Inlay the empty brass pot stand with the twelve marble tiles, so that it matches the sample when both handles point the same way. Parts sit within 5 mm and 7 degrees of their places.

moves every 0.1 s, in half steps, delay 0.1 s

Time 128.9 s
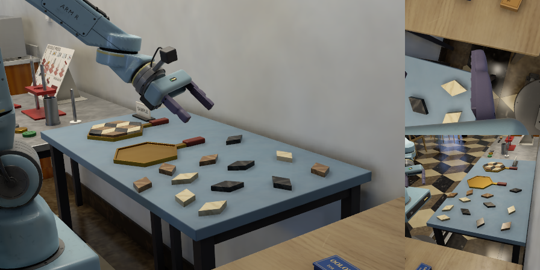C517 R492570507567564462445508417072e397490500

hold
R505502509500494503500
R513506523500486506500
R519516536499478511500
R521528543499472514500
R522538545501470516500
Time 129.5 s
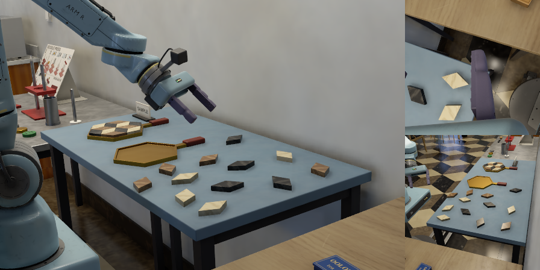C517 R496574514567569472458504409072e402490502

R519544542501468516500
R517548536501468516500
R514550533499468517500
R514552530499468517500
R513554529501468516500
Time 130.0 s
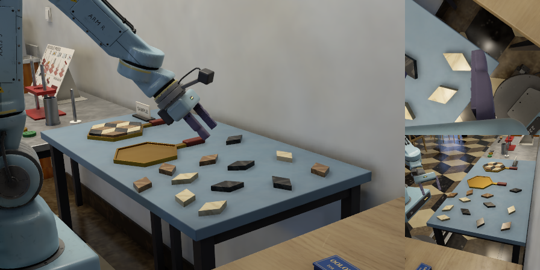C517 R501589525559580493490499400072e415490507

R510554526501468516500
R509556524501470516500
R510556523501472513500
R510554523499476511500
R505538514500484508500
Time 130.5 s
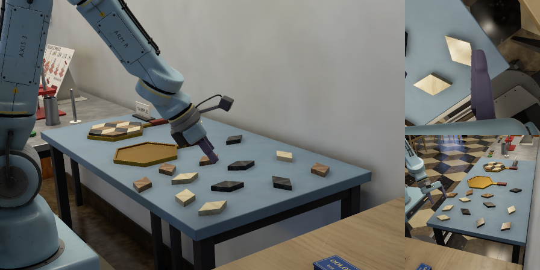C517 R504602531549587507515499401072e431494511

R503518506
hold
hold
R500500500500500500483
R500508500e501502518
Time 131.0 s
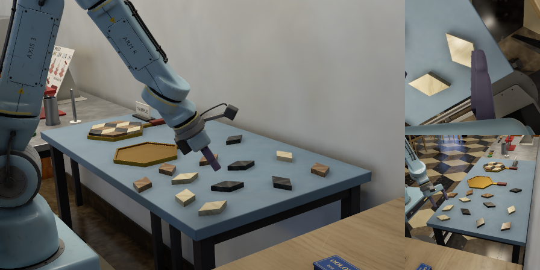C517 R504605531548587508518500402066e434494512

R499514499e500504538
R496516501500500503500e499506547
R496518498e499508552
R499520499e500514562
R500532500
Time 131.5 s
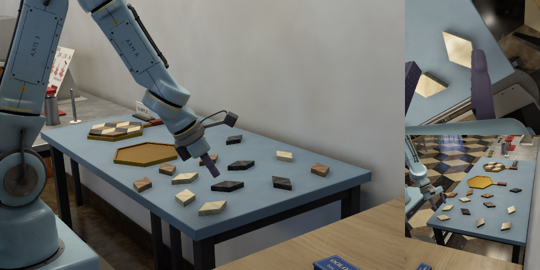C517 R504610531546588509518501402055e434497525

R499546499
R500548497
R499542496
R497528497
R499512501
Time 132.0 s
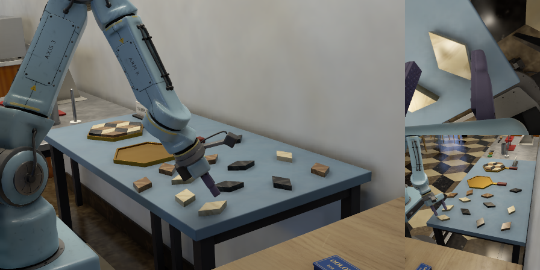C517 R503620531546588508517500402055e441505542

R499502499
hold
hold
R498508504
R498522510
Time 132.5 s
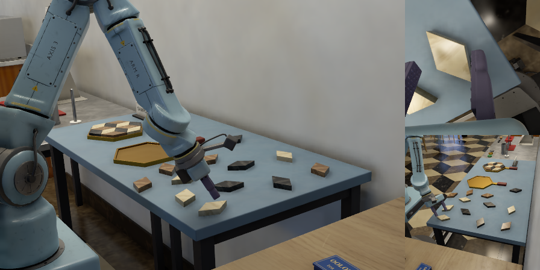C517 R503621531546588509517500402055e442506544

R499530511
R499530511499502501500
R498524507
R500520503500500500500
R500514500
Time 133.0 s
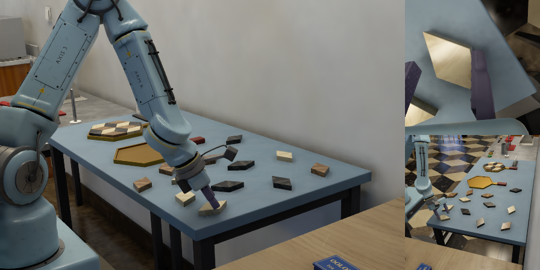C517 R503628533546588508517500401055e446513552

R500508500
R500504500
hold
R500500500
R500498500500500500484
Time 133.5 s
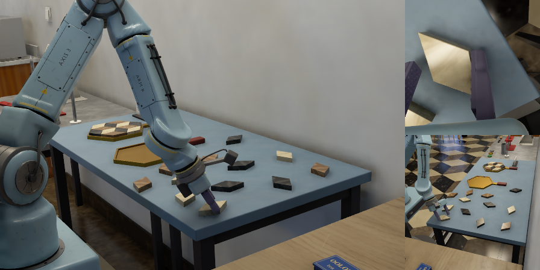C517 R503630533546588508517500401055e446514553

R500500500
hold
hold
R500500500500500500493
hold
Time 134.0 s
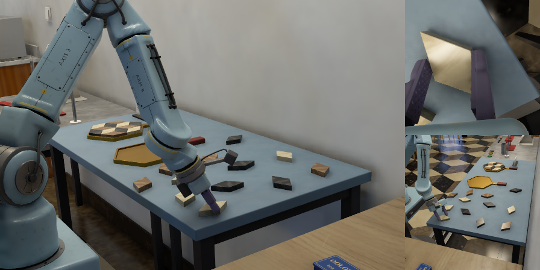C517 R503630533546588508517500401042e446514553

hold
R499486501
R494470508
R486456526500496500500
R477452546500492500500
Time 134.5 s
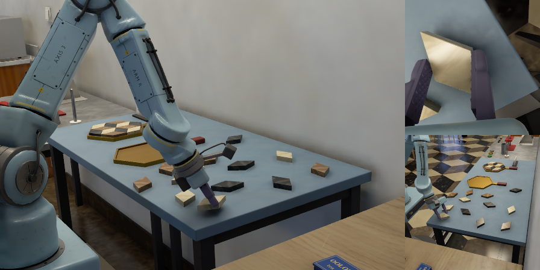C517 R501624536546588508518500402042e441508548

R463462566500490500500
R452474587500490500500
R449488595500490500500
R447496597500490500500
R446500595500490500500
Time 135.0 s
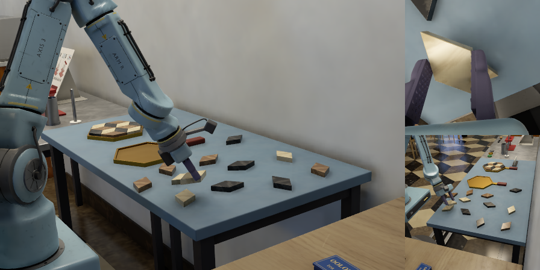C517 R488618561545588513528499404042e424503549

R447500594501490499500
R449500595503488500500
R447500597501490501500
R447500594500490500500
R447500594500490500500
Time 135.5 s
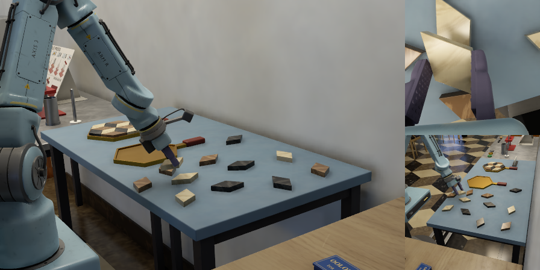C517 R474618588544588517537500407042e413505555

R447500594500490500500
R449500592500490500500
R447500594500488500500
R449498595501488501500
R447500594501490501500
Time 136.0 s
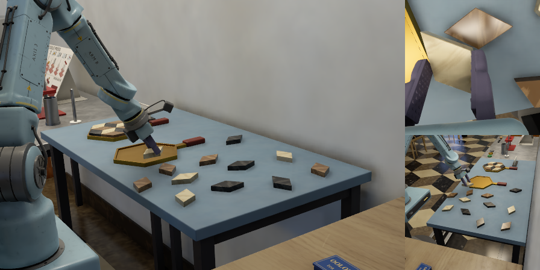C517 R461618612542588521546500411042e410509561

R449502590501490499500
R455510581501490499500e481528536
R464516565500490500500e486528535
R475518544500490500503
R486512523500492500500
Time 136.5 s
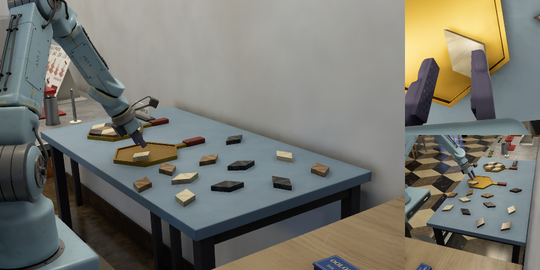C517 R451621631540588525554500416038e406515570

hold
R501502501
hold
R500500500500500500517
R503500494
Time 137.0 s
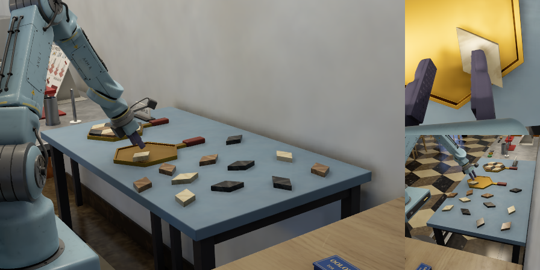C517 R450622633539588525555500417044e407516571

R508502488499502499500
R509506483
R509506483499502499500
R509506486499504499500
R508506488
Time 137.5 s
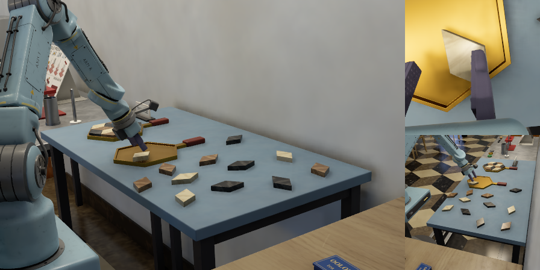C517 R452623629541588524553498415055e406516571

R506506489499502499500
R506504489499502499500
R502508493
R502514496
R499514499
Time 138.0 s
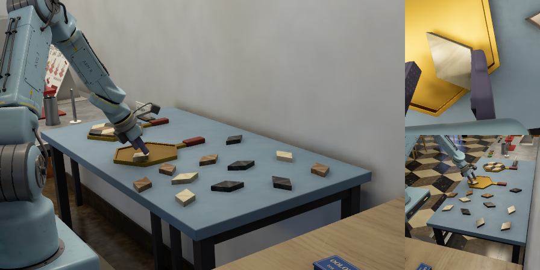C517 R454625627542588522552497415055e405517572

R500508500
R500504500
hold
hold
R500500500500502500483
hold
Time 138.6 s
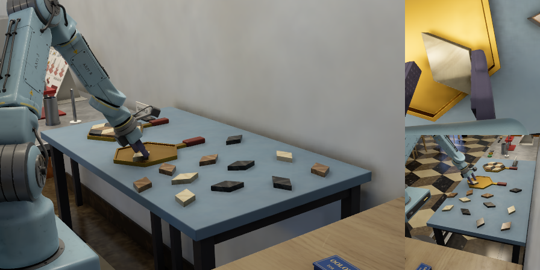C517 R454626627542588522552497414055e404518573

hold
hold
R500500500500500500493
hold
hold
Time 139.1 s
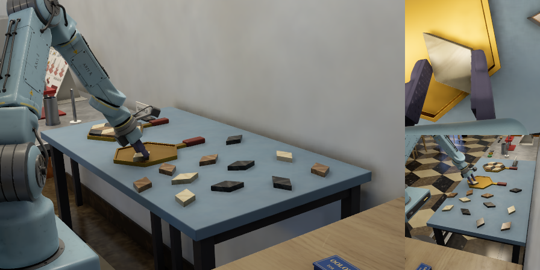C517 R454626627542588522551497414042e404518573

hold
R499492499
R499484501500498500500
R492482510503496497500
R488486519509494495500
R482486525510492493500
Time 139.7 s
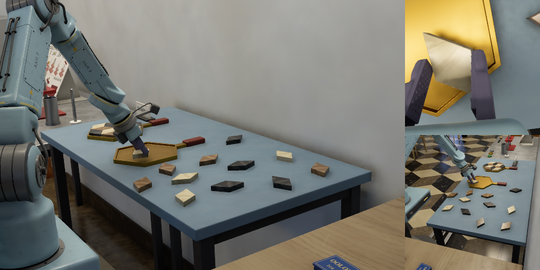C517 R453624628543587524553498415042e402517572

R483488523507494493500
R491494514504496496500
R497498506
hold
hold
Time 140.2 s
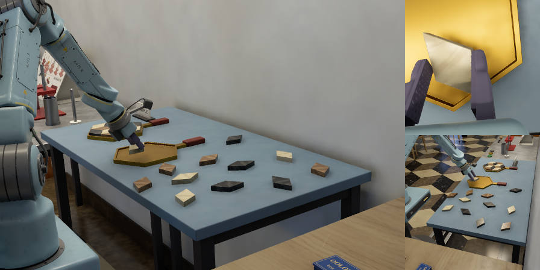C517 R450622632545584530556500417042e397518572

hold
R503504500500504500500
R503510500501506499500
R501512501
R500510500
R500510500
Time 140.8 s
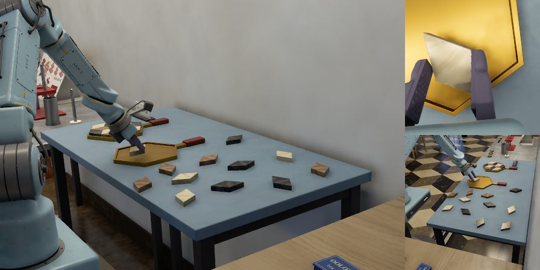C517 R450624632546584530554500416042e395520574

R499512499
R500510500
R500510500
R500508500
R500506500
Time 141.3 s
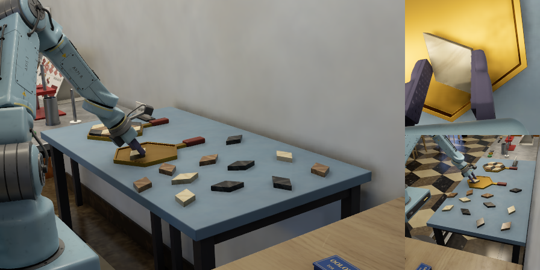C517 R450627632546584530554500416042e394522576

hold
R500502500
hold
hold
R500500500499500501510
R500500500499500501504
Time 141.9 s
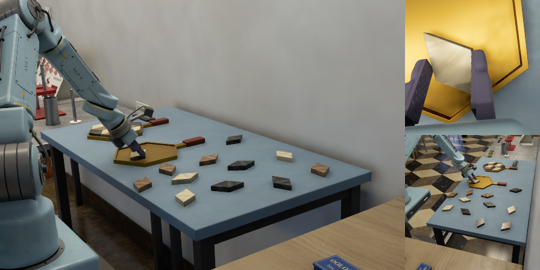C517 R450627632546584529554500416046e395522576

hold
hold
hold
R501496499
R502488496500500500509
R506476495
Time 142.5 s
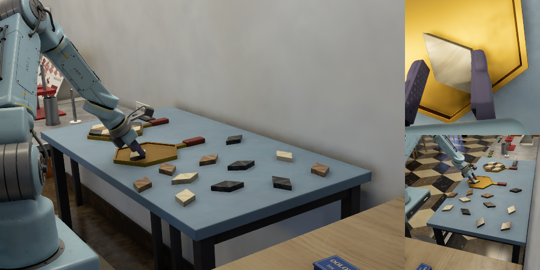C517 R451626632546584529554500416046e395521575

R515468492500498500500
R535462482500490500500
R557464470500482500500
R576478458500478500500
R587492453500478500500
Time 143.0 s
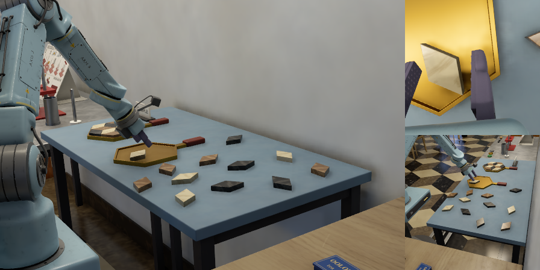C517 R460618626543584534562500422055e408513567

R593498451500478500500
R594500449500478500500
R596500448499476501500e603492458
R593500448499476501500e593498459
R595500447500476500500e583504463
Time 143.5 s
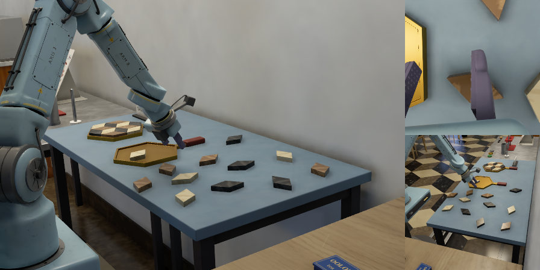C517 R485617613534584542578499437055e433510557

R595502447500478500500e575510470
R592502449499478501500e566514475
R593500448499478501500e563518480
R595500447499478501500e562522482
R593500448500478500500e562526482
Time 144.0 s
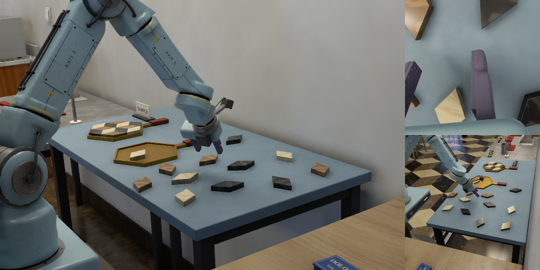C517 R511617598524584548589500455055e451514549

R593502448500476500500
R593502448500476500500
R592500449500478500500
R593500448500478500500
R584504453500478500500
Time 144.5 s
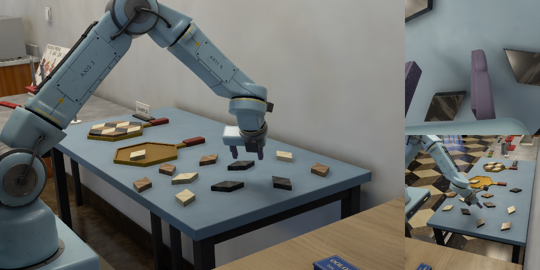C517 R537617583513585552597500476055e470525543

R573508458500478500500
R552514469500478500500
R534516480500480500500
R515510492500488500500
hold
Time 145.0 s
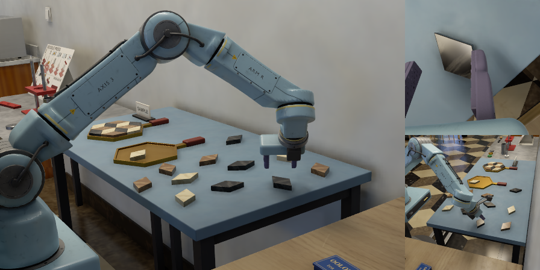C517 R552620574502585553600500496055e482535537

hold
hold
R500502500
R497512503
R494524505
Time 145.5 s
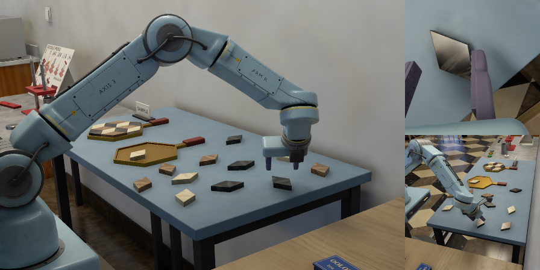C517 R551622574502585553600500497055e482536537

R494528505
R494526505
R497522503
R499516501
R500510500
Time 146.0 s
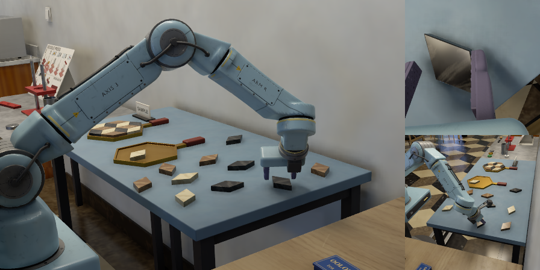C517 R550628575502585553600500496055e483538539

R500506500
hold
hold
R500500500499500499484
hold
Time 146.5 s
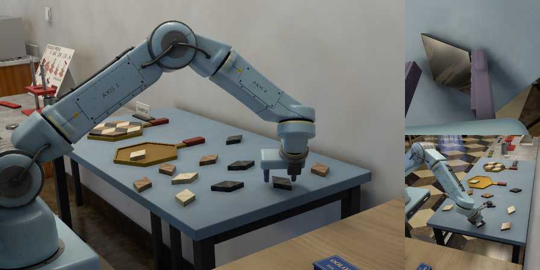C517 R550629575502585553600500496052e483539539

R500500500500500500500
hold
R500500500500500500493
hold
hold
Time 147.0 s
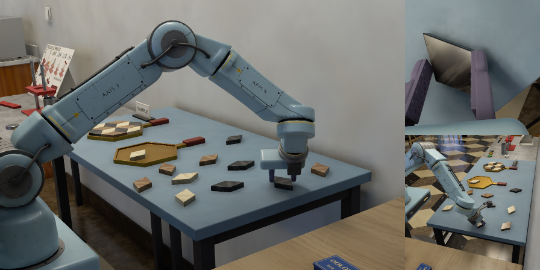C517 R550629575502585553600500496042e483539539

hold
R497486503
R491470505
R477458516
R459454529500498500500
R438460542
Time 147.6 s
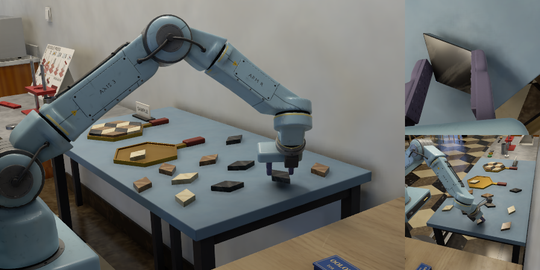C517 R545621579502585553600500497042e478532540

R425474552500498500500
R418488558501496501500
R416496560
R415500558500498500500
R415500558500496500500
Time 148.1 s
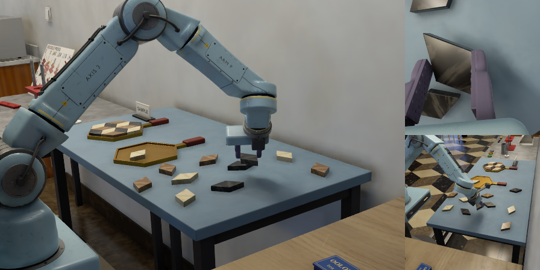C517 R523617595501585553600500499042e464522547

R415500558
R418498558500498500500
R418498558500498500500
R418500558500496500500
R417500557
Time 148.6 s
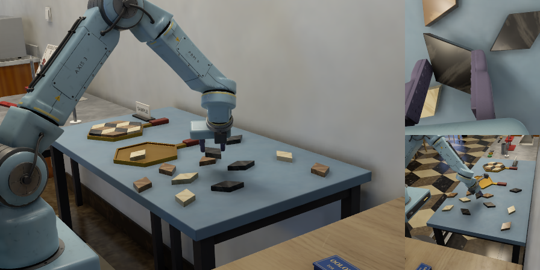C517 R503617610499585553600500501042e451517554

R415498558500498500500
R414500560
R416500560501498501500
R416500560501496501500
R419500557500496500500
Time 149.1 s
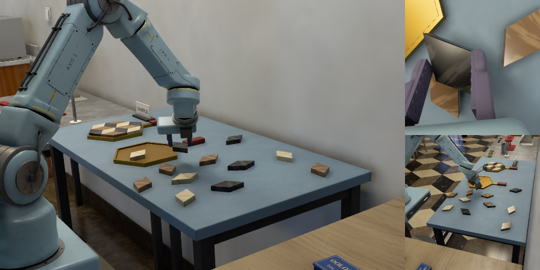C517 R480617626498585553600500504042e440515560

R427510550
R438516542500498500500
R459518529
R475514517500496500500
R490506507
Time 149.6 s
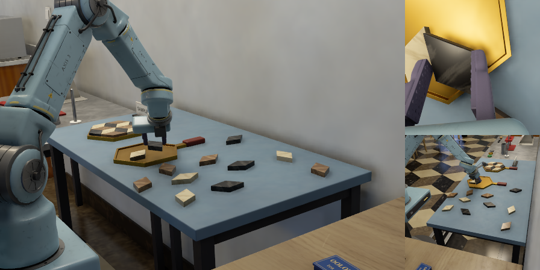C517 R464621638497585553600500506042e434518566

R496502501
hold
hold
hold
R500502503
R500506506
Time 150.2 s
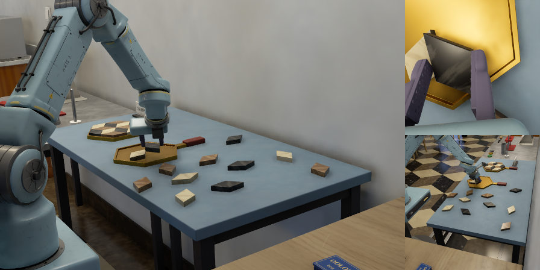C517 R463622639496585553600500507042e434518566

R500510506
R500510503
R501510501
R500510500
R499510499
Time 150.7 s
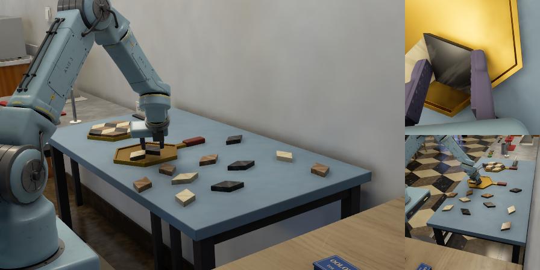C517 R463624639496585553600500507042e435520568

R499508499
R500506500
R500504500
hold
hold
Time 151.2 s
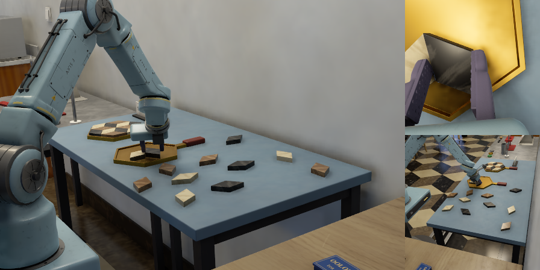C517 R462626639496585553600500507042e436520568

R500500500500500500510
R500500500500500500504
hold
hold
R501496499500500500509
R506484497
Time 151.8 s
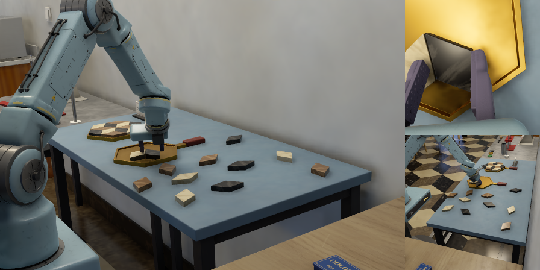C517 R463626639497585553600500507049e436520568

R514470495500502500500
R537462488500506500500
R562464479500510500500
R583478473500512500500
R596490469500512500500
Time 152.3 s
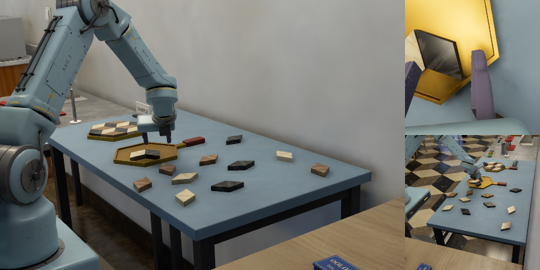C517 R473618636499585553600500502055e437517564

R601498468499512501500
R599502469500512500500
R593506472500512500500
R582510474500512500500
R560514480500512500500
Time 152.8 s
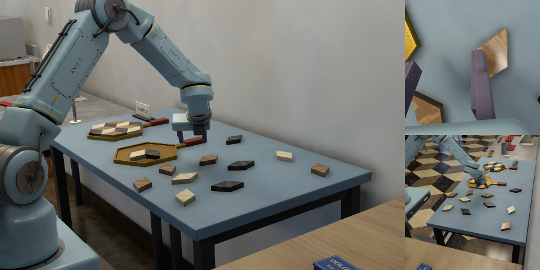C517 R499618627505585553600500490055e449522562

R540514488500510500500
R519510494
hold
hold
hold
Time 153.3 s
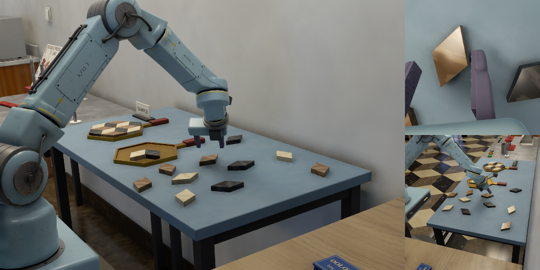C517 R507620624508585552599500485055e452524563

R494512503
R488524505
R488528505500502500500
R490526504
R494524503
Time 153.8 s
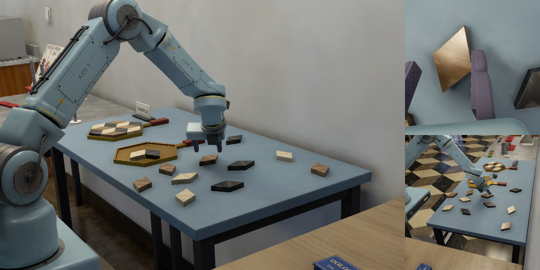C517 R505625625508585552599500484055e453526564

R499518501
R501512499
hold
R500502500
hold
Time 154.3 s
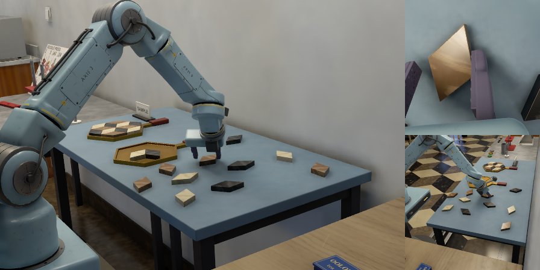C517 R504629625508585552599500484055e454528564

R500500500500500500484
hold
hold
hold
R500500500500500500493
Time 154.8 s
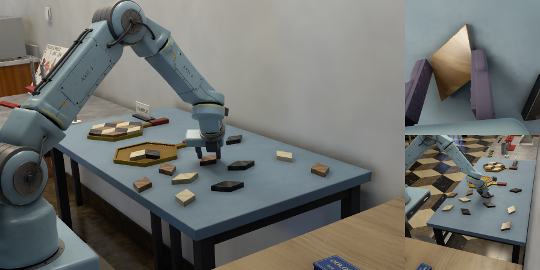C517 R504629625508585552599500484042e454528564

hold
hold
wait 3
R497486503
R493472504500502500500
R478460509501510499500
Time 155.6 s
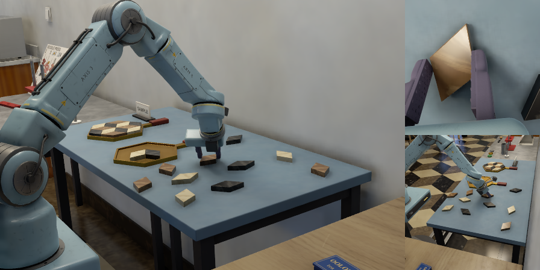C517 R504627626508585552599500484042e452526564

R464456517500518500500
R454464523500526500500
R451476526500532500500
R445486526500534500500
R442492526499534499500
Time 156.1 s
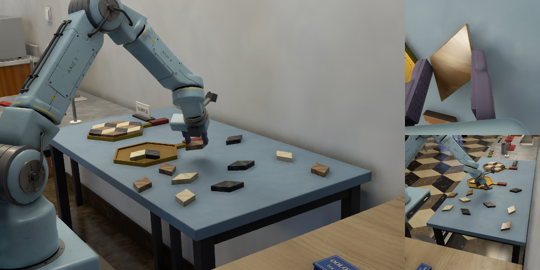C517 R493618631520585549593500462042e435520567

R442498528499534499500
R439500528500534500500
R442502526499534501500
R442504526500534500500
R443510527500534500500
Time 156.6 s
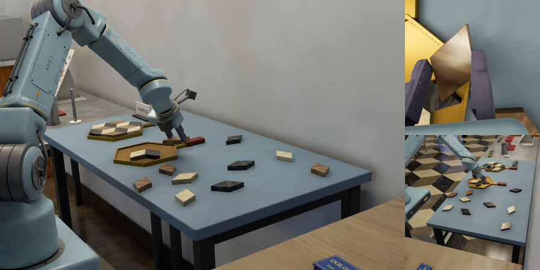C517 R477618639534585540576500435042e408524579

R448516523499532499500
R459518518499528499500
R474514510500524500500
R490506504500514500500
hold
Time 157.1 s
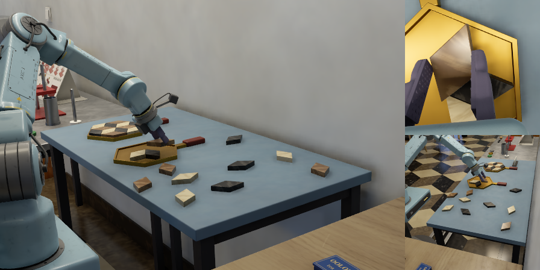C517 R466621644544585530556500417042e388537587

R500500500
hold
hold
hold
R500502500
R501508501
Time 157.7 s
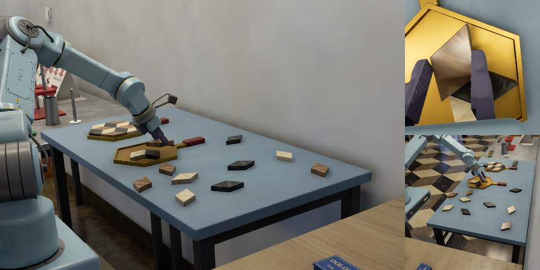C517 R466622644544585529556500417042e388537587

R503512503
R501512501
R500510500
R499510499
R497510497501500501500
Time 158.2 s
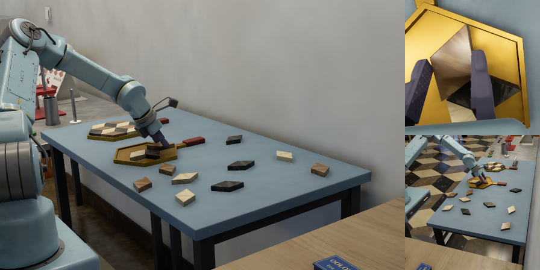C517 R467625644544585529556499417042e389538588

R497510497
R499510499
R499510501
R500506500
hold
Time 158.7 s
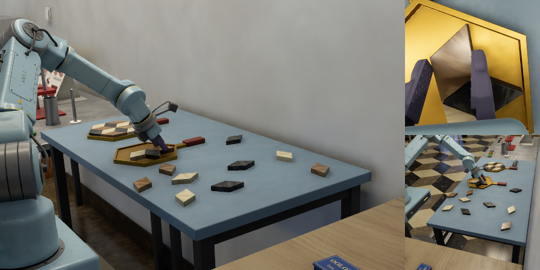C517 R466627644544585530556500417042e390539588

R500500500
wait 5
R500500500500500500510
R500500500500500500504
hold
hold
hold
hold
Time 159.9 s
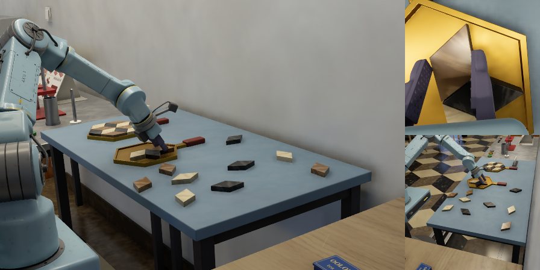C517 R466627644544585530556500417046e390539588

R501498499
R501492499
R504482496500500500509
R506474495
R521466484500506500500
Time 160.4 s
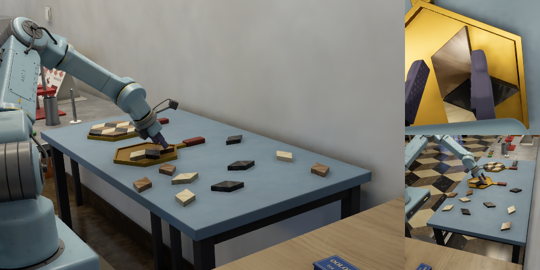C517 R467624643544585530556500417046e390537587

R541460471499516499500
R560468456499522499500
R575484446501524499500
R584494440501526499500
R582498439500526500500
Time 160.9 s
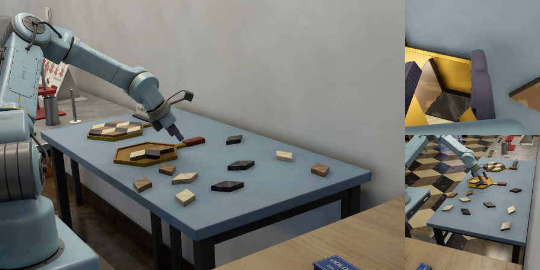C517 R484617630550584521538500408055e395535587

R579500442499524499500
R585500439499524499500
R581500440500524500500
R581500440501526499500
R581502440500526497500
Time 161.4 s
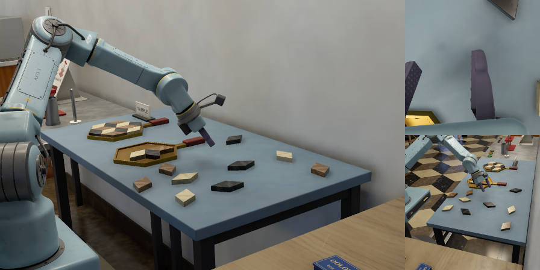C517 R506617613553584508516500401055e408539589

R578506443499526499500
R563512451500524500500
R543514467501524499500
R524514481499518499500
R510506493
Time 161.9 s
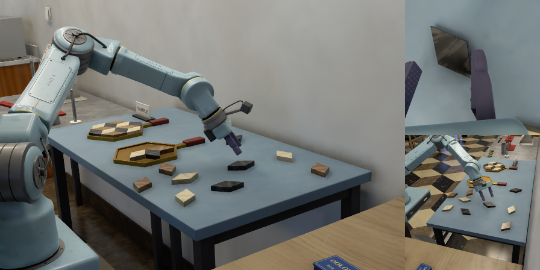C517 R521620601555584496493499400055e418547593

R503500497500502500500
hold
hold
R500514506
R501526513
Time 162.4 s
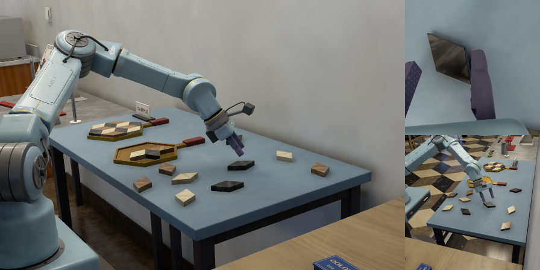C517 R521622602555584496493500400055e419548593

R502532514500502500500
R502528511
R501524507
R500520503
R500512500
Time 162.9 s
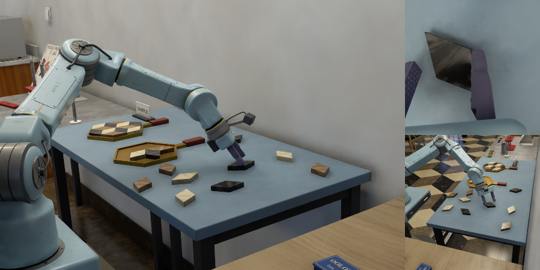C517 R522629604555584495492500400055e420553595

R501506499
hold
hold
R500500500500502500484
hold
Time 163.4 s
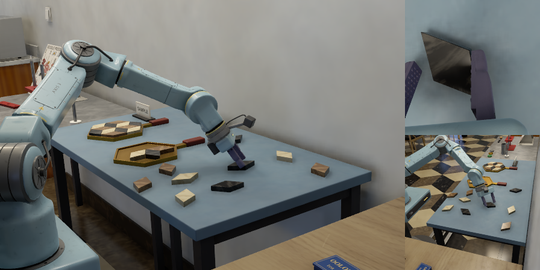C517 R522629604555584495491500400053e420554596

hold
hold
R500500500500500500493
hold
hold
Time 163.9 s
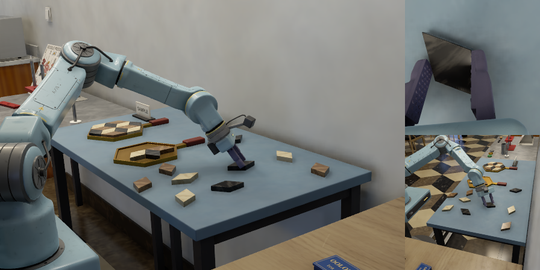C517 R522629604555584495491500400042e420554596

hold
R496486501
R491470505500498500500
R481460515500490500500
R469458523500480500500
R459464529500472500500
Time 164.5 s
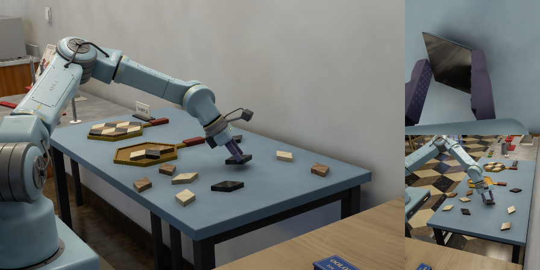C517 R518621607555584499499500400042e416547593

R453474537501466501500
R450484540501464501500
R449492539500464500500
R447496540500462500500
R448498541500464500500
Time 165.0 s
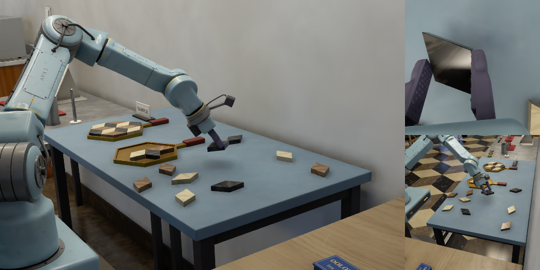C517 R505617617552584516529500404042e411534586

R447500540500464500500
R446502541501464501500
R449500539501464501500e523460466
R449498539500462500500
R444498540500462500500
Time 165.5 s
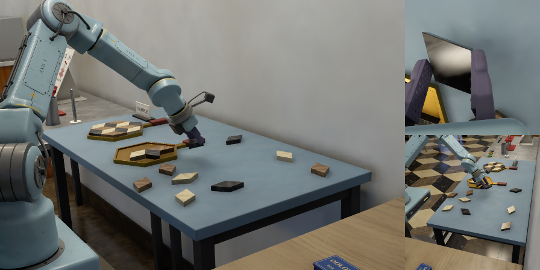C517 R491617628544584533560499420042e414524578

R444500540501464501500
R446500538501464501500
R446500538500464500500
R444500540500464500500
R443500538501462501500
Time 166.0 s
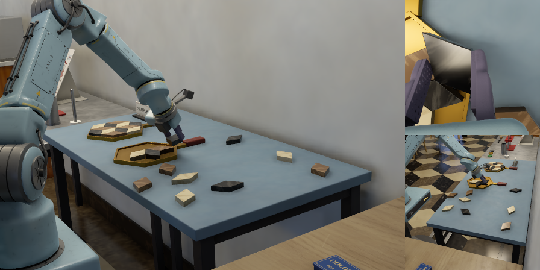C517 R476617639530584545584499446042e419520573

R444498537501462501500
R444498537500464500500
R444502537500464500500
R446504536500464500500
R446508536500462500500
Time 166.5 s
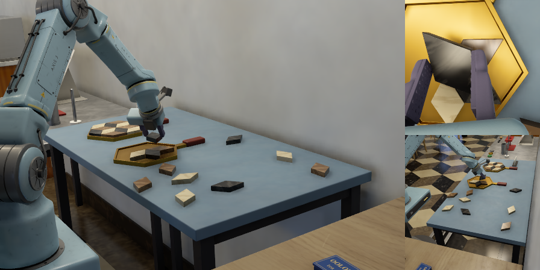C517 R460618650512584553598499478042e422520573

R447516534500464500500
R463518525500470503500
R475514517500476503500
R490508507500488500500
R496502501
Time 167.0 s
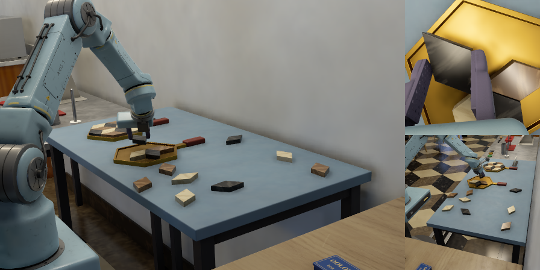C517 R450621657496584554600500507042e425524576

hold
hold
hold
R500504500
R500508500
R500512500
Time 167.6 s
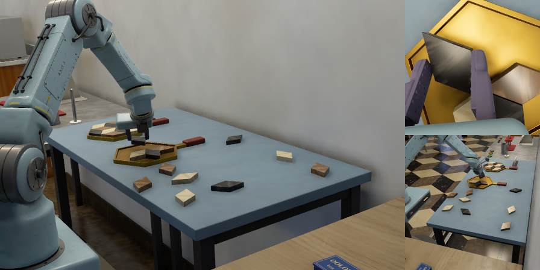C517 R450622657497584554600500507042e425524576

R500510500
R500510500
R500510497
R502512496
R503510497
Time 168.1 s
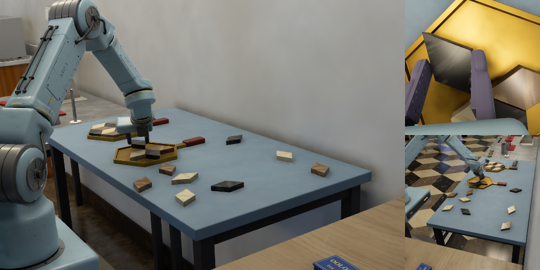C517 R450625657497584554600499507042e427526577

R501510499
R500508500
R500506500
hold
hold
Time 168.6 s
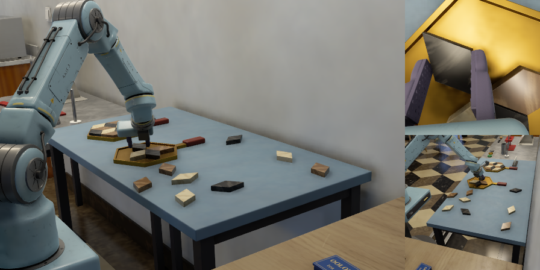C517 R450627657497584554600500507042e428527577

R500500500500500500510
R500500500500500500504
hold
hold
hold
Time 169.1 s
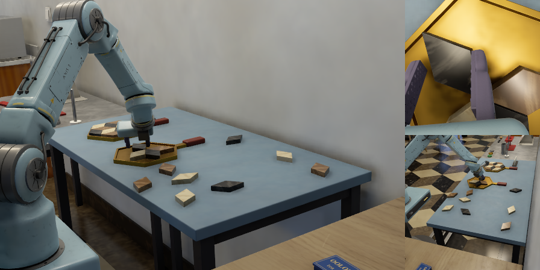C517 R450627657497584554600500507046e428527577

hold
R500498500
R503494500
R503484497500500500509
R502474493
R504466478500496500500
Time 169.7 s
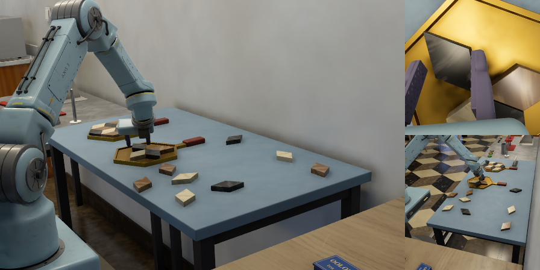C517 R451623656496584554600500507055e427525576

R509464454497492500500
R516468429497490500500
R519482407497488500500
R522494396497486500500
R522498391497486500500
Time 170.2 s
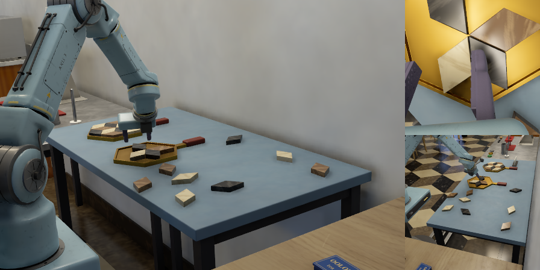C517 R454617635492585552599499517055e432513561

R521500392497488500500
R521502392496488498500
R522502391496488498500
R522502391497488500500
R522502396496486501500
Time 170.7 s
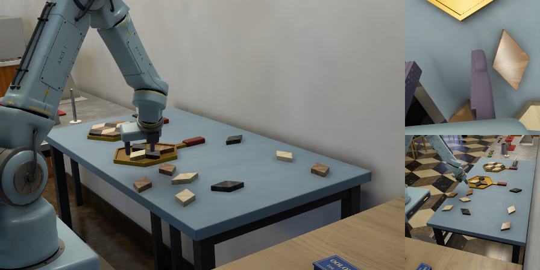C517 R460617605487587548596499528055e438506545

R520506403494486500500
R517510420496488498500
R513514443497488500500
R509514465497490500500
R502510487
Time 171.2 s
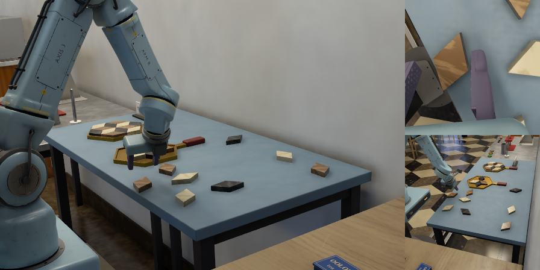C517 R463620586482588544592500540055e442504538

hold
R500500500
hold
R499506499
R493518495
R489526494
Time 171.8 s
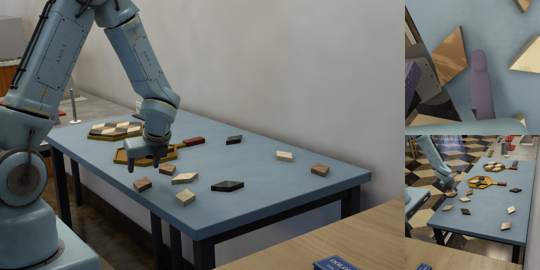C517 R463621585482588543592500540055e443505539

R490528495500502500500
R494524497
R496520498
R499514499
R500508500
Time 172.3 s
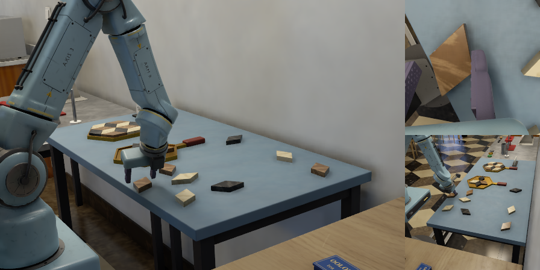C517 R461628584482588543592500539055e447508541

R500504500
hold
hold
R500500500500500500484
hold
hold
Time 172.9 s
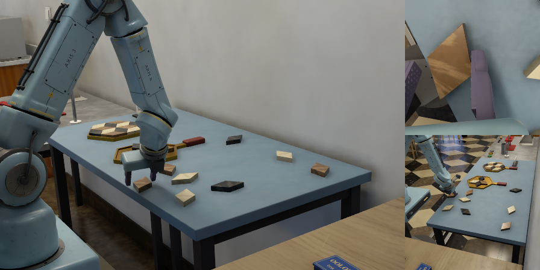C517 R461629584482588543592500539048e448508541

hold
R500500500500500500493
hold
hold
hold
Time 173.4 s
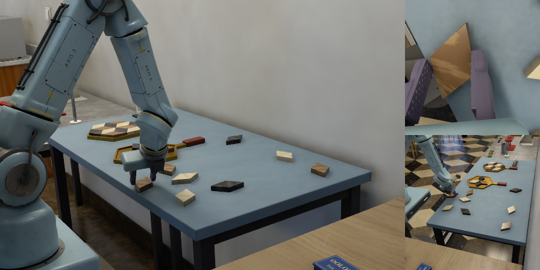C517 R461629584482588543592500539042e448508541

R498486504
R497472508500502500500
R493462520500510500500
R491460532500518500500
R487466542500526500500
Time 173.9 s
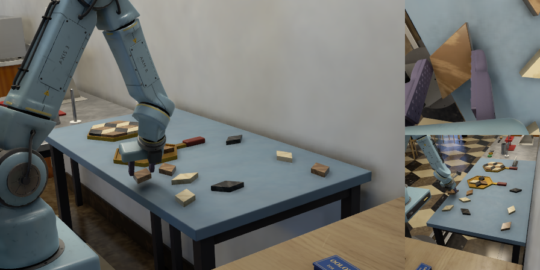C517 R460620590486588545595500530042e441504539

R485474546500532500500
R485484549500534500500
R485490552500536500500
R483494553500536500500
R483496553500534500500
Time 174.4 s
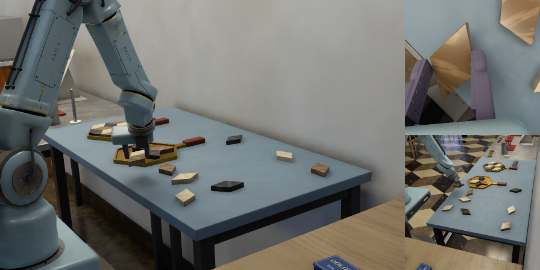C517 R456617602500588547600500500042e433503542

R483498553500534500500
R483500553501534499500
R483500550501534499500
R483498550500534500500
R482498552501534501500
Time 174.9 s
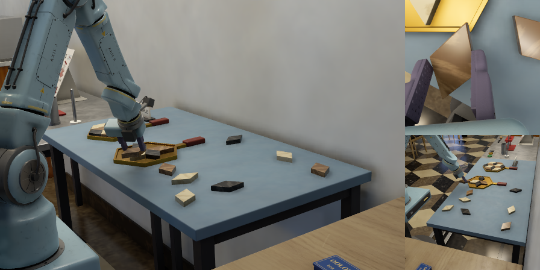C517 R451617617516588544595499468042e428505551

R485498552501534501500
R482498552500534500500
R483500550500534500500
R482500552501534499500
R482502549501534499500
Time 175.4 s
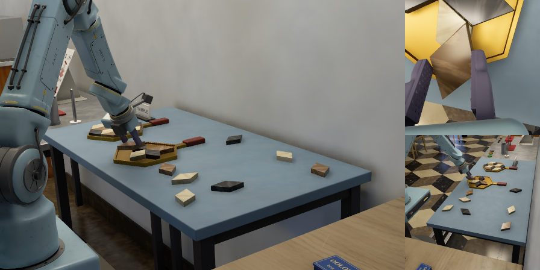C517 R447617631529588537579500438042e423510560

R484508547500534500500
R485516546500534500500
R487516536500530500500
R492514524500522500500
R497508511501512499500
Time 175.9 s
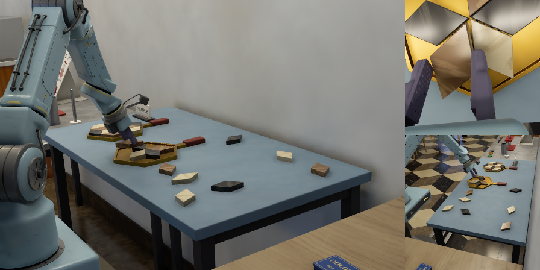C517 R443621641538588527557500418042e419518571

hold
hold
R501498499
hold
hold
R500502500499500501500
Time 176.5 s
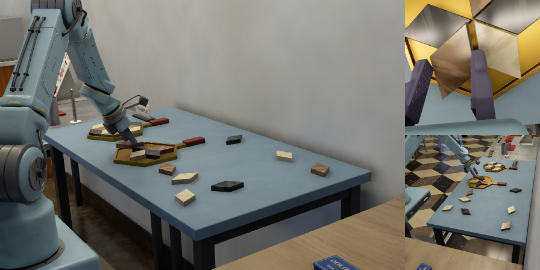C517 R443621642539588526556500417042e418518572

R500506497
R500510494
R499510496
R500510497
R501512499
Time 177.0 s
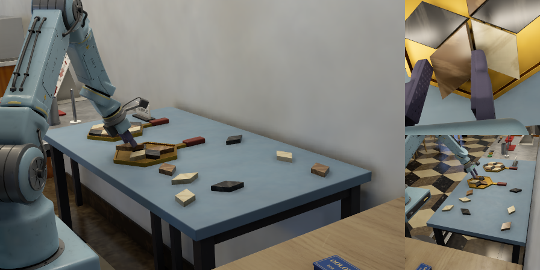C517 R443623641539588526556500417042e418519572

R503510500
R506508500
R506506500
R503506500
hold
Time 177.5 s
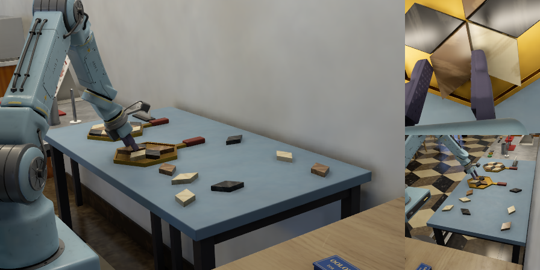C517 R444626641539588526556500417042e418520574

hold
hold
R499500501500500500510
R499500501500500500504
hold
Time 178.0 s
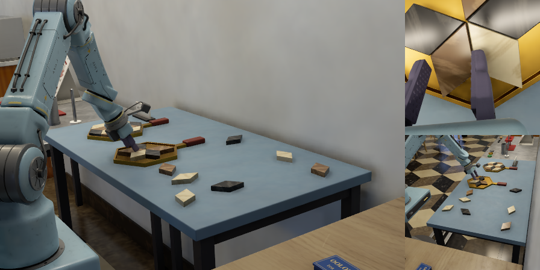C517 R444626641539588526556499417047e418520574

hold
R502494496500500500509
R503478492
R512466481
R525462462500494500500
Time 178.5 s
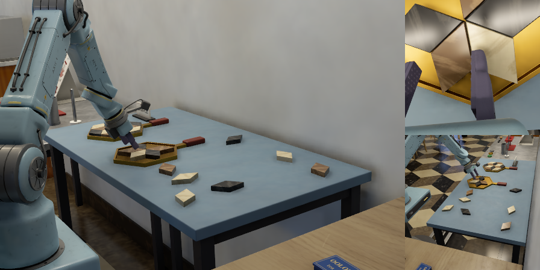C517 R445622639539588526556500417055e419517571

R537468439499490501500
R543480423499490501500
R548492416500488500500e507466451
R548500413500488500500e502470458
R548500416499490501500e503476462
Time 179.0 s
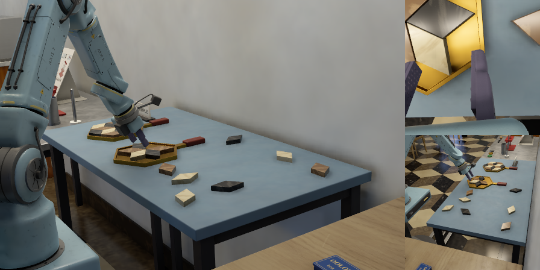C517 R456617618536588530565500424055e422507557

R549500417499492501500e499480469
R542502427500492500500e485488484
R530502446500494500500e464496503
R519502464499496501500e460504515
R515500472500496500500e470504514
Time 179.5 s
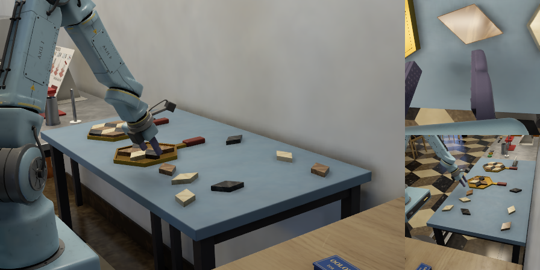C517 R467617600532589532570500429055e416504554

R517500471499496499500e483502508
R517500471
R520500466500496500500
R532500444500492500500
R546500423500490500500
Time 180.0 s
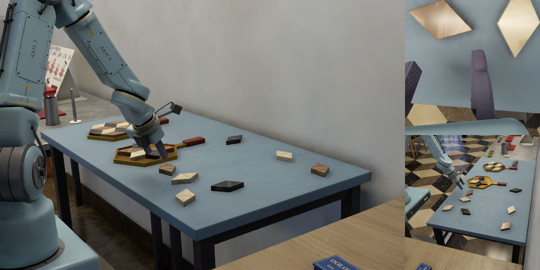C517 R472617590531589533573500432055e414504554

R551500413500490500500
R551500410500490500500
R550500412500490500500
R549502415500488500500
R548506416499488501500
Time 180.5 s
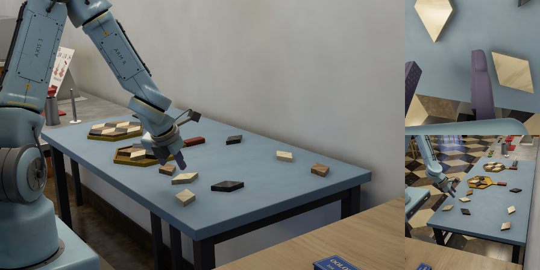C517 R485617566528589537580500440055e427504549

R543510426499490501500
R532514446499490499500
R519516467499490499500
R509510483
hold
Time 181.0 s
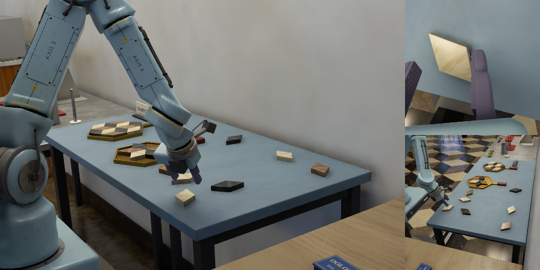C517 R493620553524589538585500447055e438507548

hold
R499500501
R499502501
R493514504
R490526507
R490530507
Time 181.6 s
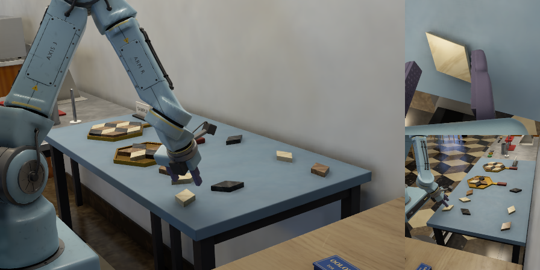C517 R491623553524589538585500447055e439509550

R491528505
R494522503
R497516500
R500508500
R500504500
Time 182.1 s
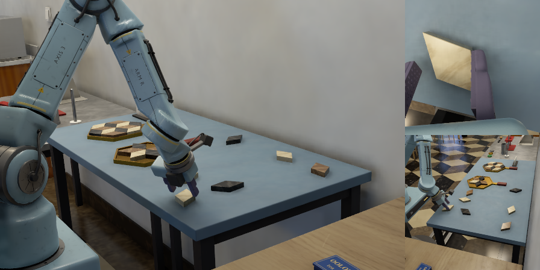C517 R490629554524589538585500447055e442513554

R500502500
hold
R500500500500500500484
hold
hold
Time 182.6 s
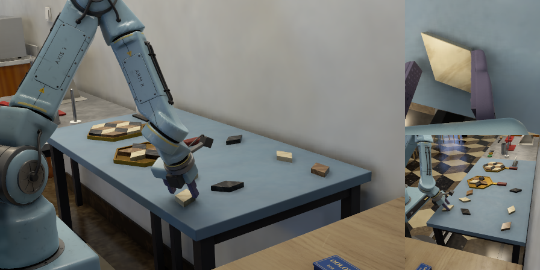C517 R490629554524589538585500447047e442513555

hold
R501500499500500500493
hold
R500500500
hold
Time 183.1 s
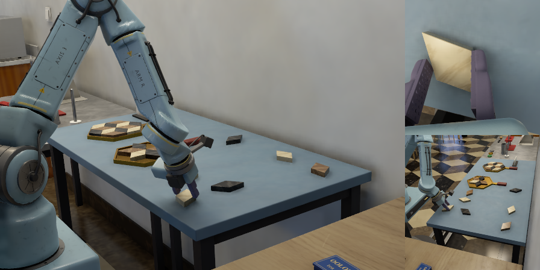C517 R490629554524589538585500447042e442513555

hold
R500498500
R500486503
R498472510501502501500
R493460528501506501500
R488452546500510500500e439466480
R481460568500512500500
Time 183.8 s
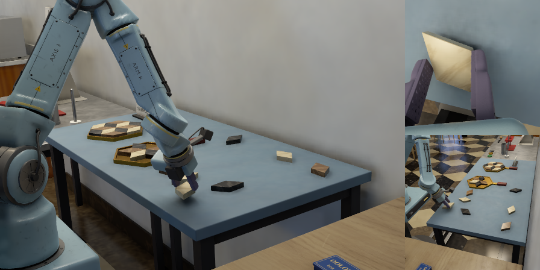C517 R489621560525589538582500443042e433506550

R479472587500512500500
R477486594500512500500
R477496594500512500500
R477500594500512500500
R477500594500512500500
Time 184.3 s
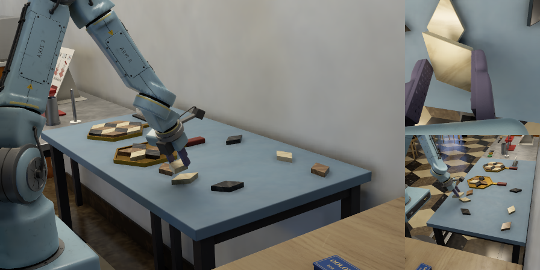C517 R484617582529589534576500435042e422506554

R476500592500512500500
R477500591500510500500e457526547
R477500591500510500500e433540566
R476498592500512500500e426550570
R477498591500514500500
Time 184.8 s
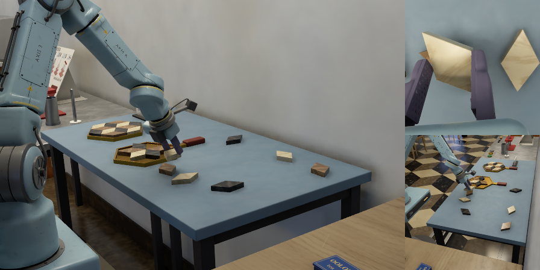C517 R478617608533589531569500427042e409515569

R477500591500514500500
R479510584500514500500
R482518570500512500500
R488518549500512500500
R491514529501512499500
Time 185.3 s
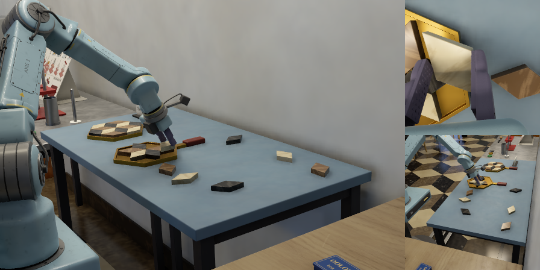C517 R473620632537589526558499419042e395531584

R495508513503508500500
hold
hold
hold
hold
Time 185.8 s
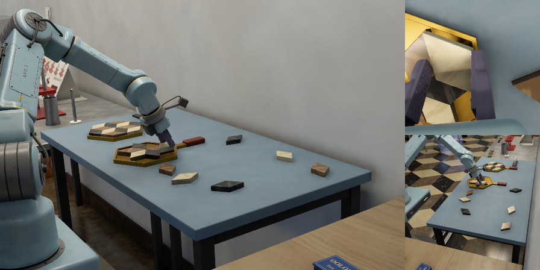C517 R472621633538589526556500417042e394533585

R503502503
R504504507500498500500
R504508507
R503508503
R501510501
R499510501
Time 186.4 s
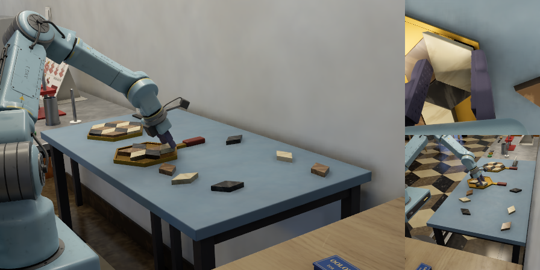C517 R473623635538589526556500417042e395534586

R496510501
R497510500
R499510499
hold
R500502500
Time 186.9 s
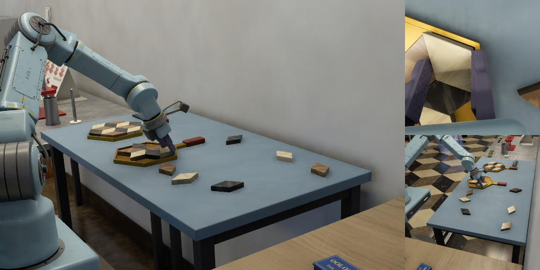C517 R472626635538589526556500417042e395535587

hold
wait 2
R500500500500500500510
R500500500500500500504
hold
hold
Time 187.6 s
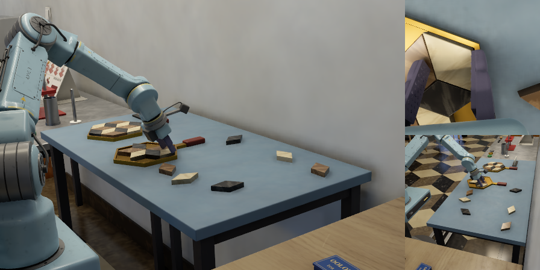C517 R473626635538589526556500417047e395535587

R501494499500500500509
R507480499
R523466498500494500500
R545460497501486499500
R570466493504480499500
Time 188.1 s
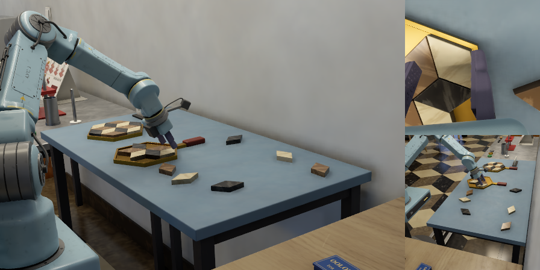C517 R476621634537589527559500419055e400532585

R588482493506476497500
R597494493506474497500
R599498494504474499500
R600498491504474499500
R598500492506474497500
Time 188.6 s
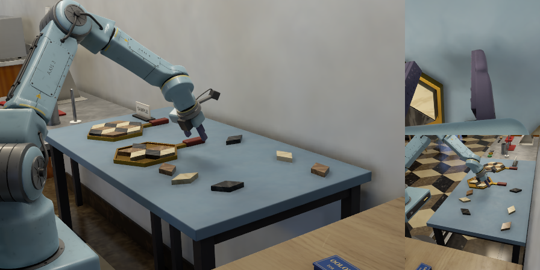C517 R504617632530587540578502437055e428529579

R601500489506474497500
R601500489506474497500
R597498491506474497500
R600500491506474497500
R600500491506474497500
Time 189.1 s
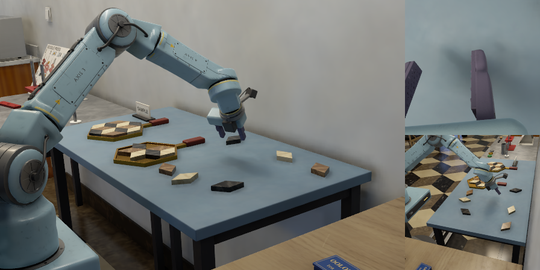C517 R528617629522584549590502456055e455538573

R597500491504474496500
R594502490503476497500
R580506493504478499500
R570508493506478497500
R555512496506478497500
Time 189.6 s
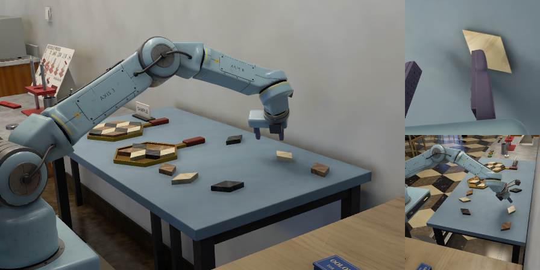C517 R553618626512582557598501478055e478557564

R540516496503480497500
R520510498503488497500
hold
R499500501
hold
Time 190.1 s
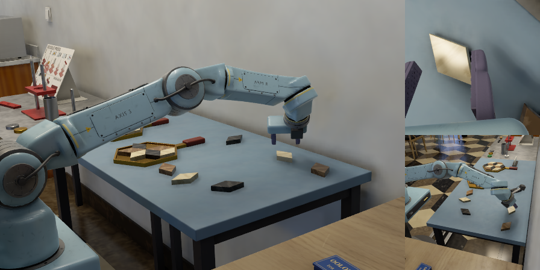C517 R560620625506580560599500490055e485567559

R499502501
R494510503
R491522505
R491528505
R493528504500498500500
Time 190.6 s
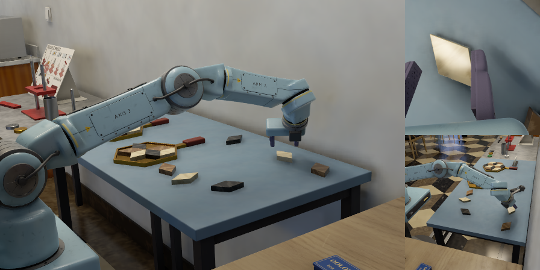C517 R559624626506580560599500490055e484567561

R496524501
R499518499
R500510500
R500504500
R500502500
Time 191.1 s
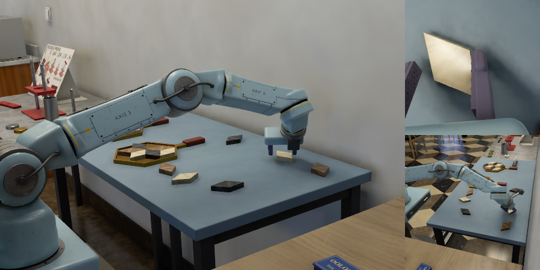C517 R558629626506580560600500491055e484569561

hold
R500500500500500500484
hold
hold
hold
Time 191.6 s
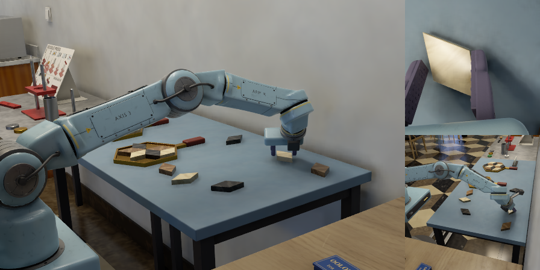C517 R558629626506580560600500491042e484569561

R500500500500500500493
hold
hold
R497486500
R491470502500502500500
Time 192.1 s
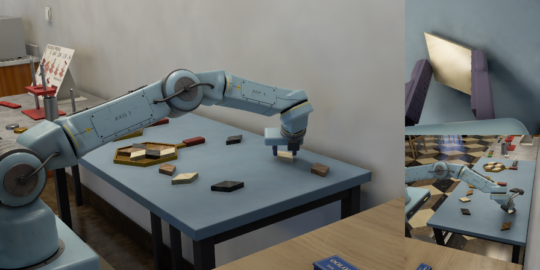C517 R558628626506580560600500491042e484568561

R473456509500510500500
R454454515500516500500
R431460519500520500500
R418474520499522501500
R408486524499522501500
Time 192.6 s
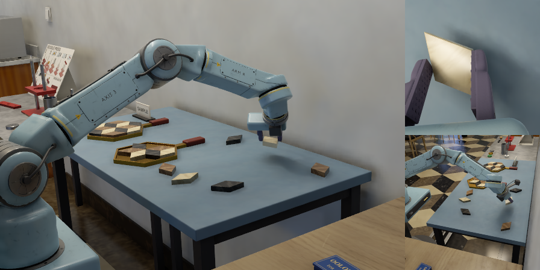C517 R543617631515580558597500476042e468547568

R407496525500520500500
R410500525500520500500
R407498525500520500500
R407498525500520500500
R408500524500520500500
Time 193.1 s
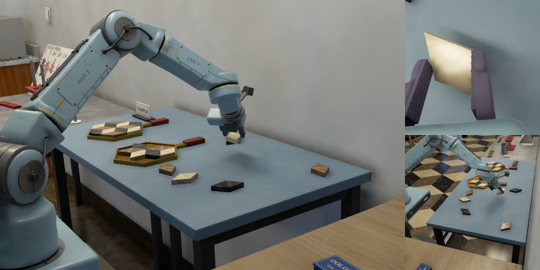C517 R518617638526580554590500457042e445533575

R407500525500522500500
R408500524500522500500e411484521
R407500525500520500500
R407500525500520500500
R405500524499520501500
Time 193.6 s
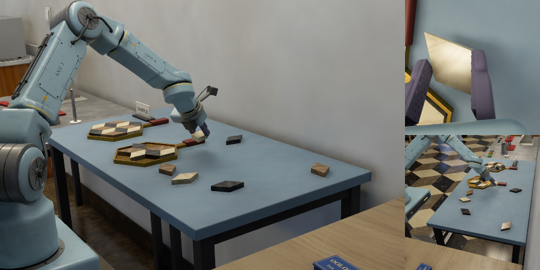C517 R490617646537580548579500438042e421529581

R405500524499520501500
R407502522499520499500
R408502524499522499500
R417508521500522500500
R431516516500522500500
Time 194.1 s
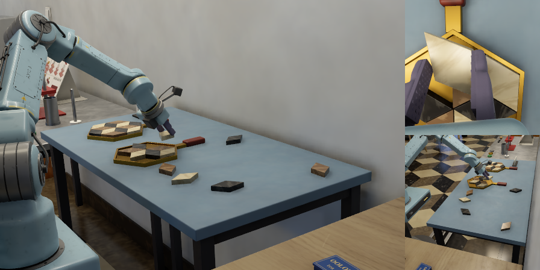C517 R466618652545580539565500424042e390536587

R453518510500522500500
R471516507500520500500
R489510502500512500500
hold
hold
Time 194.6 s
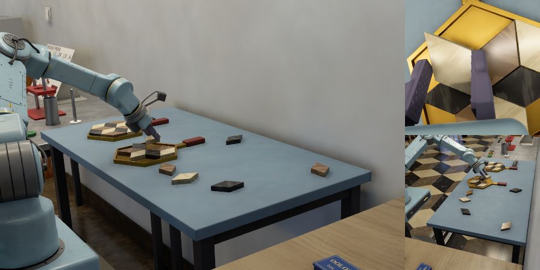C517 R460621653550580533556500417042e377546590

hold
hold
R501504499
R501510499
R500512500501498499500
R500510500
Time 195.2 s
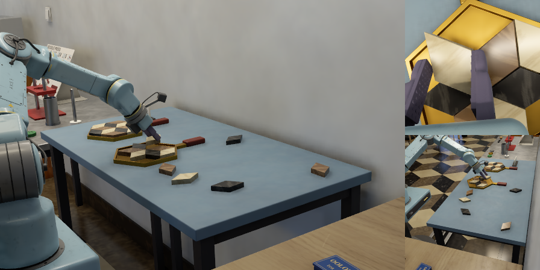C517 R460623653550580534557500418042e378546590

R500510500
R499510499
R499510496
R497508494
R499504499
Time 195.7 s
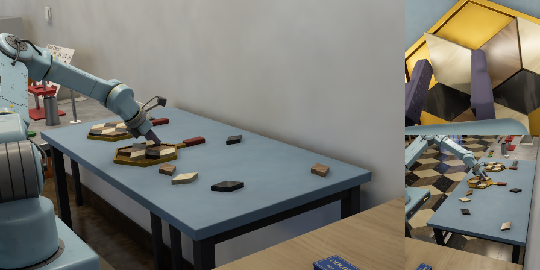C517 R460625653550580534557500418042e379547590

R500502500
hold
R500500500
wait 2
R500500500500500500510
R500500500500500500504
hold
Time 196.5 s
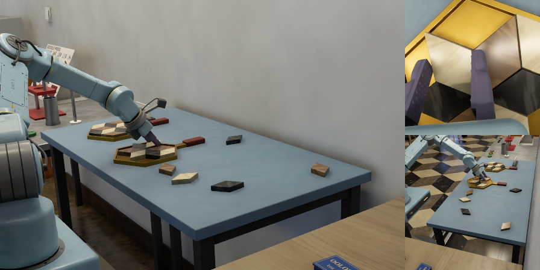C517 R460626653550580534557500418042e379547590

hold
hold
hold
R503492500500500500509
R507478502
R521466505500502500500
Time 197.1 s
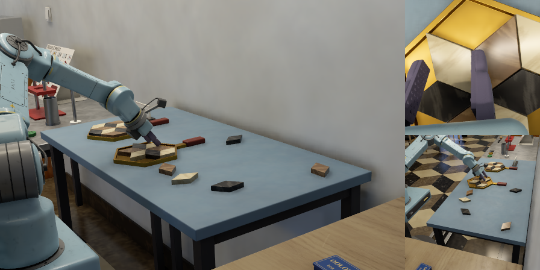C517 R461623653550579534557500418054e379546590

R545464508500506500500
R569470513500508500500
R583482517500510500500
R588494517500510500500
R590500519499510499500
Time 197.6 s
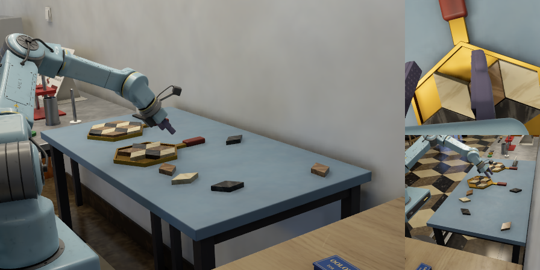C517 R477617656552580531551500414055e391550595

R590500519500508500500
R590500519501508499500
R591500517501510499500
R587500518500508500500
R590502519500508500500
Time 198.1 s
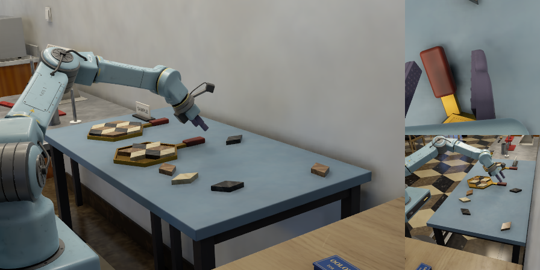C517 R504617661555579526543500410055e413561599

R587506518501510499500
R577512516501510499500
R555516510500508500500
R532514506500506500500
hold
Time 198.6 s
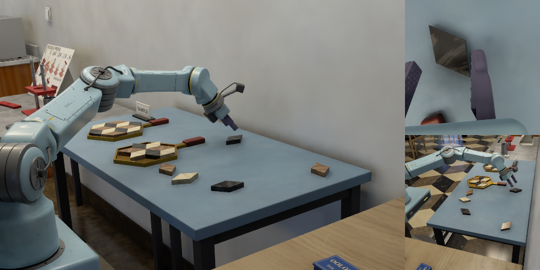C517 R521620664557579521535500406055e433573598

hold
hold
hold
R498510507
R498522513
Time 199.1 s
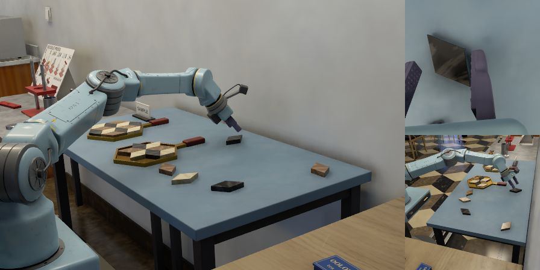C517 R522620664557579521535500406055e434574598

R499528514
R499526511500502497500
R498520507
R499518501500500500500
R500510500
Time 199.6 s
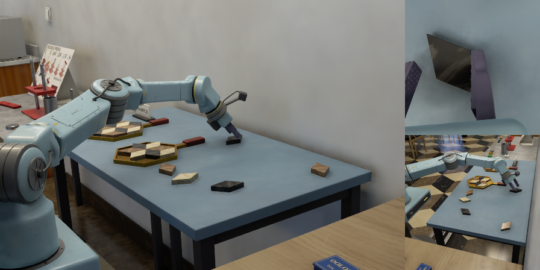C517 R522627667558579521534500406055e436580599

R500506500
hold
R500500500500500500484
hold
R500500500
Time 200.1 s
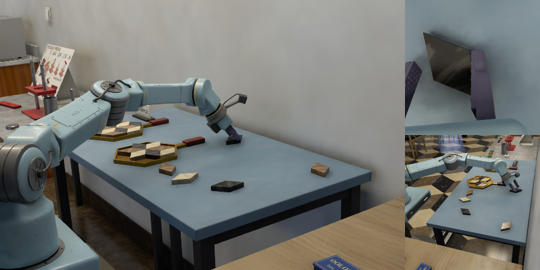C517 R522628667558579521534500406053e436580599

hold
R500500500500500500493
hold
hold
R496486498
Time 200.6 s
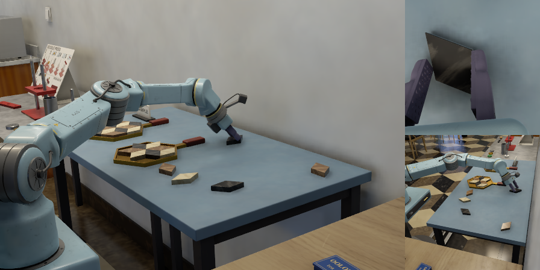C517 R522628667558579521534500406042e436580599

R490472498500498500500
R482462498500490500500
R475466496500480500500
R466470496501472501500
R459476494501466501500
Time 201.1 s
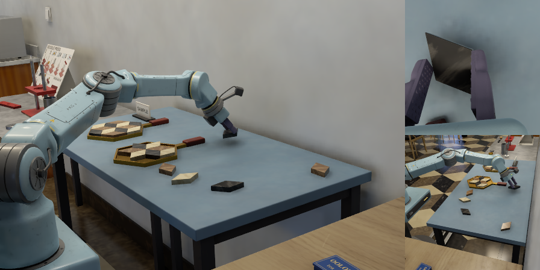C517 R517621667555579527544500410042e428569599

R455482492500464500500
R454488493500464500500
R454494493499464501500
R452496492499462501500
R452498492500462500500
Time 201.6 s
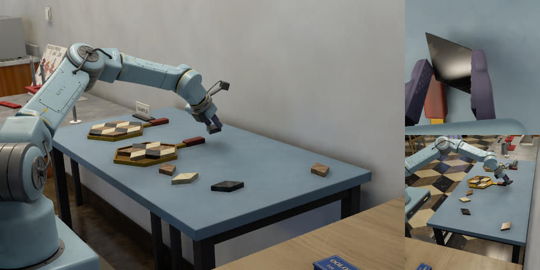C517 R505617665543579544571500430042e421551594

R451498491500464500500
R452498489500464500500
R452500492501464501500
R451500491501462501500
R452500489500462500500
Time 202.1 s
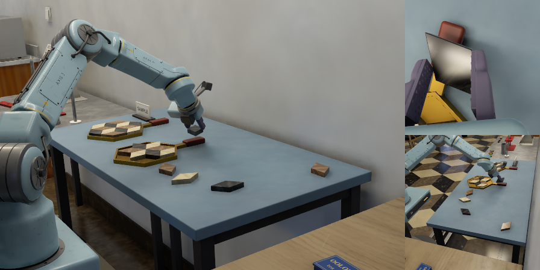C517 R491617662526579556591500458042e424537586

R452500489500464500500
R451504491500464500500
R451510491500462500500
R455514489500464500500
R464516490499470501500
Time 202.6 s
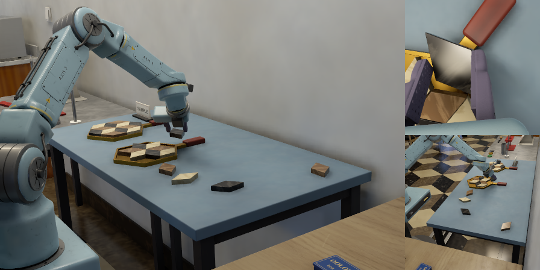C517 R478618660505579562600500492042e428532581

R472514493499476501500
R486508496
R496502498500496500500
hold
hold
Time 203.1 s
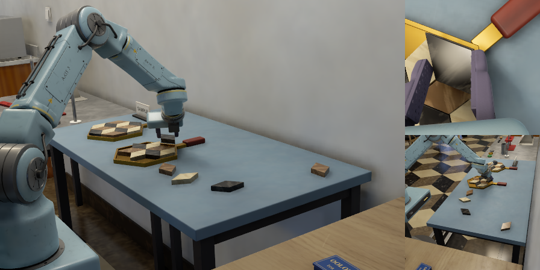C517 R472621659496579561600500507042e429532581

R500500500
R499504501
R499510501
R499512501
R500510500
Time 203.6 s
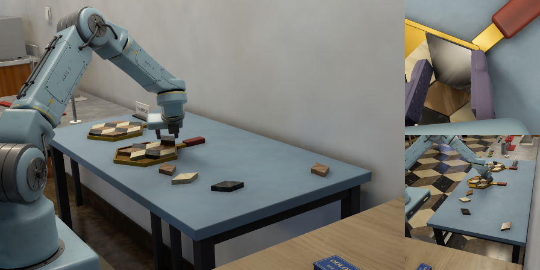C517 R472623659496579561600500507042e429533582

R499510499
R497510497
R497510497
R499508499
R500506500
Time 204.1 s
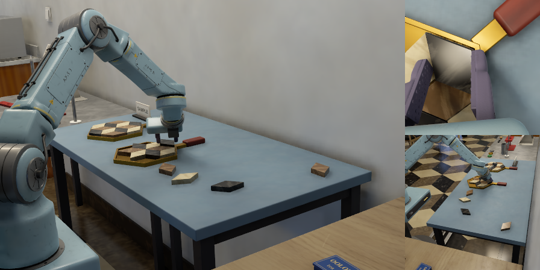C517 R472625658496579561600500507042e430534582

R500504500
hold
hold
R500500500500500500510
R500500500500500500504
hold
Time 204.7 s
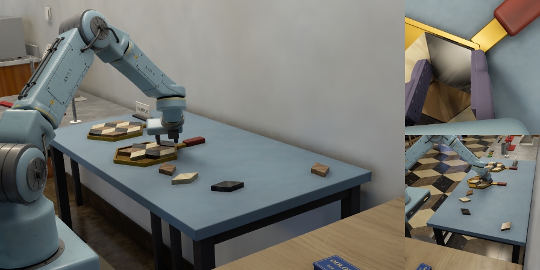C517 R472626659496579561600500507047e430534582

hold
R501496499500500500509
R504484496
R515470492500502500500
R534462480500506500500
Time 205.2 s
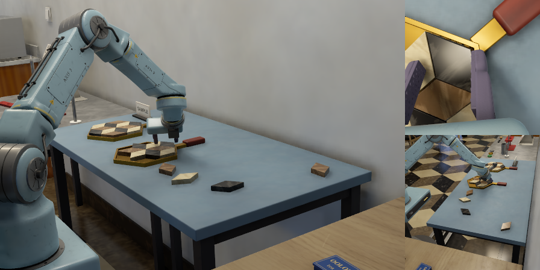C517 R473622658496579561600500506055e430532581

R557466467499508501500
R576476456499510501500
R585490450497512500500
R587500448497512500500
R592500446497510500500
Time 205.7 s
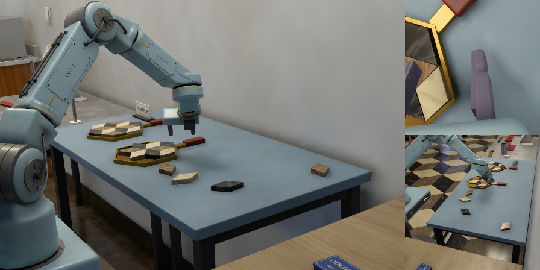C517 R491617647501580560600500497055e439529575

R590500448499510501500
R587502448499512501500
R587502448497512500500
R590500448497510500500
R587500448497510500500
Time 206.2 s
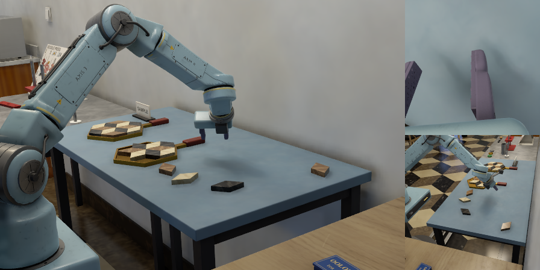C517 R515617632507581558599501487055e452533570

R589500446499512499500
R587500448500512500500
R590502448499510501500
R592500446497510500500
R589500446497512500500
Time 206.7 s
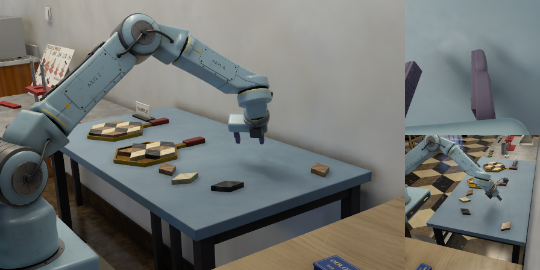C517 R542617615513582555597501476055e466540564

R589500446497512500500
R589502446497510500500
R589500446500510500500
R587502448500512500500
R585504450497512500500
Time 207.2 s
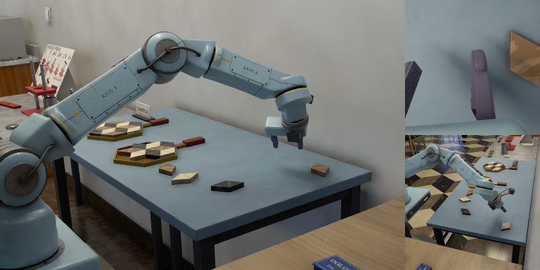C517 R564617601518583553594501467055e482551555

R576508456497512500500
R555512469499512499500
R535514479499510499500
R516510491
hold
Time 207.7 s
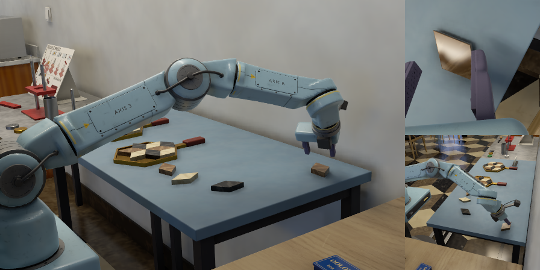C517 R580620592523584549591500458055e490563549

hold
hold
R497512506
R492524510500502500500
R491530508
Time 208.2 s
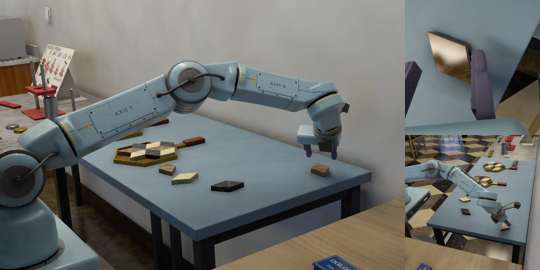C517 R579623593523584549590500457055e490563550

R493526507
R496522504
R499516501
R500510500
R500506500
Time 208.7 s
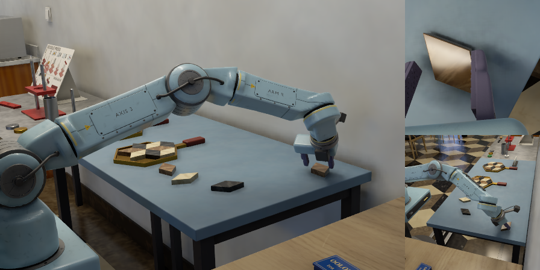C517 R578628594523584549590500457055e489565551

hold
hold
R500500500500500500484
hold
hold
hold
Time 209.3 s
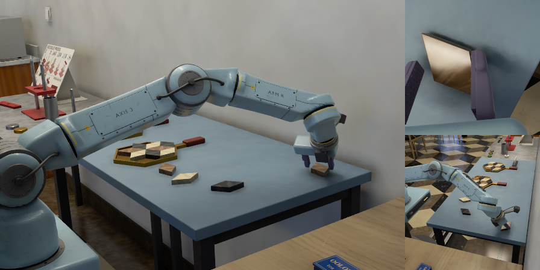C517 R578629594523584549590500457042e489565551

R500500500500500500493
hold
hold
R497486497
R493470493500502500500
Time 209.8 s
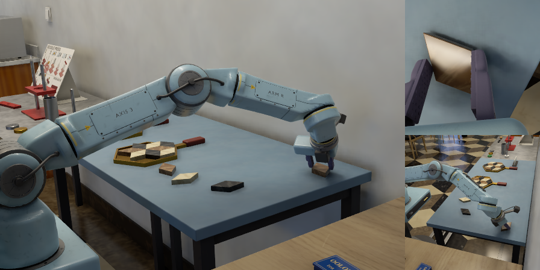C517 R578628594523584549590500457042e489564551

R482456484500510500500
R469454472500520500500
R456462464500528500500
R451474458500534500500
R450488454500536500500
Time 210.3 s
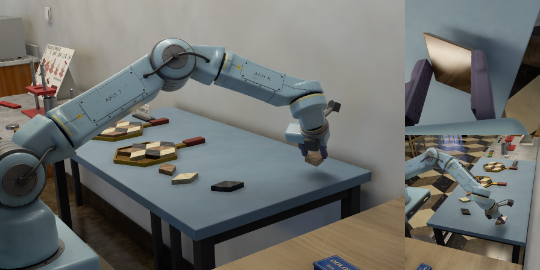C517 R570618587532584544581500442042e477544556

R449494452500536500500e441446521
R449498452500536500500
R447500454499536501500
R446500452499536501500
R447500454500538500500
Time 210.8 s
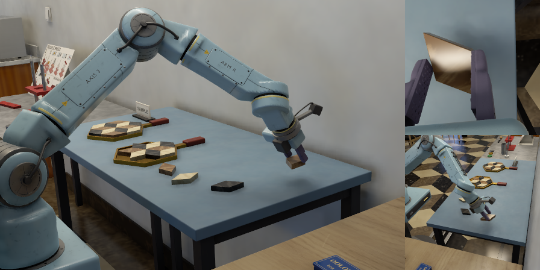C517 R555617573545584531557500418042e462530560

R449500452500536500500
R446500452500536500500
R446500452500536500500
R446500452500536500500
R446500452500538500500
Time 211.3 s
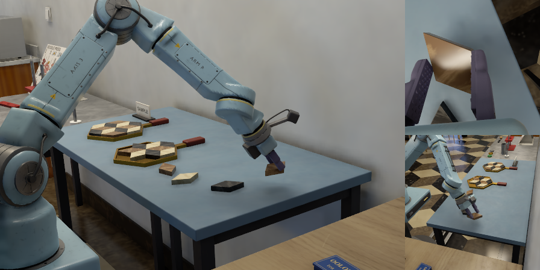C517 R540617560553584514525500403042e449522561

R444500453499536501500e458482511
R446500452499536501500e461486511
R446502452500536500500e463486504
R444502451500536500500e463488504
R446502452500536500500
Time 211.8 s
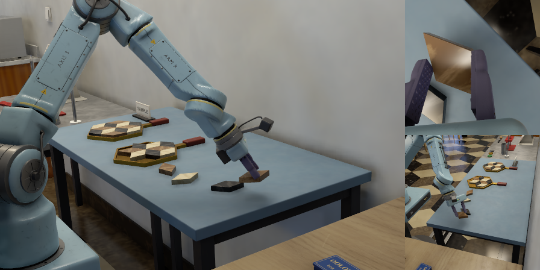C517 R523617546554584493487500401042e439517563

R446504452500536500500
R447508454499536501500
R461512466499532501500
R474512480500524500500
R488508489500512500500
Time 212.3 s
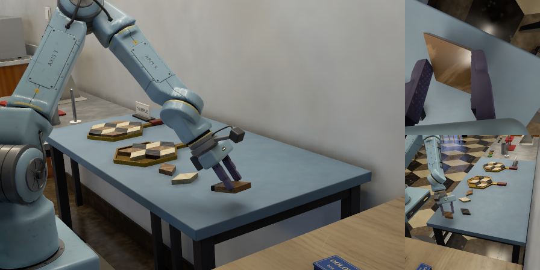C517 R511619536550584478459500409042e431520570

hold
hold
hold
hold
B500505500
B500513500
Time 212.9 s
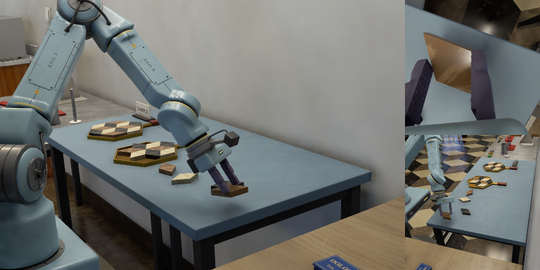C517 R510619535549584476456500410042e430521572

B500522500
B500530500
B500538500
B500546501
B500552501
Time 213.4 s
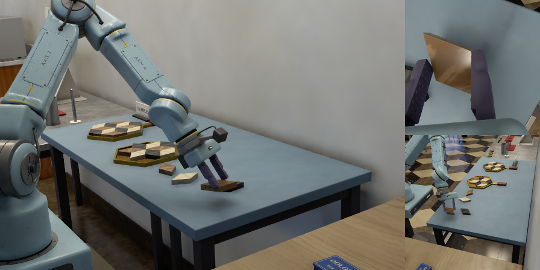C517 R501619548549584476456500410042e420521586

B500557500
B500561500
B500563501
B500565501
B500565500
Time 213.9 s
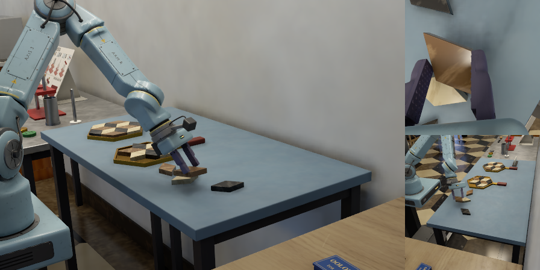C517 R480619579549584476457500410042e401521615

B501565500
B501563501
B500560501
B500555500
B500550500
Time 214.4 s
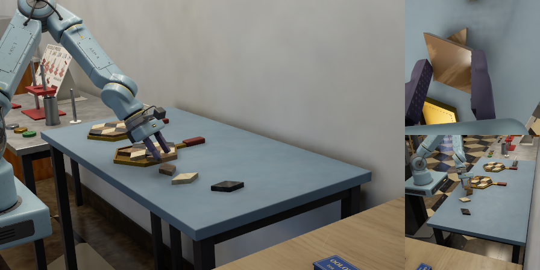C517 R463619605549584476457500410042e381521643

B500544500
B500537500
B500529500
B500520500
B500511500
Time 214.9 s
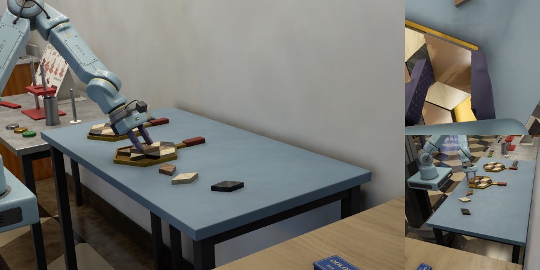C517 R451619623549584476457500410042e371521659

hold
hold
B500500500
R501502499
R504504496
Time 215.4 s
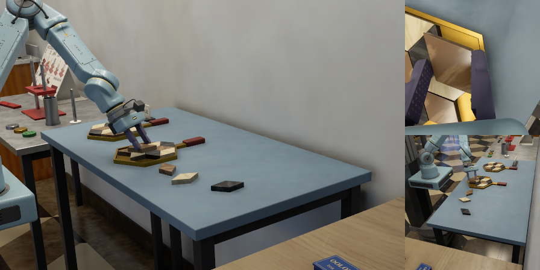C517 R450619624549584477457500410042e371521659

R506504492
R506504492
R506506492e516496488
R507506493e516498491
R504506496e511502498
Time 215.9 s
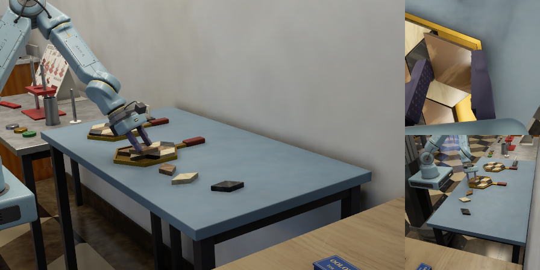C517 R452621622549584476457500410042e375520657

R501508499e504508507
R499508499e504512510
R500508500
R500510500
R500512503
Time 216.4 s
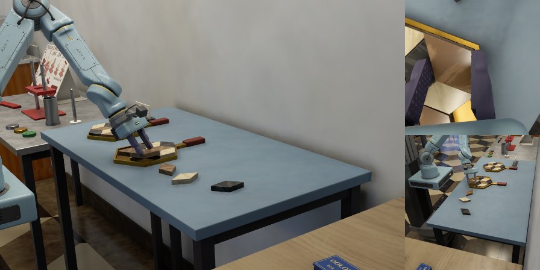C517 R452624622549584476457500410042e376522659

R498510504
R497508503
R499506501
R500502500500498500500
hold
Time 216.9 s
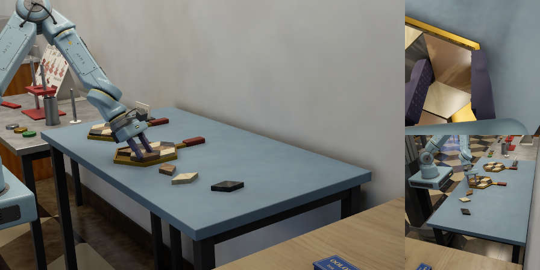C517 R452626622549584476457500410042e376525661

hold
hold
R500500500500500500510
R500500500500500500504
hold
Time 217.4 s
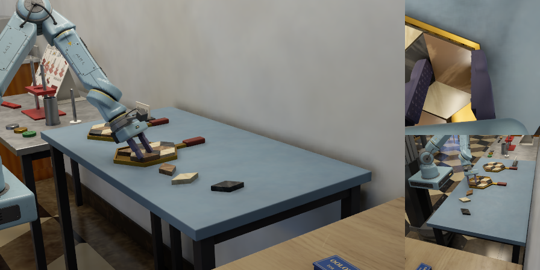C517 R452626622549584477457500410046e376525661

hold
R501492499500500500509
R505478493
R511468482500504500500e497478479
R520468471501510501500e499502501
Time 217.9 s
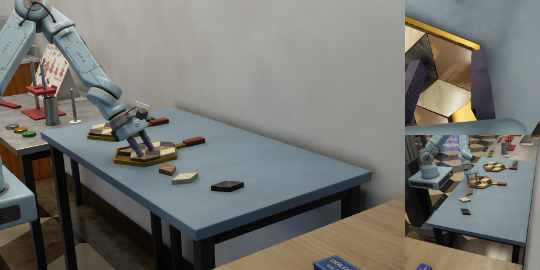C517 R453621620549584476456500410055e376521657

R524474464501514501500
R531480453500516503500
R534490448500516503500
R538498447501516501500
R535504449501516501500
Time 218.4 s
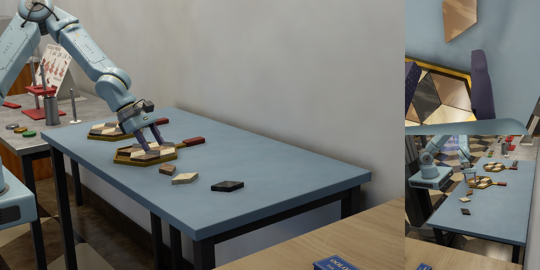C517 R461617608544585471444500417055e384527659

R526514460501516501500
R518518473501514501500
R509512486500508500500
hold
hold
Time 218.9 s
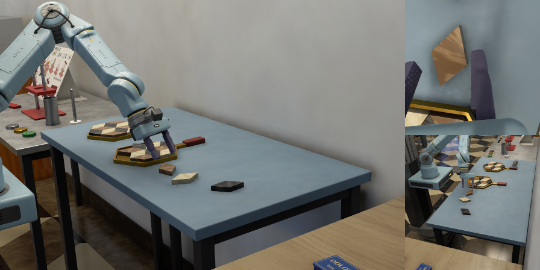C517 R466620601540586467436500423055e391532659

hold
R504512504
R509524510500502500500
R511528512
R508528509
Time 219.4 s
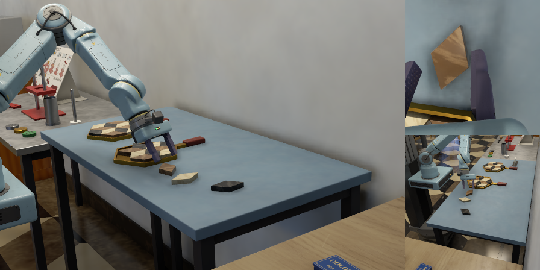C517 R467624602539586467435500424055e393535660

R506522503
R501516501
R500510500
R499506499
hold
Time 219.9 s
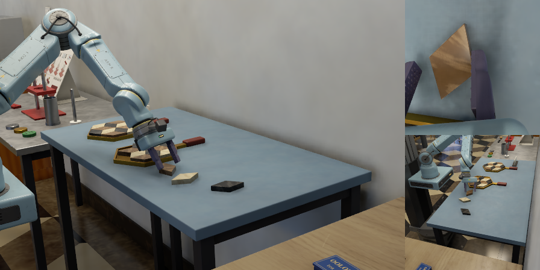C517 R468628603539586467435500424055e395537660

hold
hold
R501500501500500500484
hold
hold
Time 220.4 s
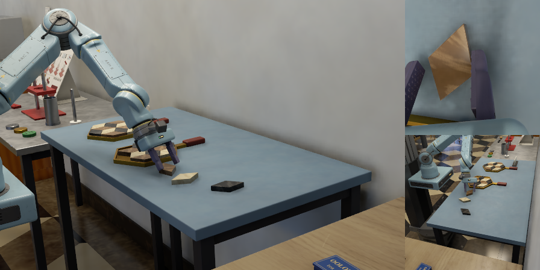C517 R468628603539586467435500424042e395537660

hold
R499500499500500500493
hold
hold
hold
R498486504
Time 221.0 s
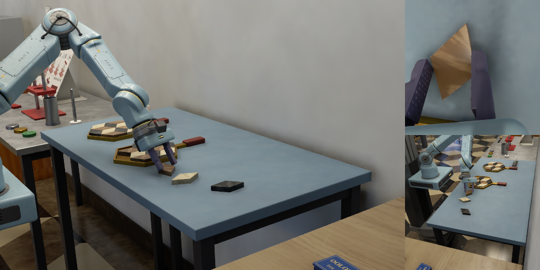C517 R468628603540586467435500424042e395537660

R498472510
R495464521500492500500
R493462534500480500500
R489464545500472500500
R489474550500466500500
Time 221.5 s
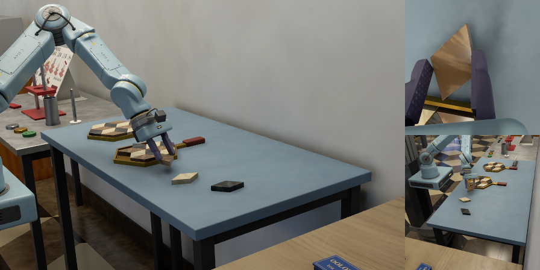C517 R466620609543586471443500418042e387530660

R487484555500464500500
R487490557500462500500
R487494560500462500500
R487498557501464501500e489464464
R484500557503464500500e493468466
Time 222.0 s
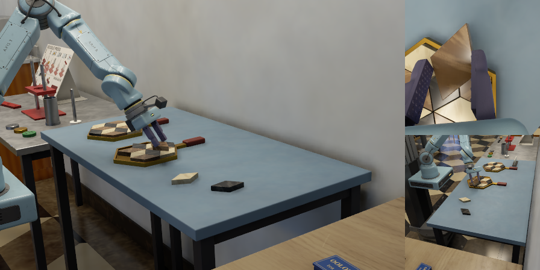C517 R463617625550586487475500403042e381518651

R486500559501464499500e494474470
R486498559500462500500e491482481
R486498559500462500500e489492497
R484500557500464500500
R484500560500462500500
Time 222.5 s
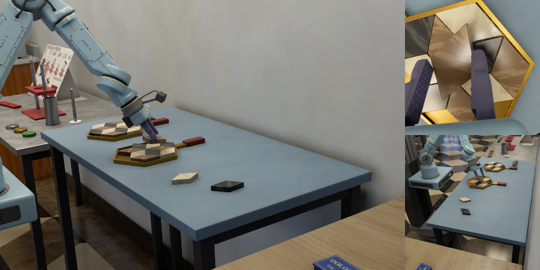C517 R459617642551586507513500401042e378514648

R484502557501462499500
R483504559501464499500
R483510556500464500500
R483514553500464500500
R487516542500468500500
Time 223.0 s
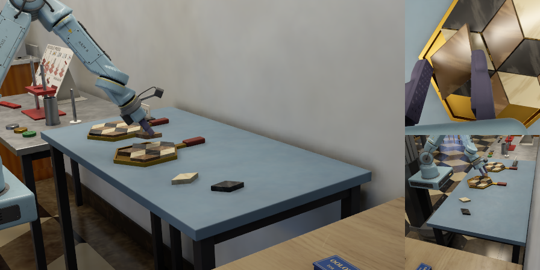C517 R455619657546586522544500410042e376516651

R493512528500476500500
R498508513501488501500
hold
R497500500500500500500
hold
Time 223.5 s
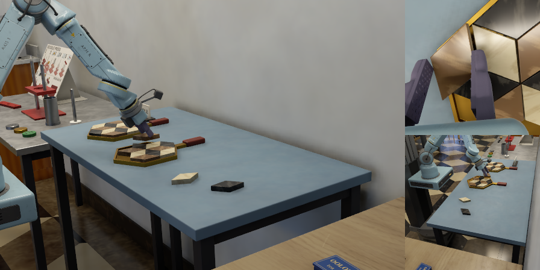C517 R454621662542586529556500417042e377517652

R500498500
hold
R500500500
R500506500
R499510499500502500500
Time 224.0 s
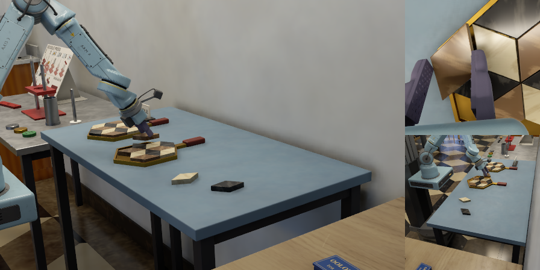C517 R454621662543586529556500417042e378517652

R499510499500504500500
R499510501
R500512500
R501510499e502512511
R503508494
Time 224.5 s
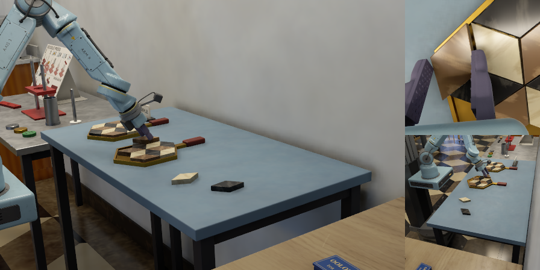C517 R453624662543586528555500416042e378520655

R503508497
R503506497
R500504500
hold
hold
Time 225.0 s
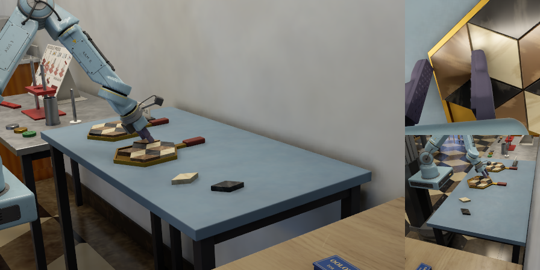C517 R454626661543586528555500416042e379521656

hold
R500500500500500500510
R500500500500500500504
hold
hold
R501498499500500500509
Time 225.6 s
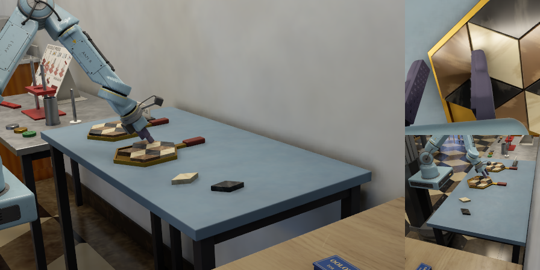C517 R454626661543586528555500416046e379521656

R503484494
R508470488
R520462468500498500500
R535464449
R549476432500496500500
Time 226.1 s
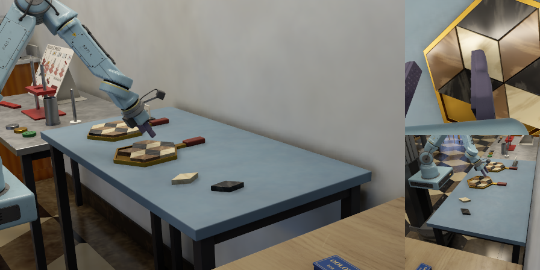C517 R458618654543586529556500417055e381516649

R556492422
R561498415499496501500e561514472
R558500415499496501500e562518470
R558500415500496500500e564518466
R559500414e563520462
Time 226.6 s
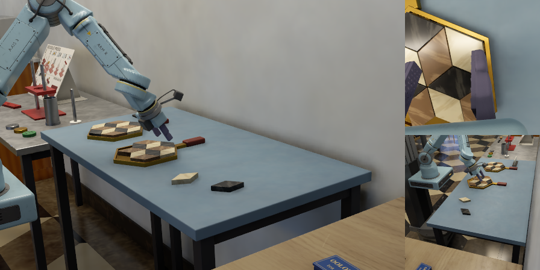C517 R474617632541586530559500419055e397519639

R559502414500496500500e563522459
R559500417e562524455
R559500417500496500500e560526453
R558500415500496500500
R556502416499496501500
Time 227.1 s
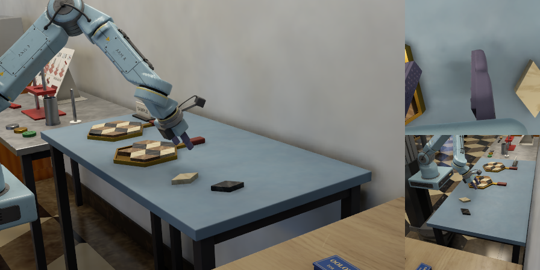C517 R490617608540586532562500421055e413526626

R558502418
R559500417500498500500
R559500414500496500500
R558500415500496500500
R558502418500496500500
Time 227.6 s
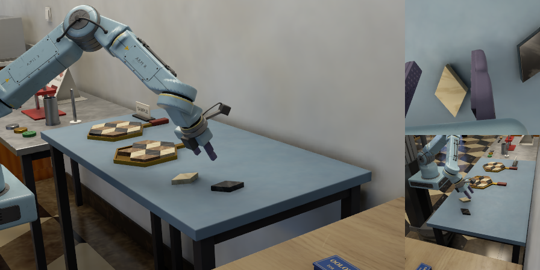C517 R506617584538586533564500424055e427535609

R553504422500496500500
R549506429500496500500
R537512448
R524516464500498500500
R512510484
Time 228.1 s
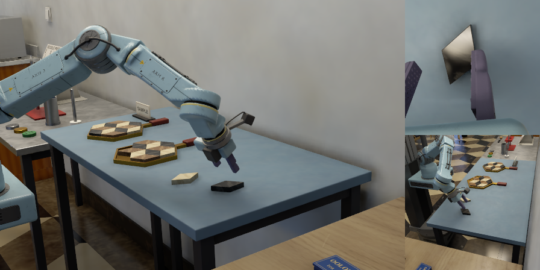C517 R517620567536587534567501426055e436547593

R503502494499498499500
hold
hold
R498512504500502500500
R494524508500504500500e505510517
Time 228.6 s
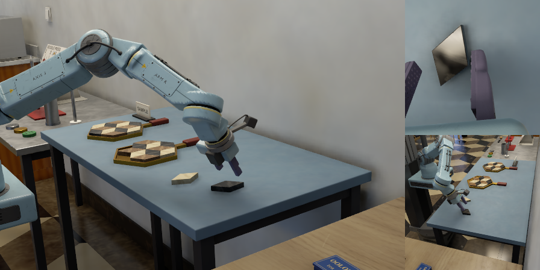C517 R517621567537587533567500426055e436547593

R492530510500504500500
R494528508
R497522503500502500500
R500516503
R500510503
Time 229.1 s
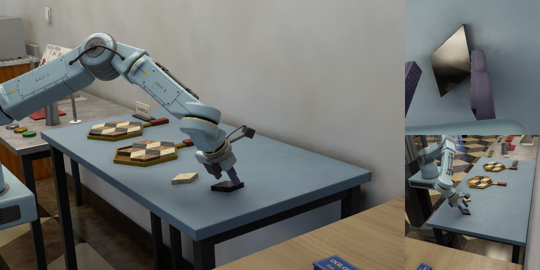C517 R516628568538587533565500424055e437550596

R500506500
hold
hold
R500500500500500500484
hold
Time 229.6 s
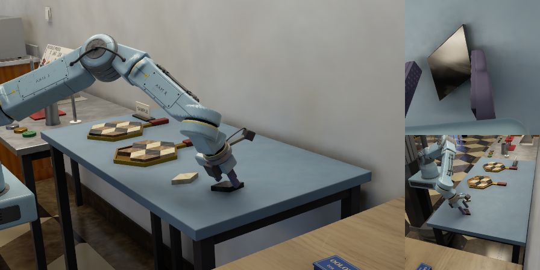C517 R516629568538587533565500424048e437551596

hold
hold
R500500500500500500493
hold
hold
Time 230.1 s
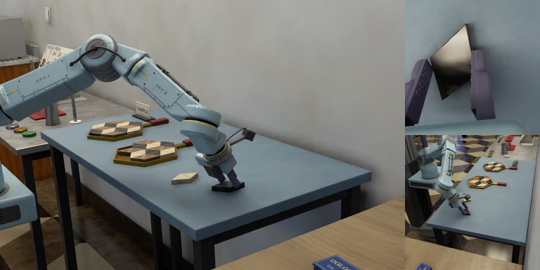C517 R516629569538587533565500424042e437551596

hold
R497486503
R491470505500502500500
R477458516500510500500
R463454528500518500500
R445460544500524500500
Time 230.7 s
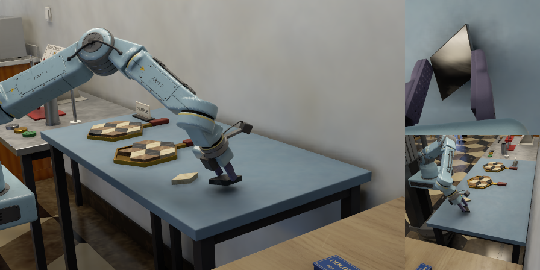C517 R512622571539587531561500421042e432542602

R431474552500528500500
R425486557500530500500
R424496556500528500500
R424500556500528500500e439460569
R422500557500528500500
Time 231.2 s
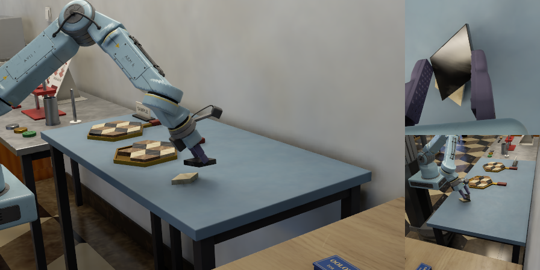C517 R491617588547586518536500407042e416526622

R424500559500528500500
R424500556501528501500
R424500559501528501500
R425498557500528500500e424474553
R422498557499528501500
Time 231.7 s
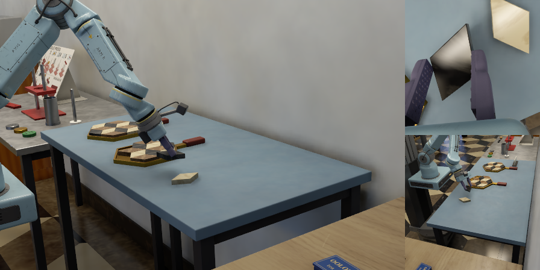C517 R472617602550586506512501401042e397517637

R422500557499528501500
R422500557500530500500
R422502557500530500500
R422502557500528500500
R422502557500528500500
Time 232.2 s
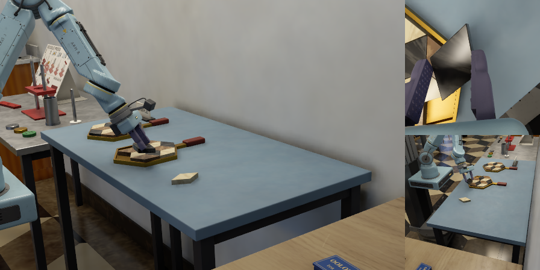C517 R450617618549587492484500401042e375511645

R430510550500528500500
R443518541501528501500
R459520529501526501500
R475514514500522500500
R488508508500514500500
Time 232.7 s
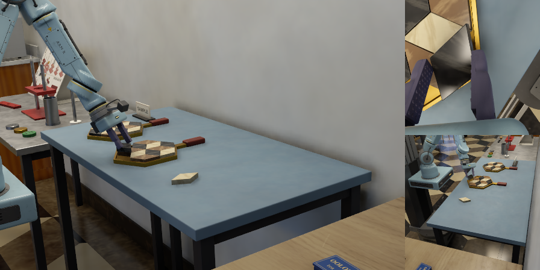C517 R435620629546587480459500409042e369507642

hold
hold
hold
hold
R500504500
R499510499
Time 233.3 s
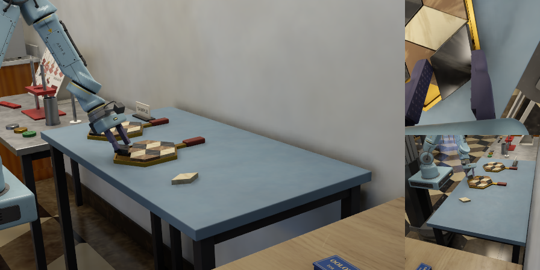C517 R434621630545587478456500410042e369507643

R499512499
R501510499
R501510501
R501510501
R503510503
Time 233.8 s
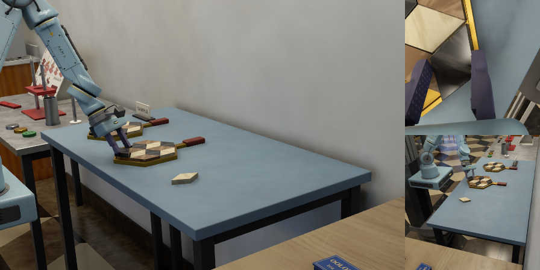C517 R434624630545587478456500410042e369511649

R504506502
R501504501
R500502500
hold
hold
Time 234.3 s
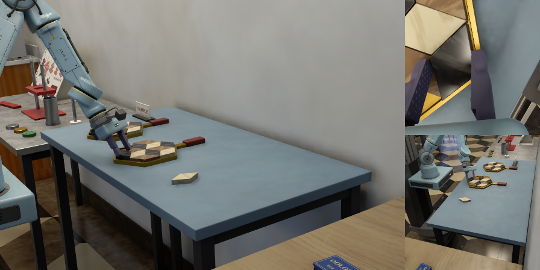C517 R435626630545587478456500410042e369513651

R500500500500502500510
R500500500500502500504
R500500500500500500500
hold
R501494499500500500509
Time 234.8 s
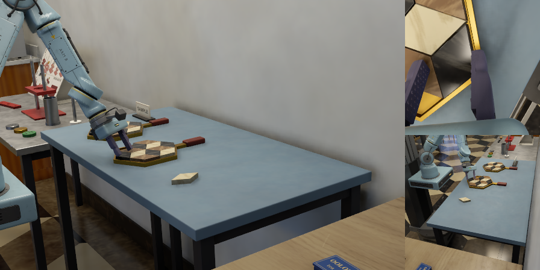C517 R434626630545587477455500411046e369513651

R506480495
R516466482500496500500
R534460466500486500500
R552468450500480500500
R568482435500480500500
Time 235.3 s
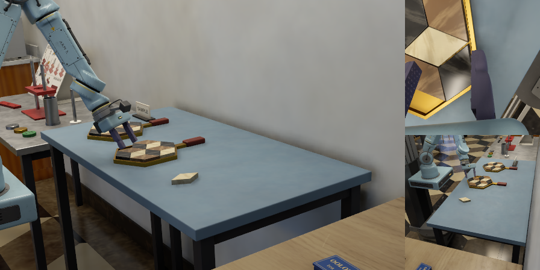C517 R442618623546587482463500407055e374506637

R579494429500478500500
R580498425500478500500
R580498425500478500500
R579498423500478500500e576530480
R579500426499480499500
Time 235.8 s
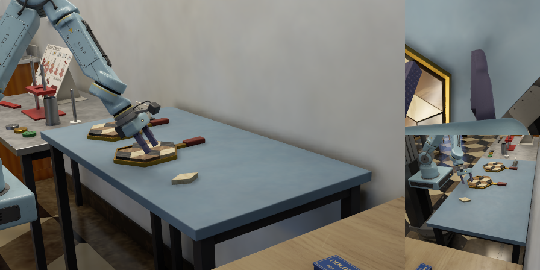C517 R463617602549587492483500401055e391513636

R579500426499478499500
R576502426500478500500
R568504433500480500500
R558508448501478499500
R541514462501478499500
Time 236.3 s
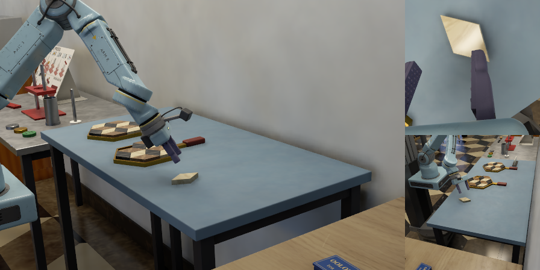C517 R483618584550587502504500400055e410521623

R524514478500484500500
R510508493500492500500
hold
hold
hold
R498512507
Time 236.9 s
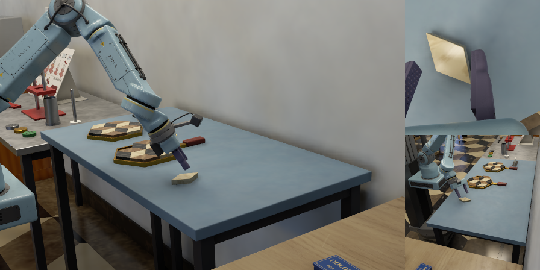C517 R486620581550587506512500401055e414524619

R498524513
R499530514
R498528510500502500500
R497522506
R500516503
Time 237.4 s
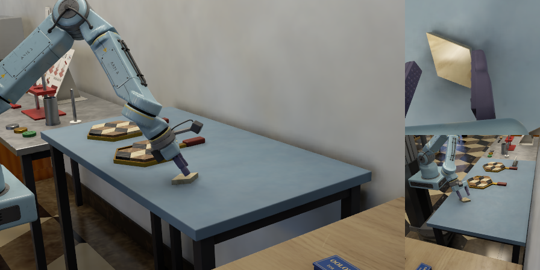C517 R485627583549587505511500401055e417527621

R500510500e507510507
R500506500
hold
hold
R500500500500500500484
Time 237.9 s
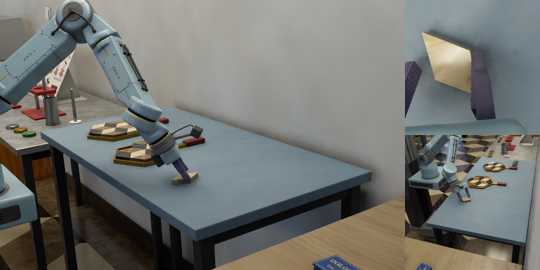C517 R485629584549587506511500401055e418529622

hold
hold
hold
R500500500500500500493
hold
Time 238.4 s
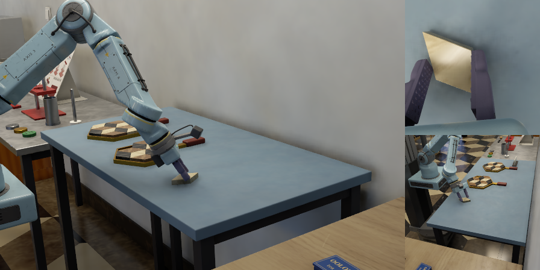C517 R485629584549587506511500401042e418529622

hold
R499486501
R493470507
R482456522500494500500
R471454540500488500500
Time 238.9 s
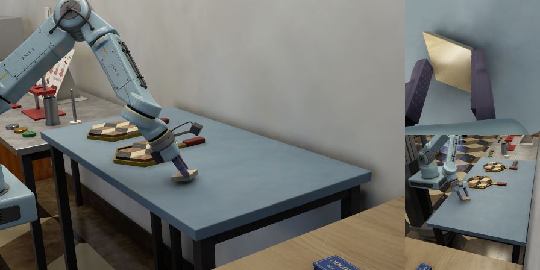C517 R484624585549587506512500401042e414524623

R459462559500486500500
R448474571500486500500
R444486578500486500500
R444496578500486500500e446476530
R444500578500486500500e448482531
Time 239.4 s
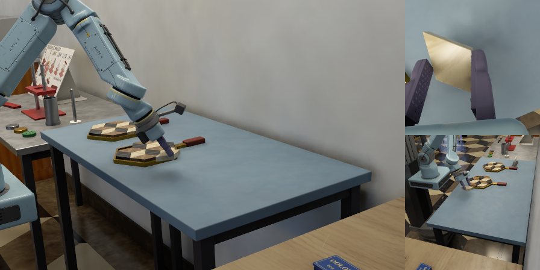C517 R471617603549587512525500403042e398514629

R442500579500486500500
R441500578500488500500
R442500579501488501500
R442500579501486501500
R442500579500486500500
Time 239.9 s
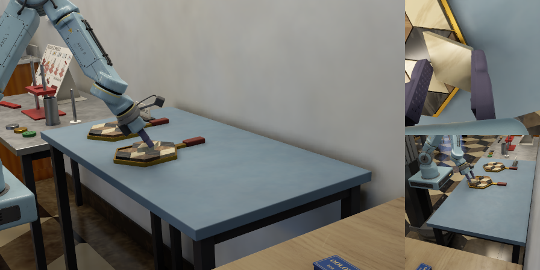C517 R456617625546587518537500407042e384509636

R442500579501486499500e446492524
R444502575500486500500e451494526
R450508570500486500500
R456516559500486500500
R468520542500486500500
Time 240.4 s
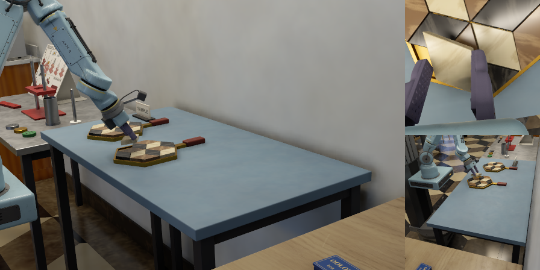C517 R440619647543587525550500414042e372508643

R480514526501486501500
R492508512
hold
R500500500
hold
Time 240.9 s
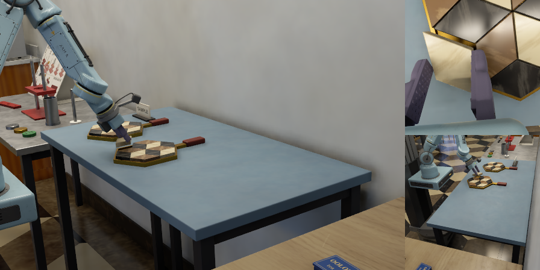C517 R438621650541587528555500417042e371510645

hold
R500504500
R501510501500498500500
R501512501
R501510501
R500510500
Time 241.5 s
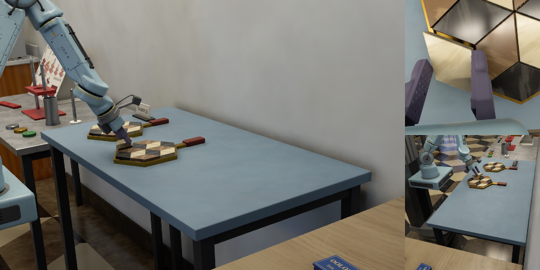C517 R438623651541587528556500417042e373512648

R503510500
R504510499
R503508497
R501506499
R500504500
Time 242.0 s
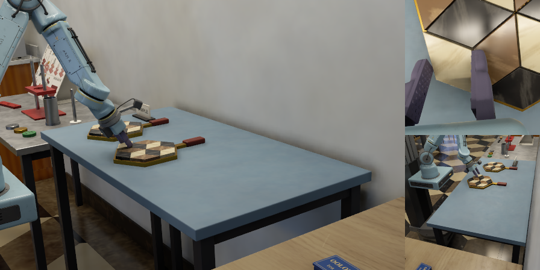C517 R439626651541587528556500417042e374514650

hold
hold
R500500500499500499510
R500500500499500499504
R500500500500500500528
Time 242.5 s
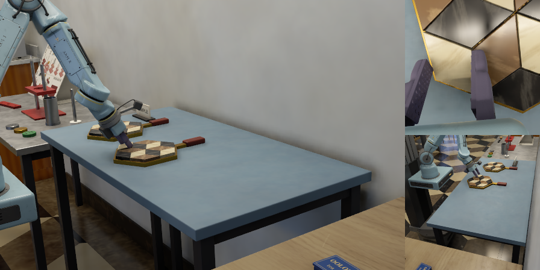C517 R439626651541587528556500417047e374514651

R500490500
R501472499
R506452497
R514434495
R524426491e484454426
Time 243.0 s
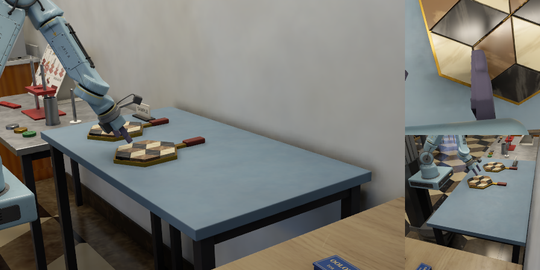C517 R439618650541587528556500417072e371506640

R532428487e480470451
R540434485e488480465
R548438481
R558442477
R563452478
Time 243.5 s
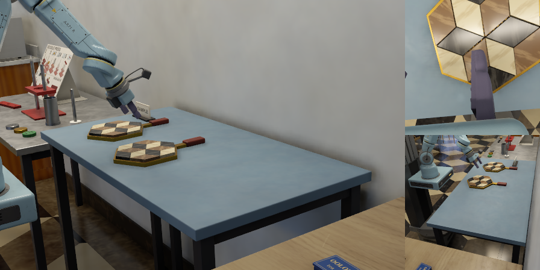C517 R451599646542586528556500417072e369501630

R569462475
R575470472
R571480474
R561490477
R543496485500500500500
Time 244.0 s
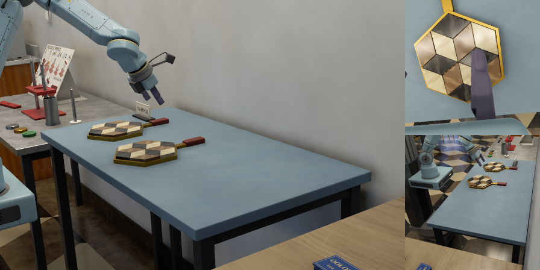C517 R471590638542586528556500417072e380505632

hold
R503500500
hold
R500500500
hold
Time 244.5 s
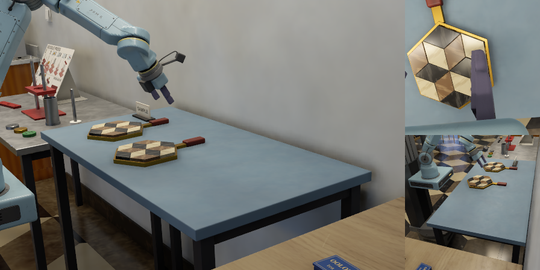C517 R473590637541586528556500417072e382506632

hold
hold
hold
hold
hold
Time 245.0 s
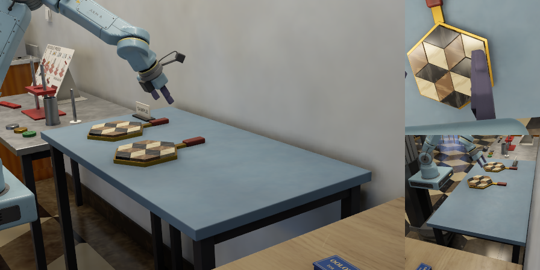C517 R473590637542586528556500417072e382506632

done
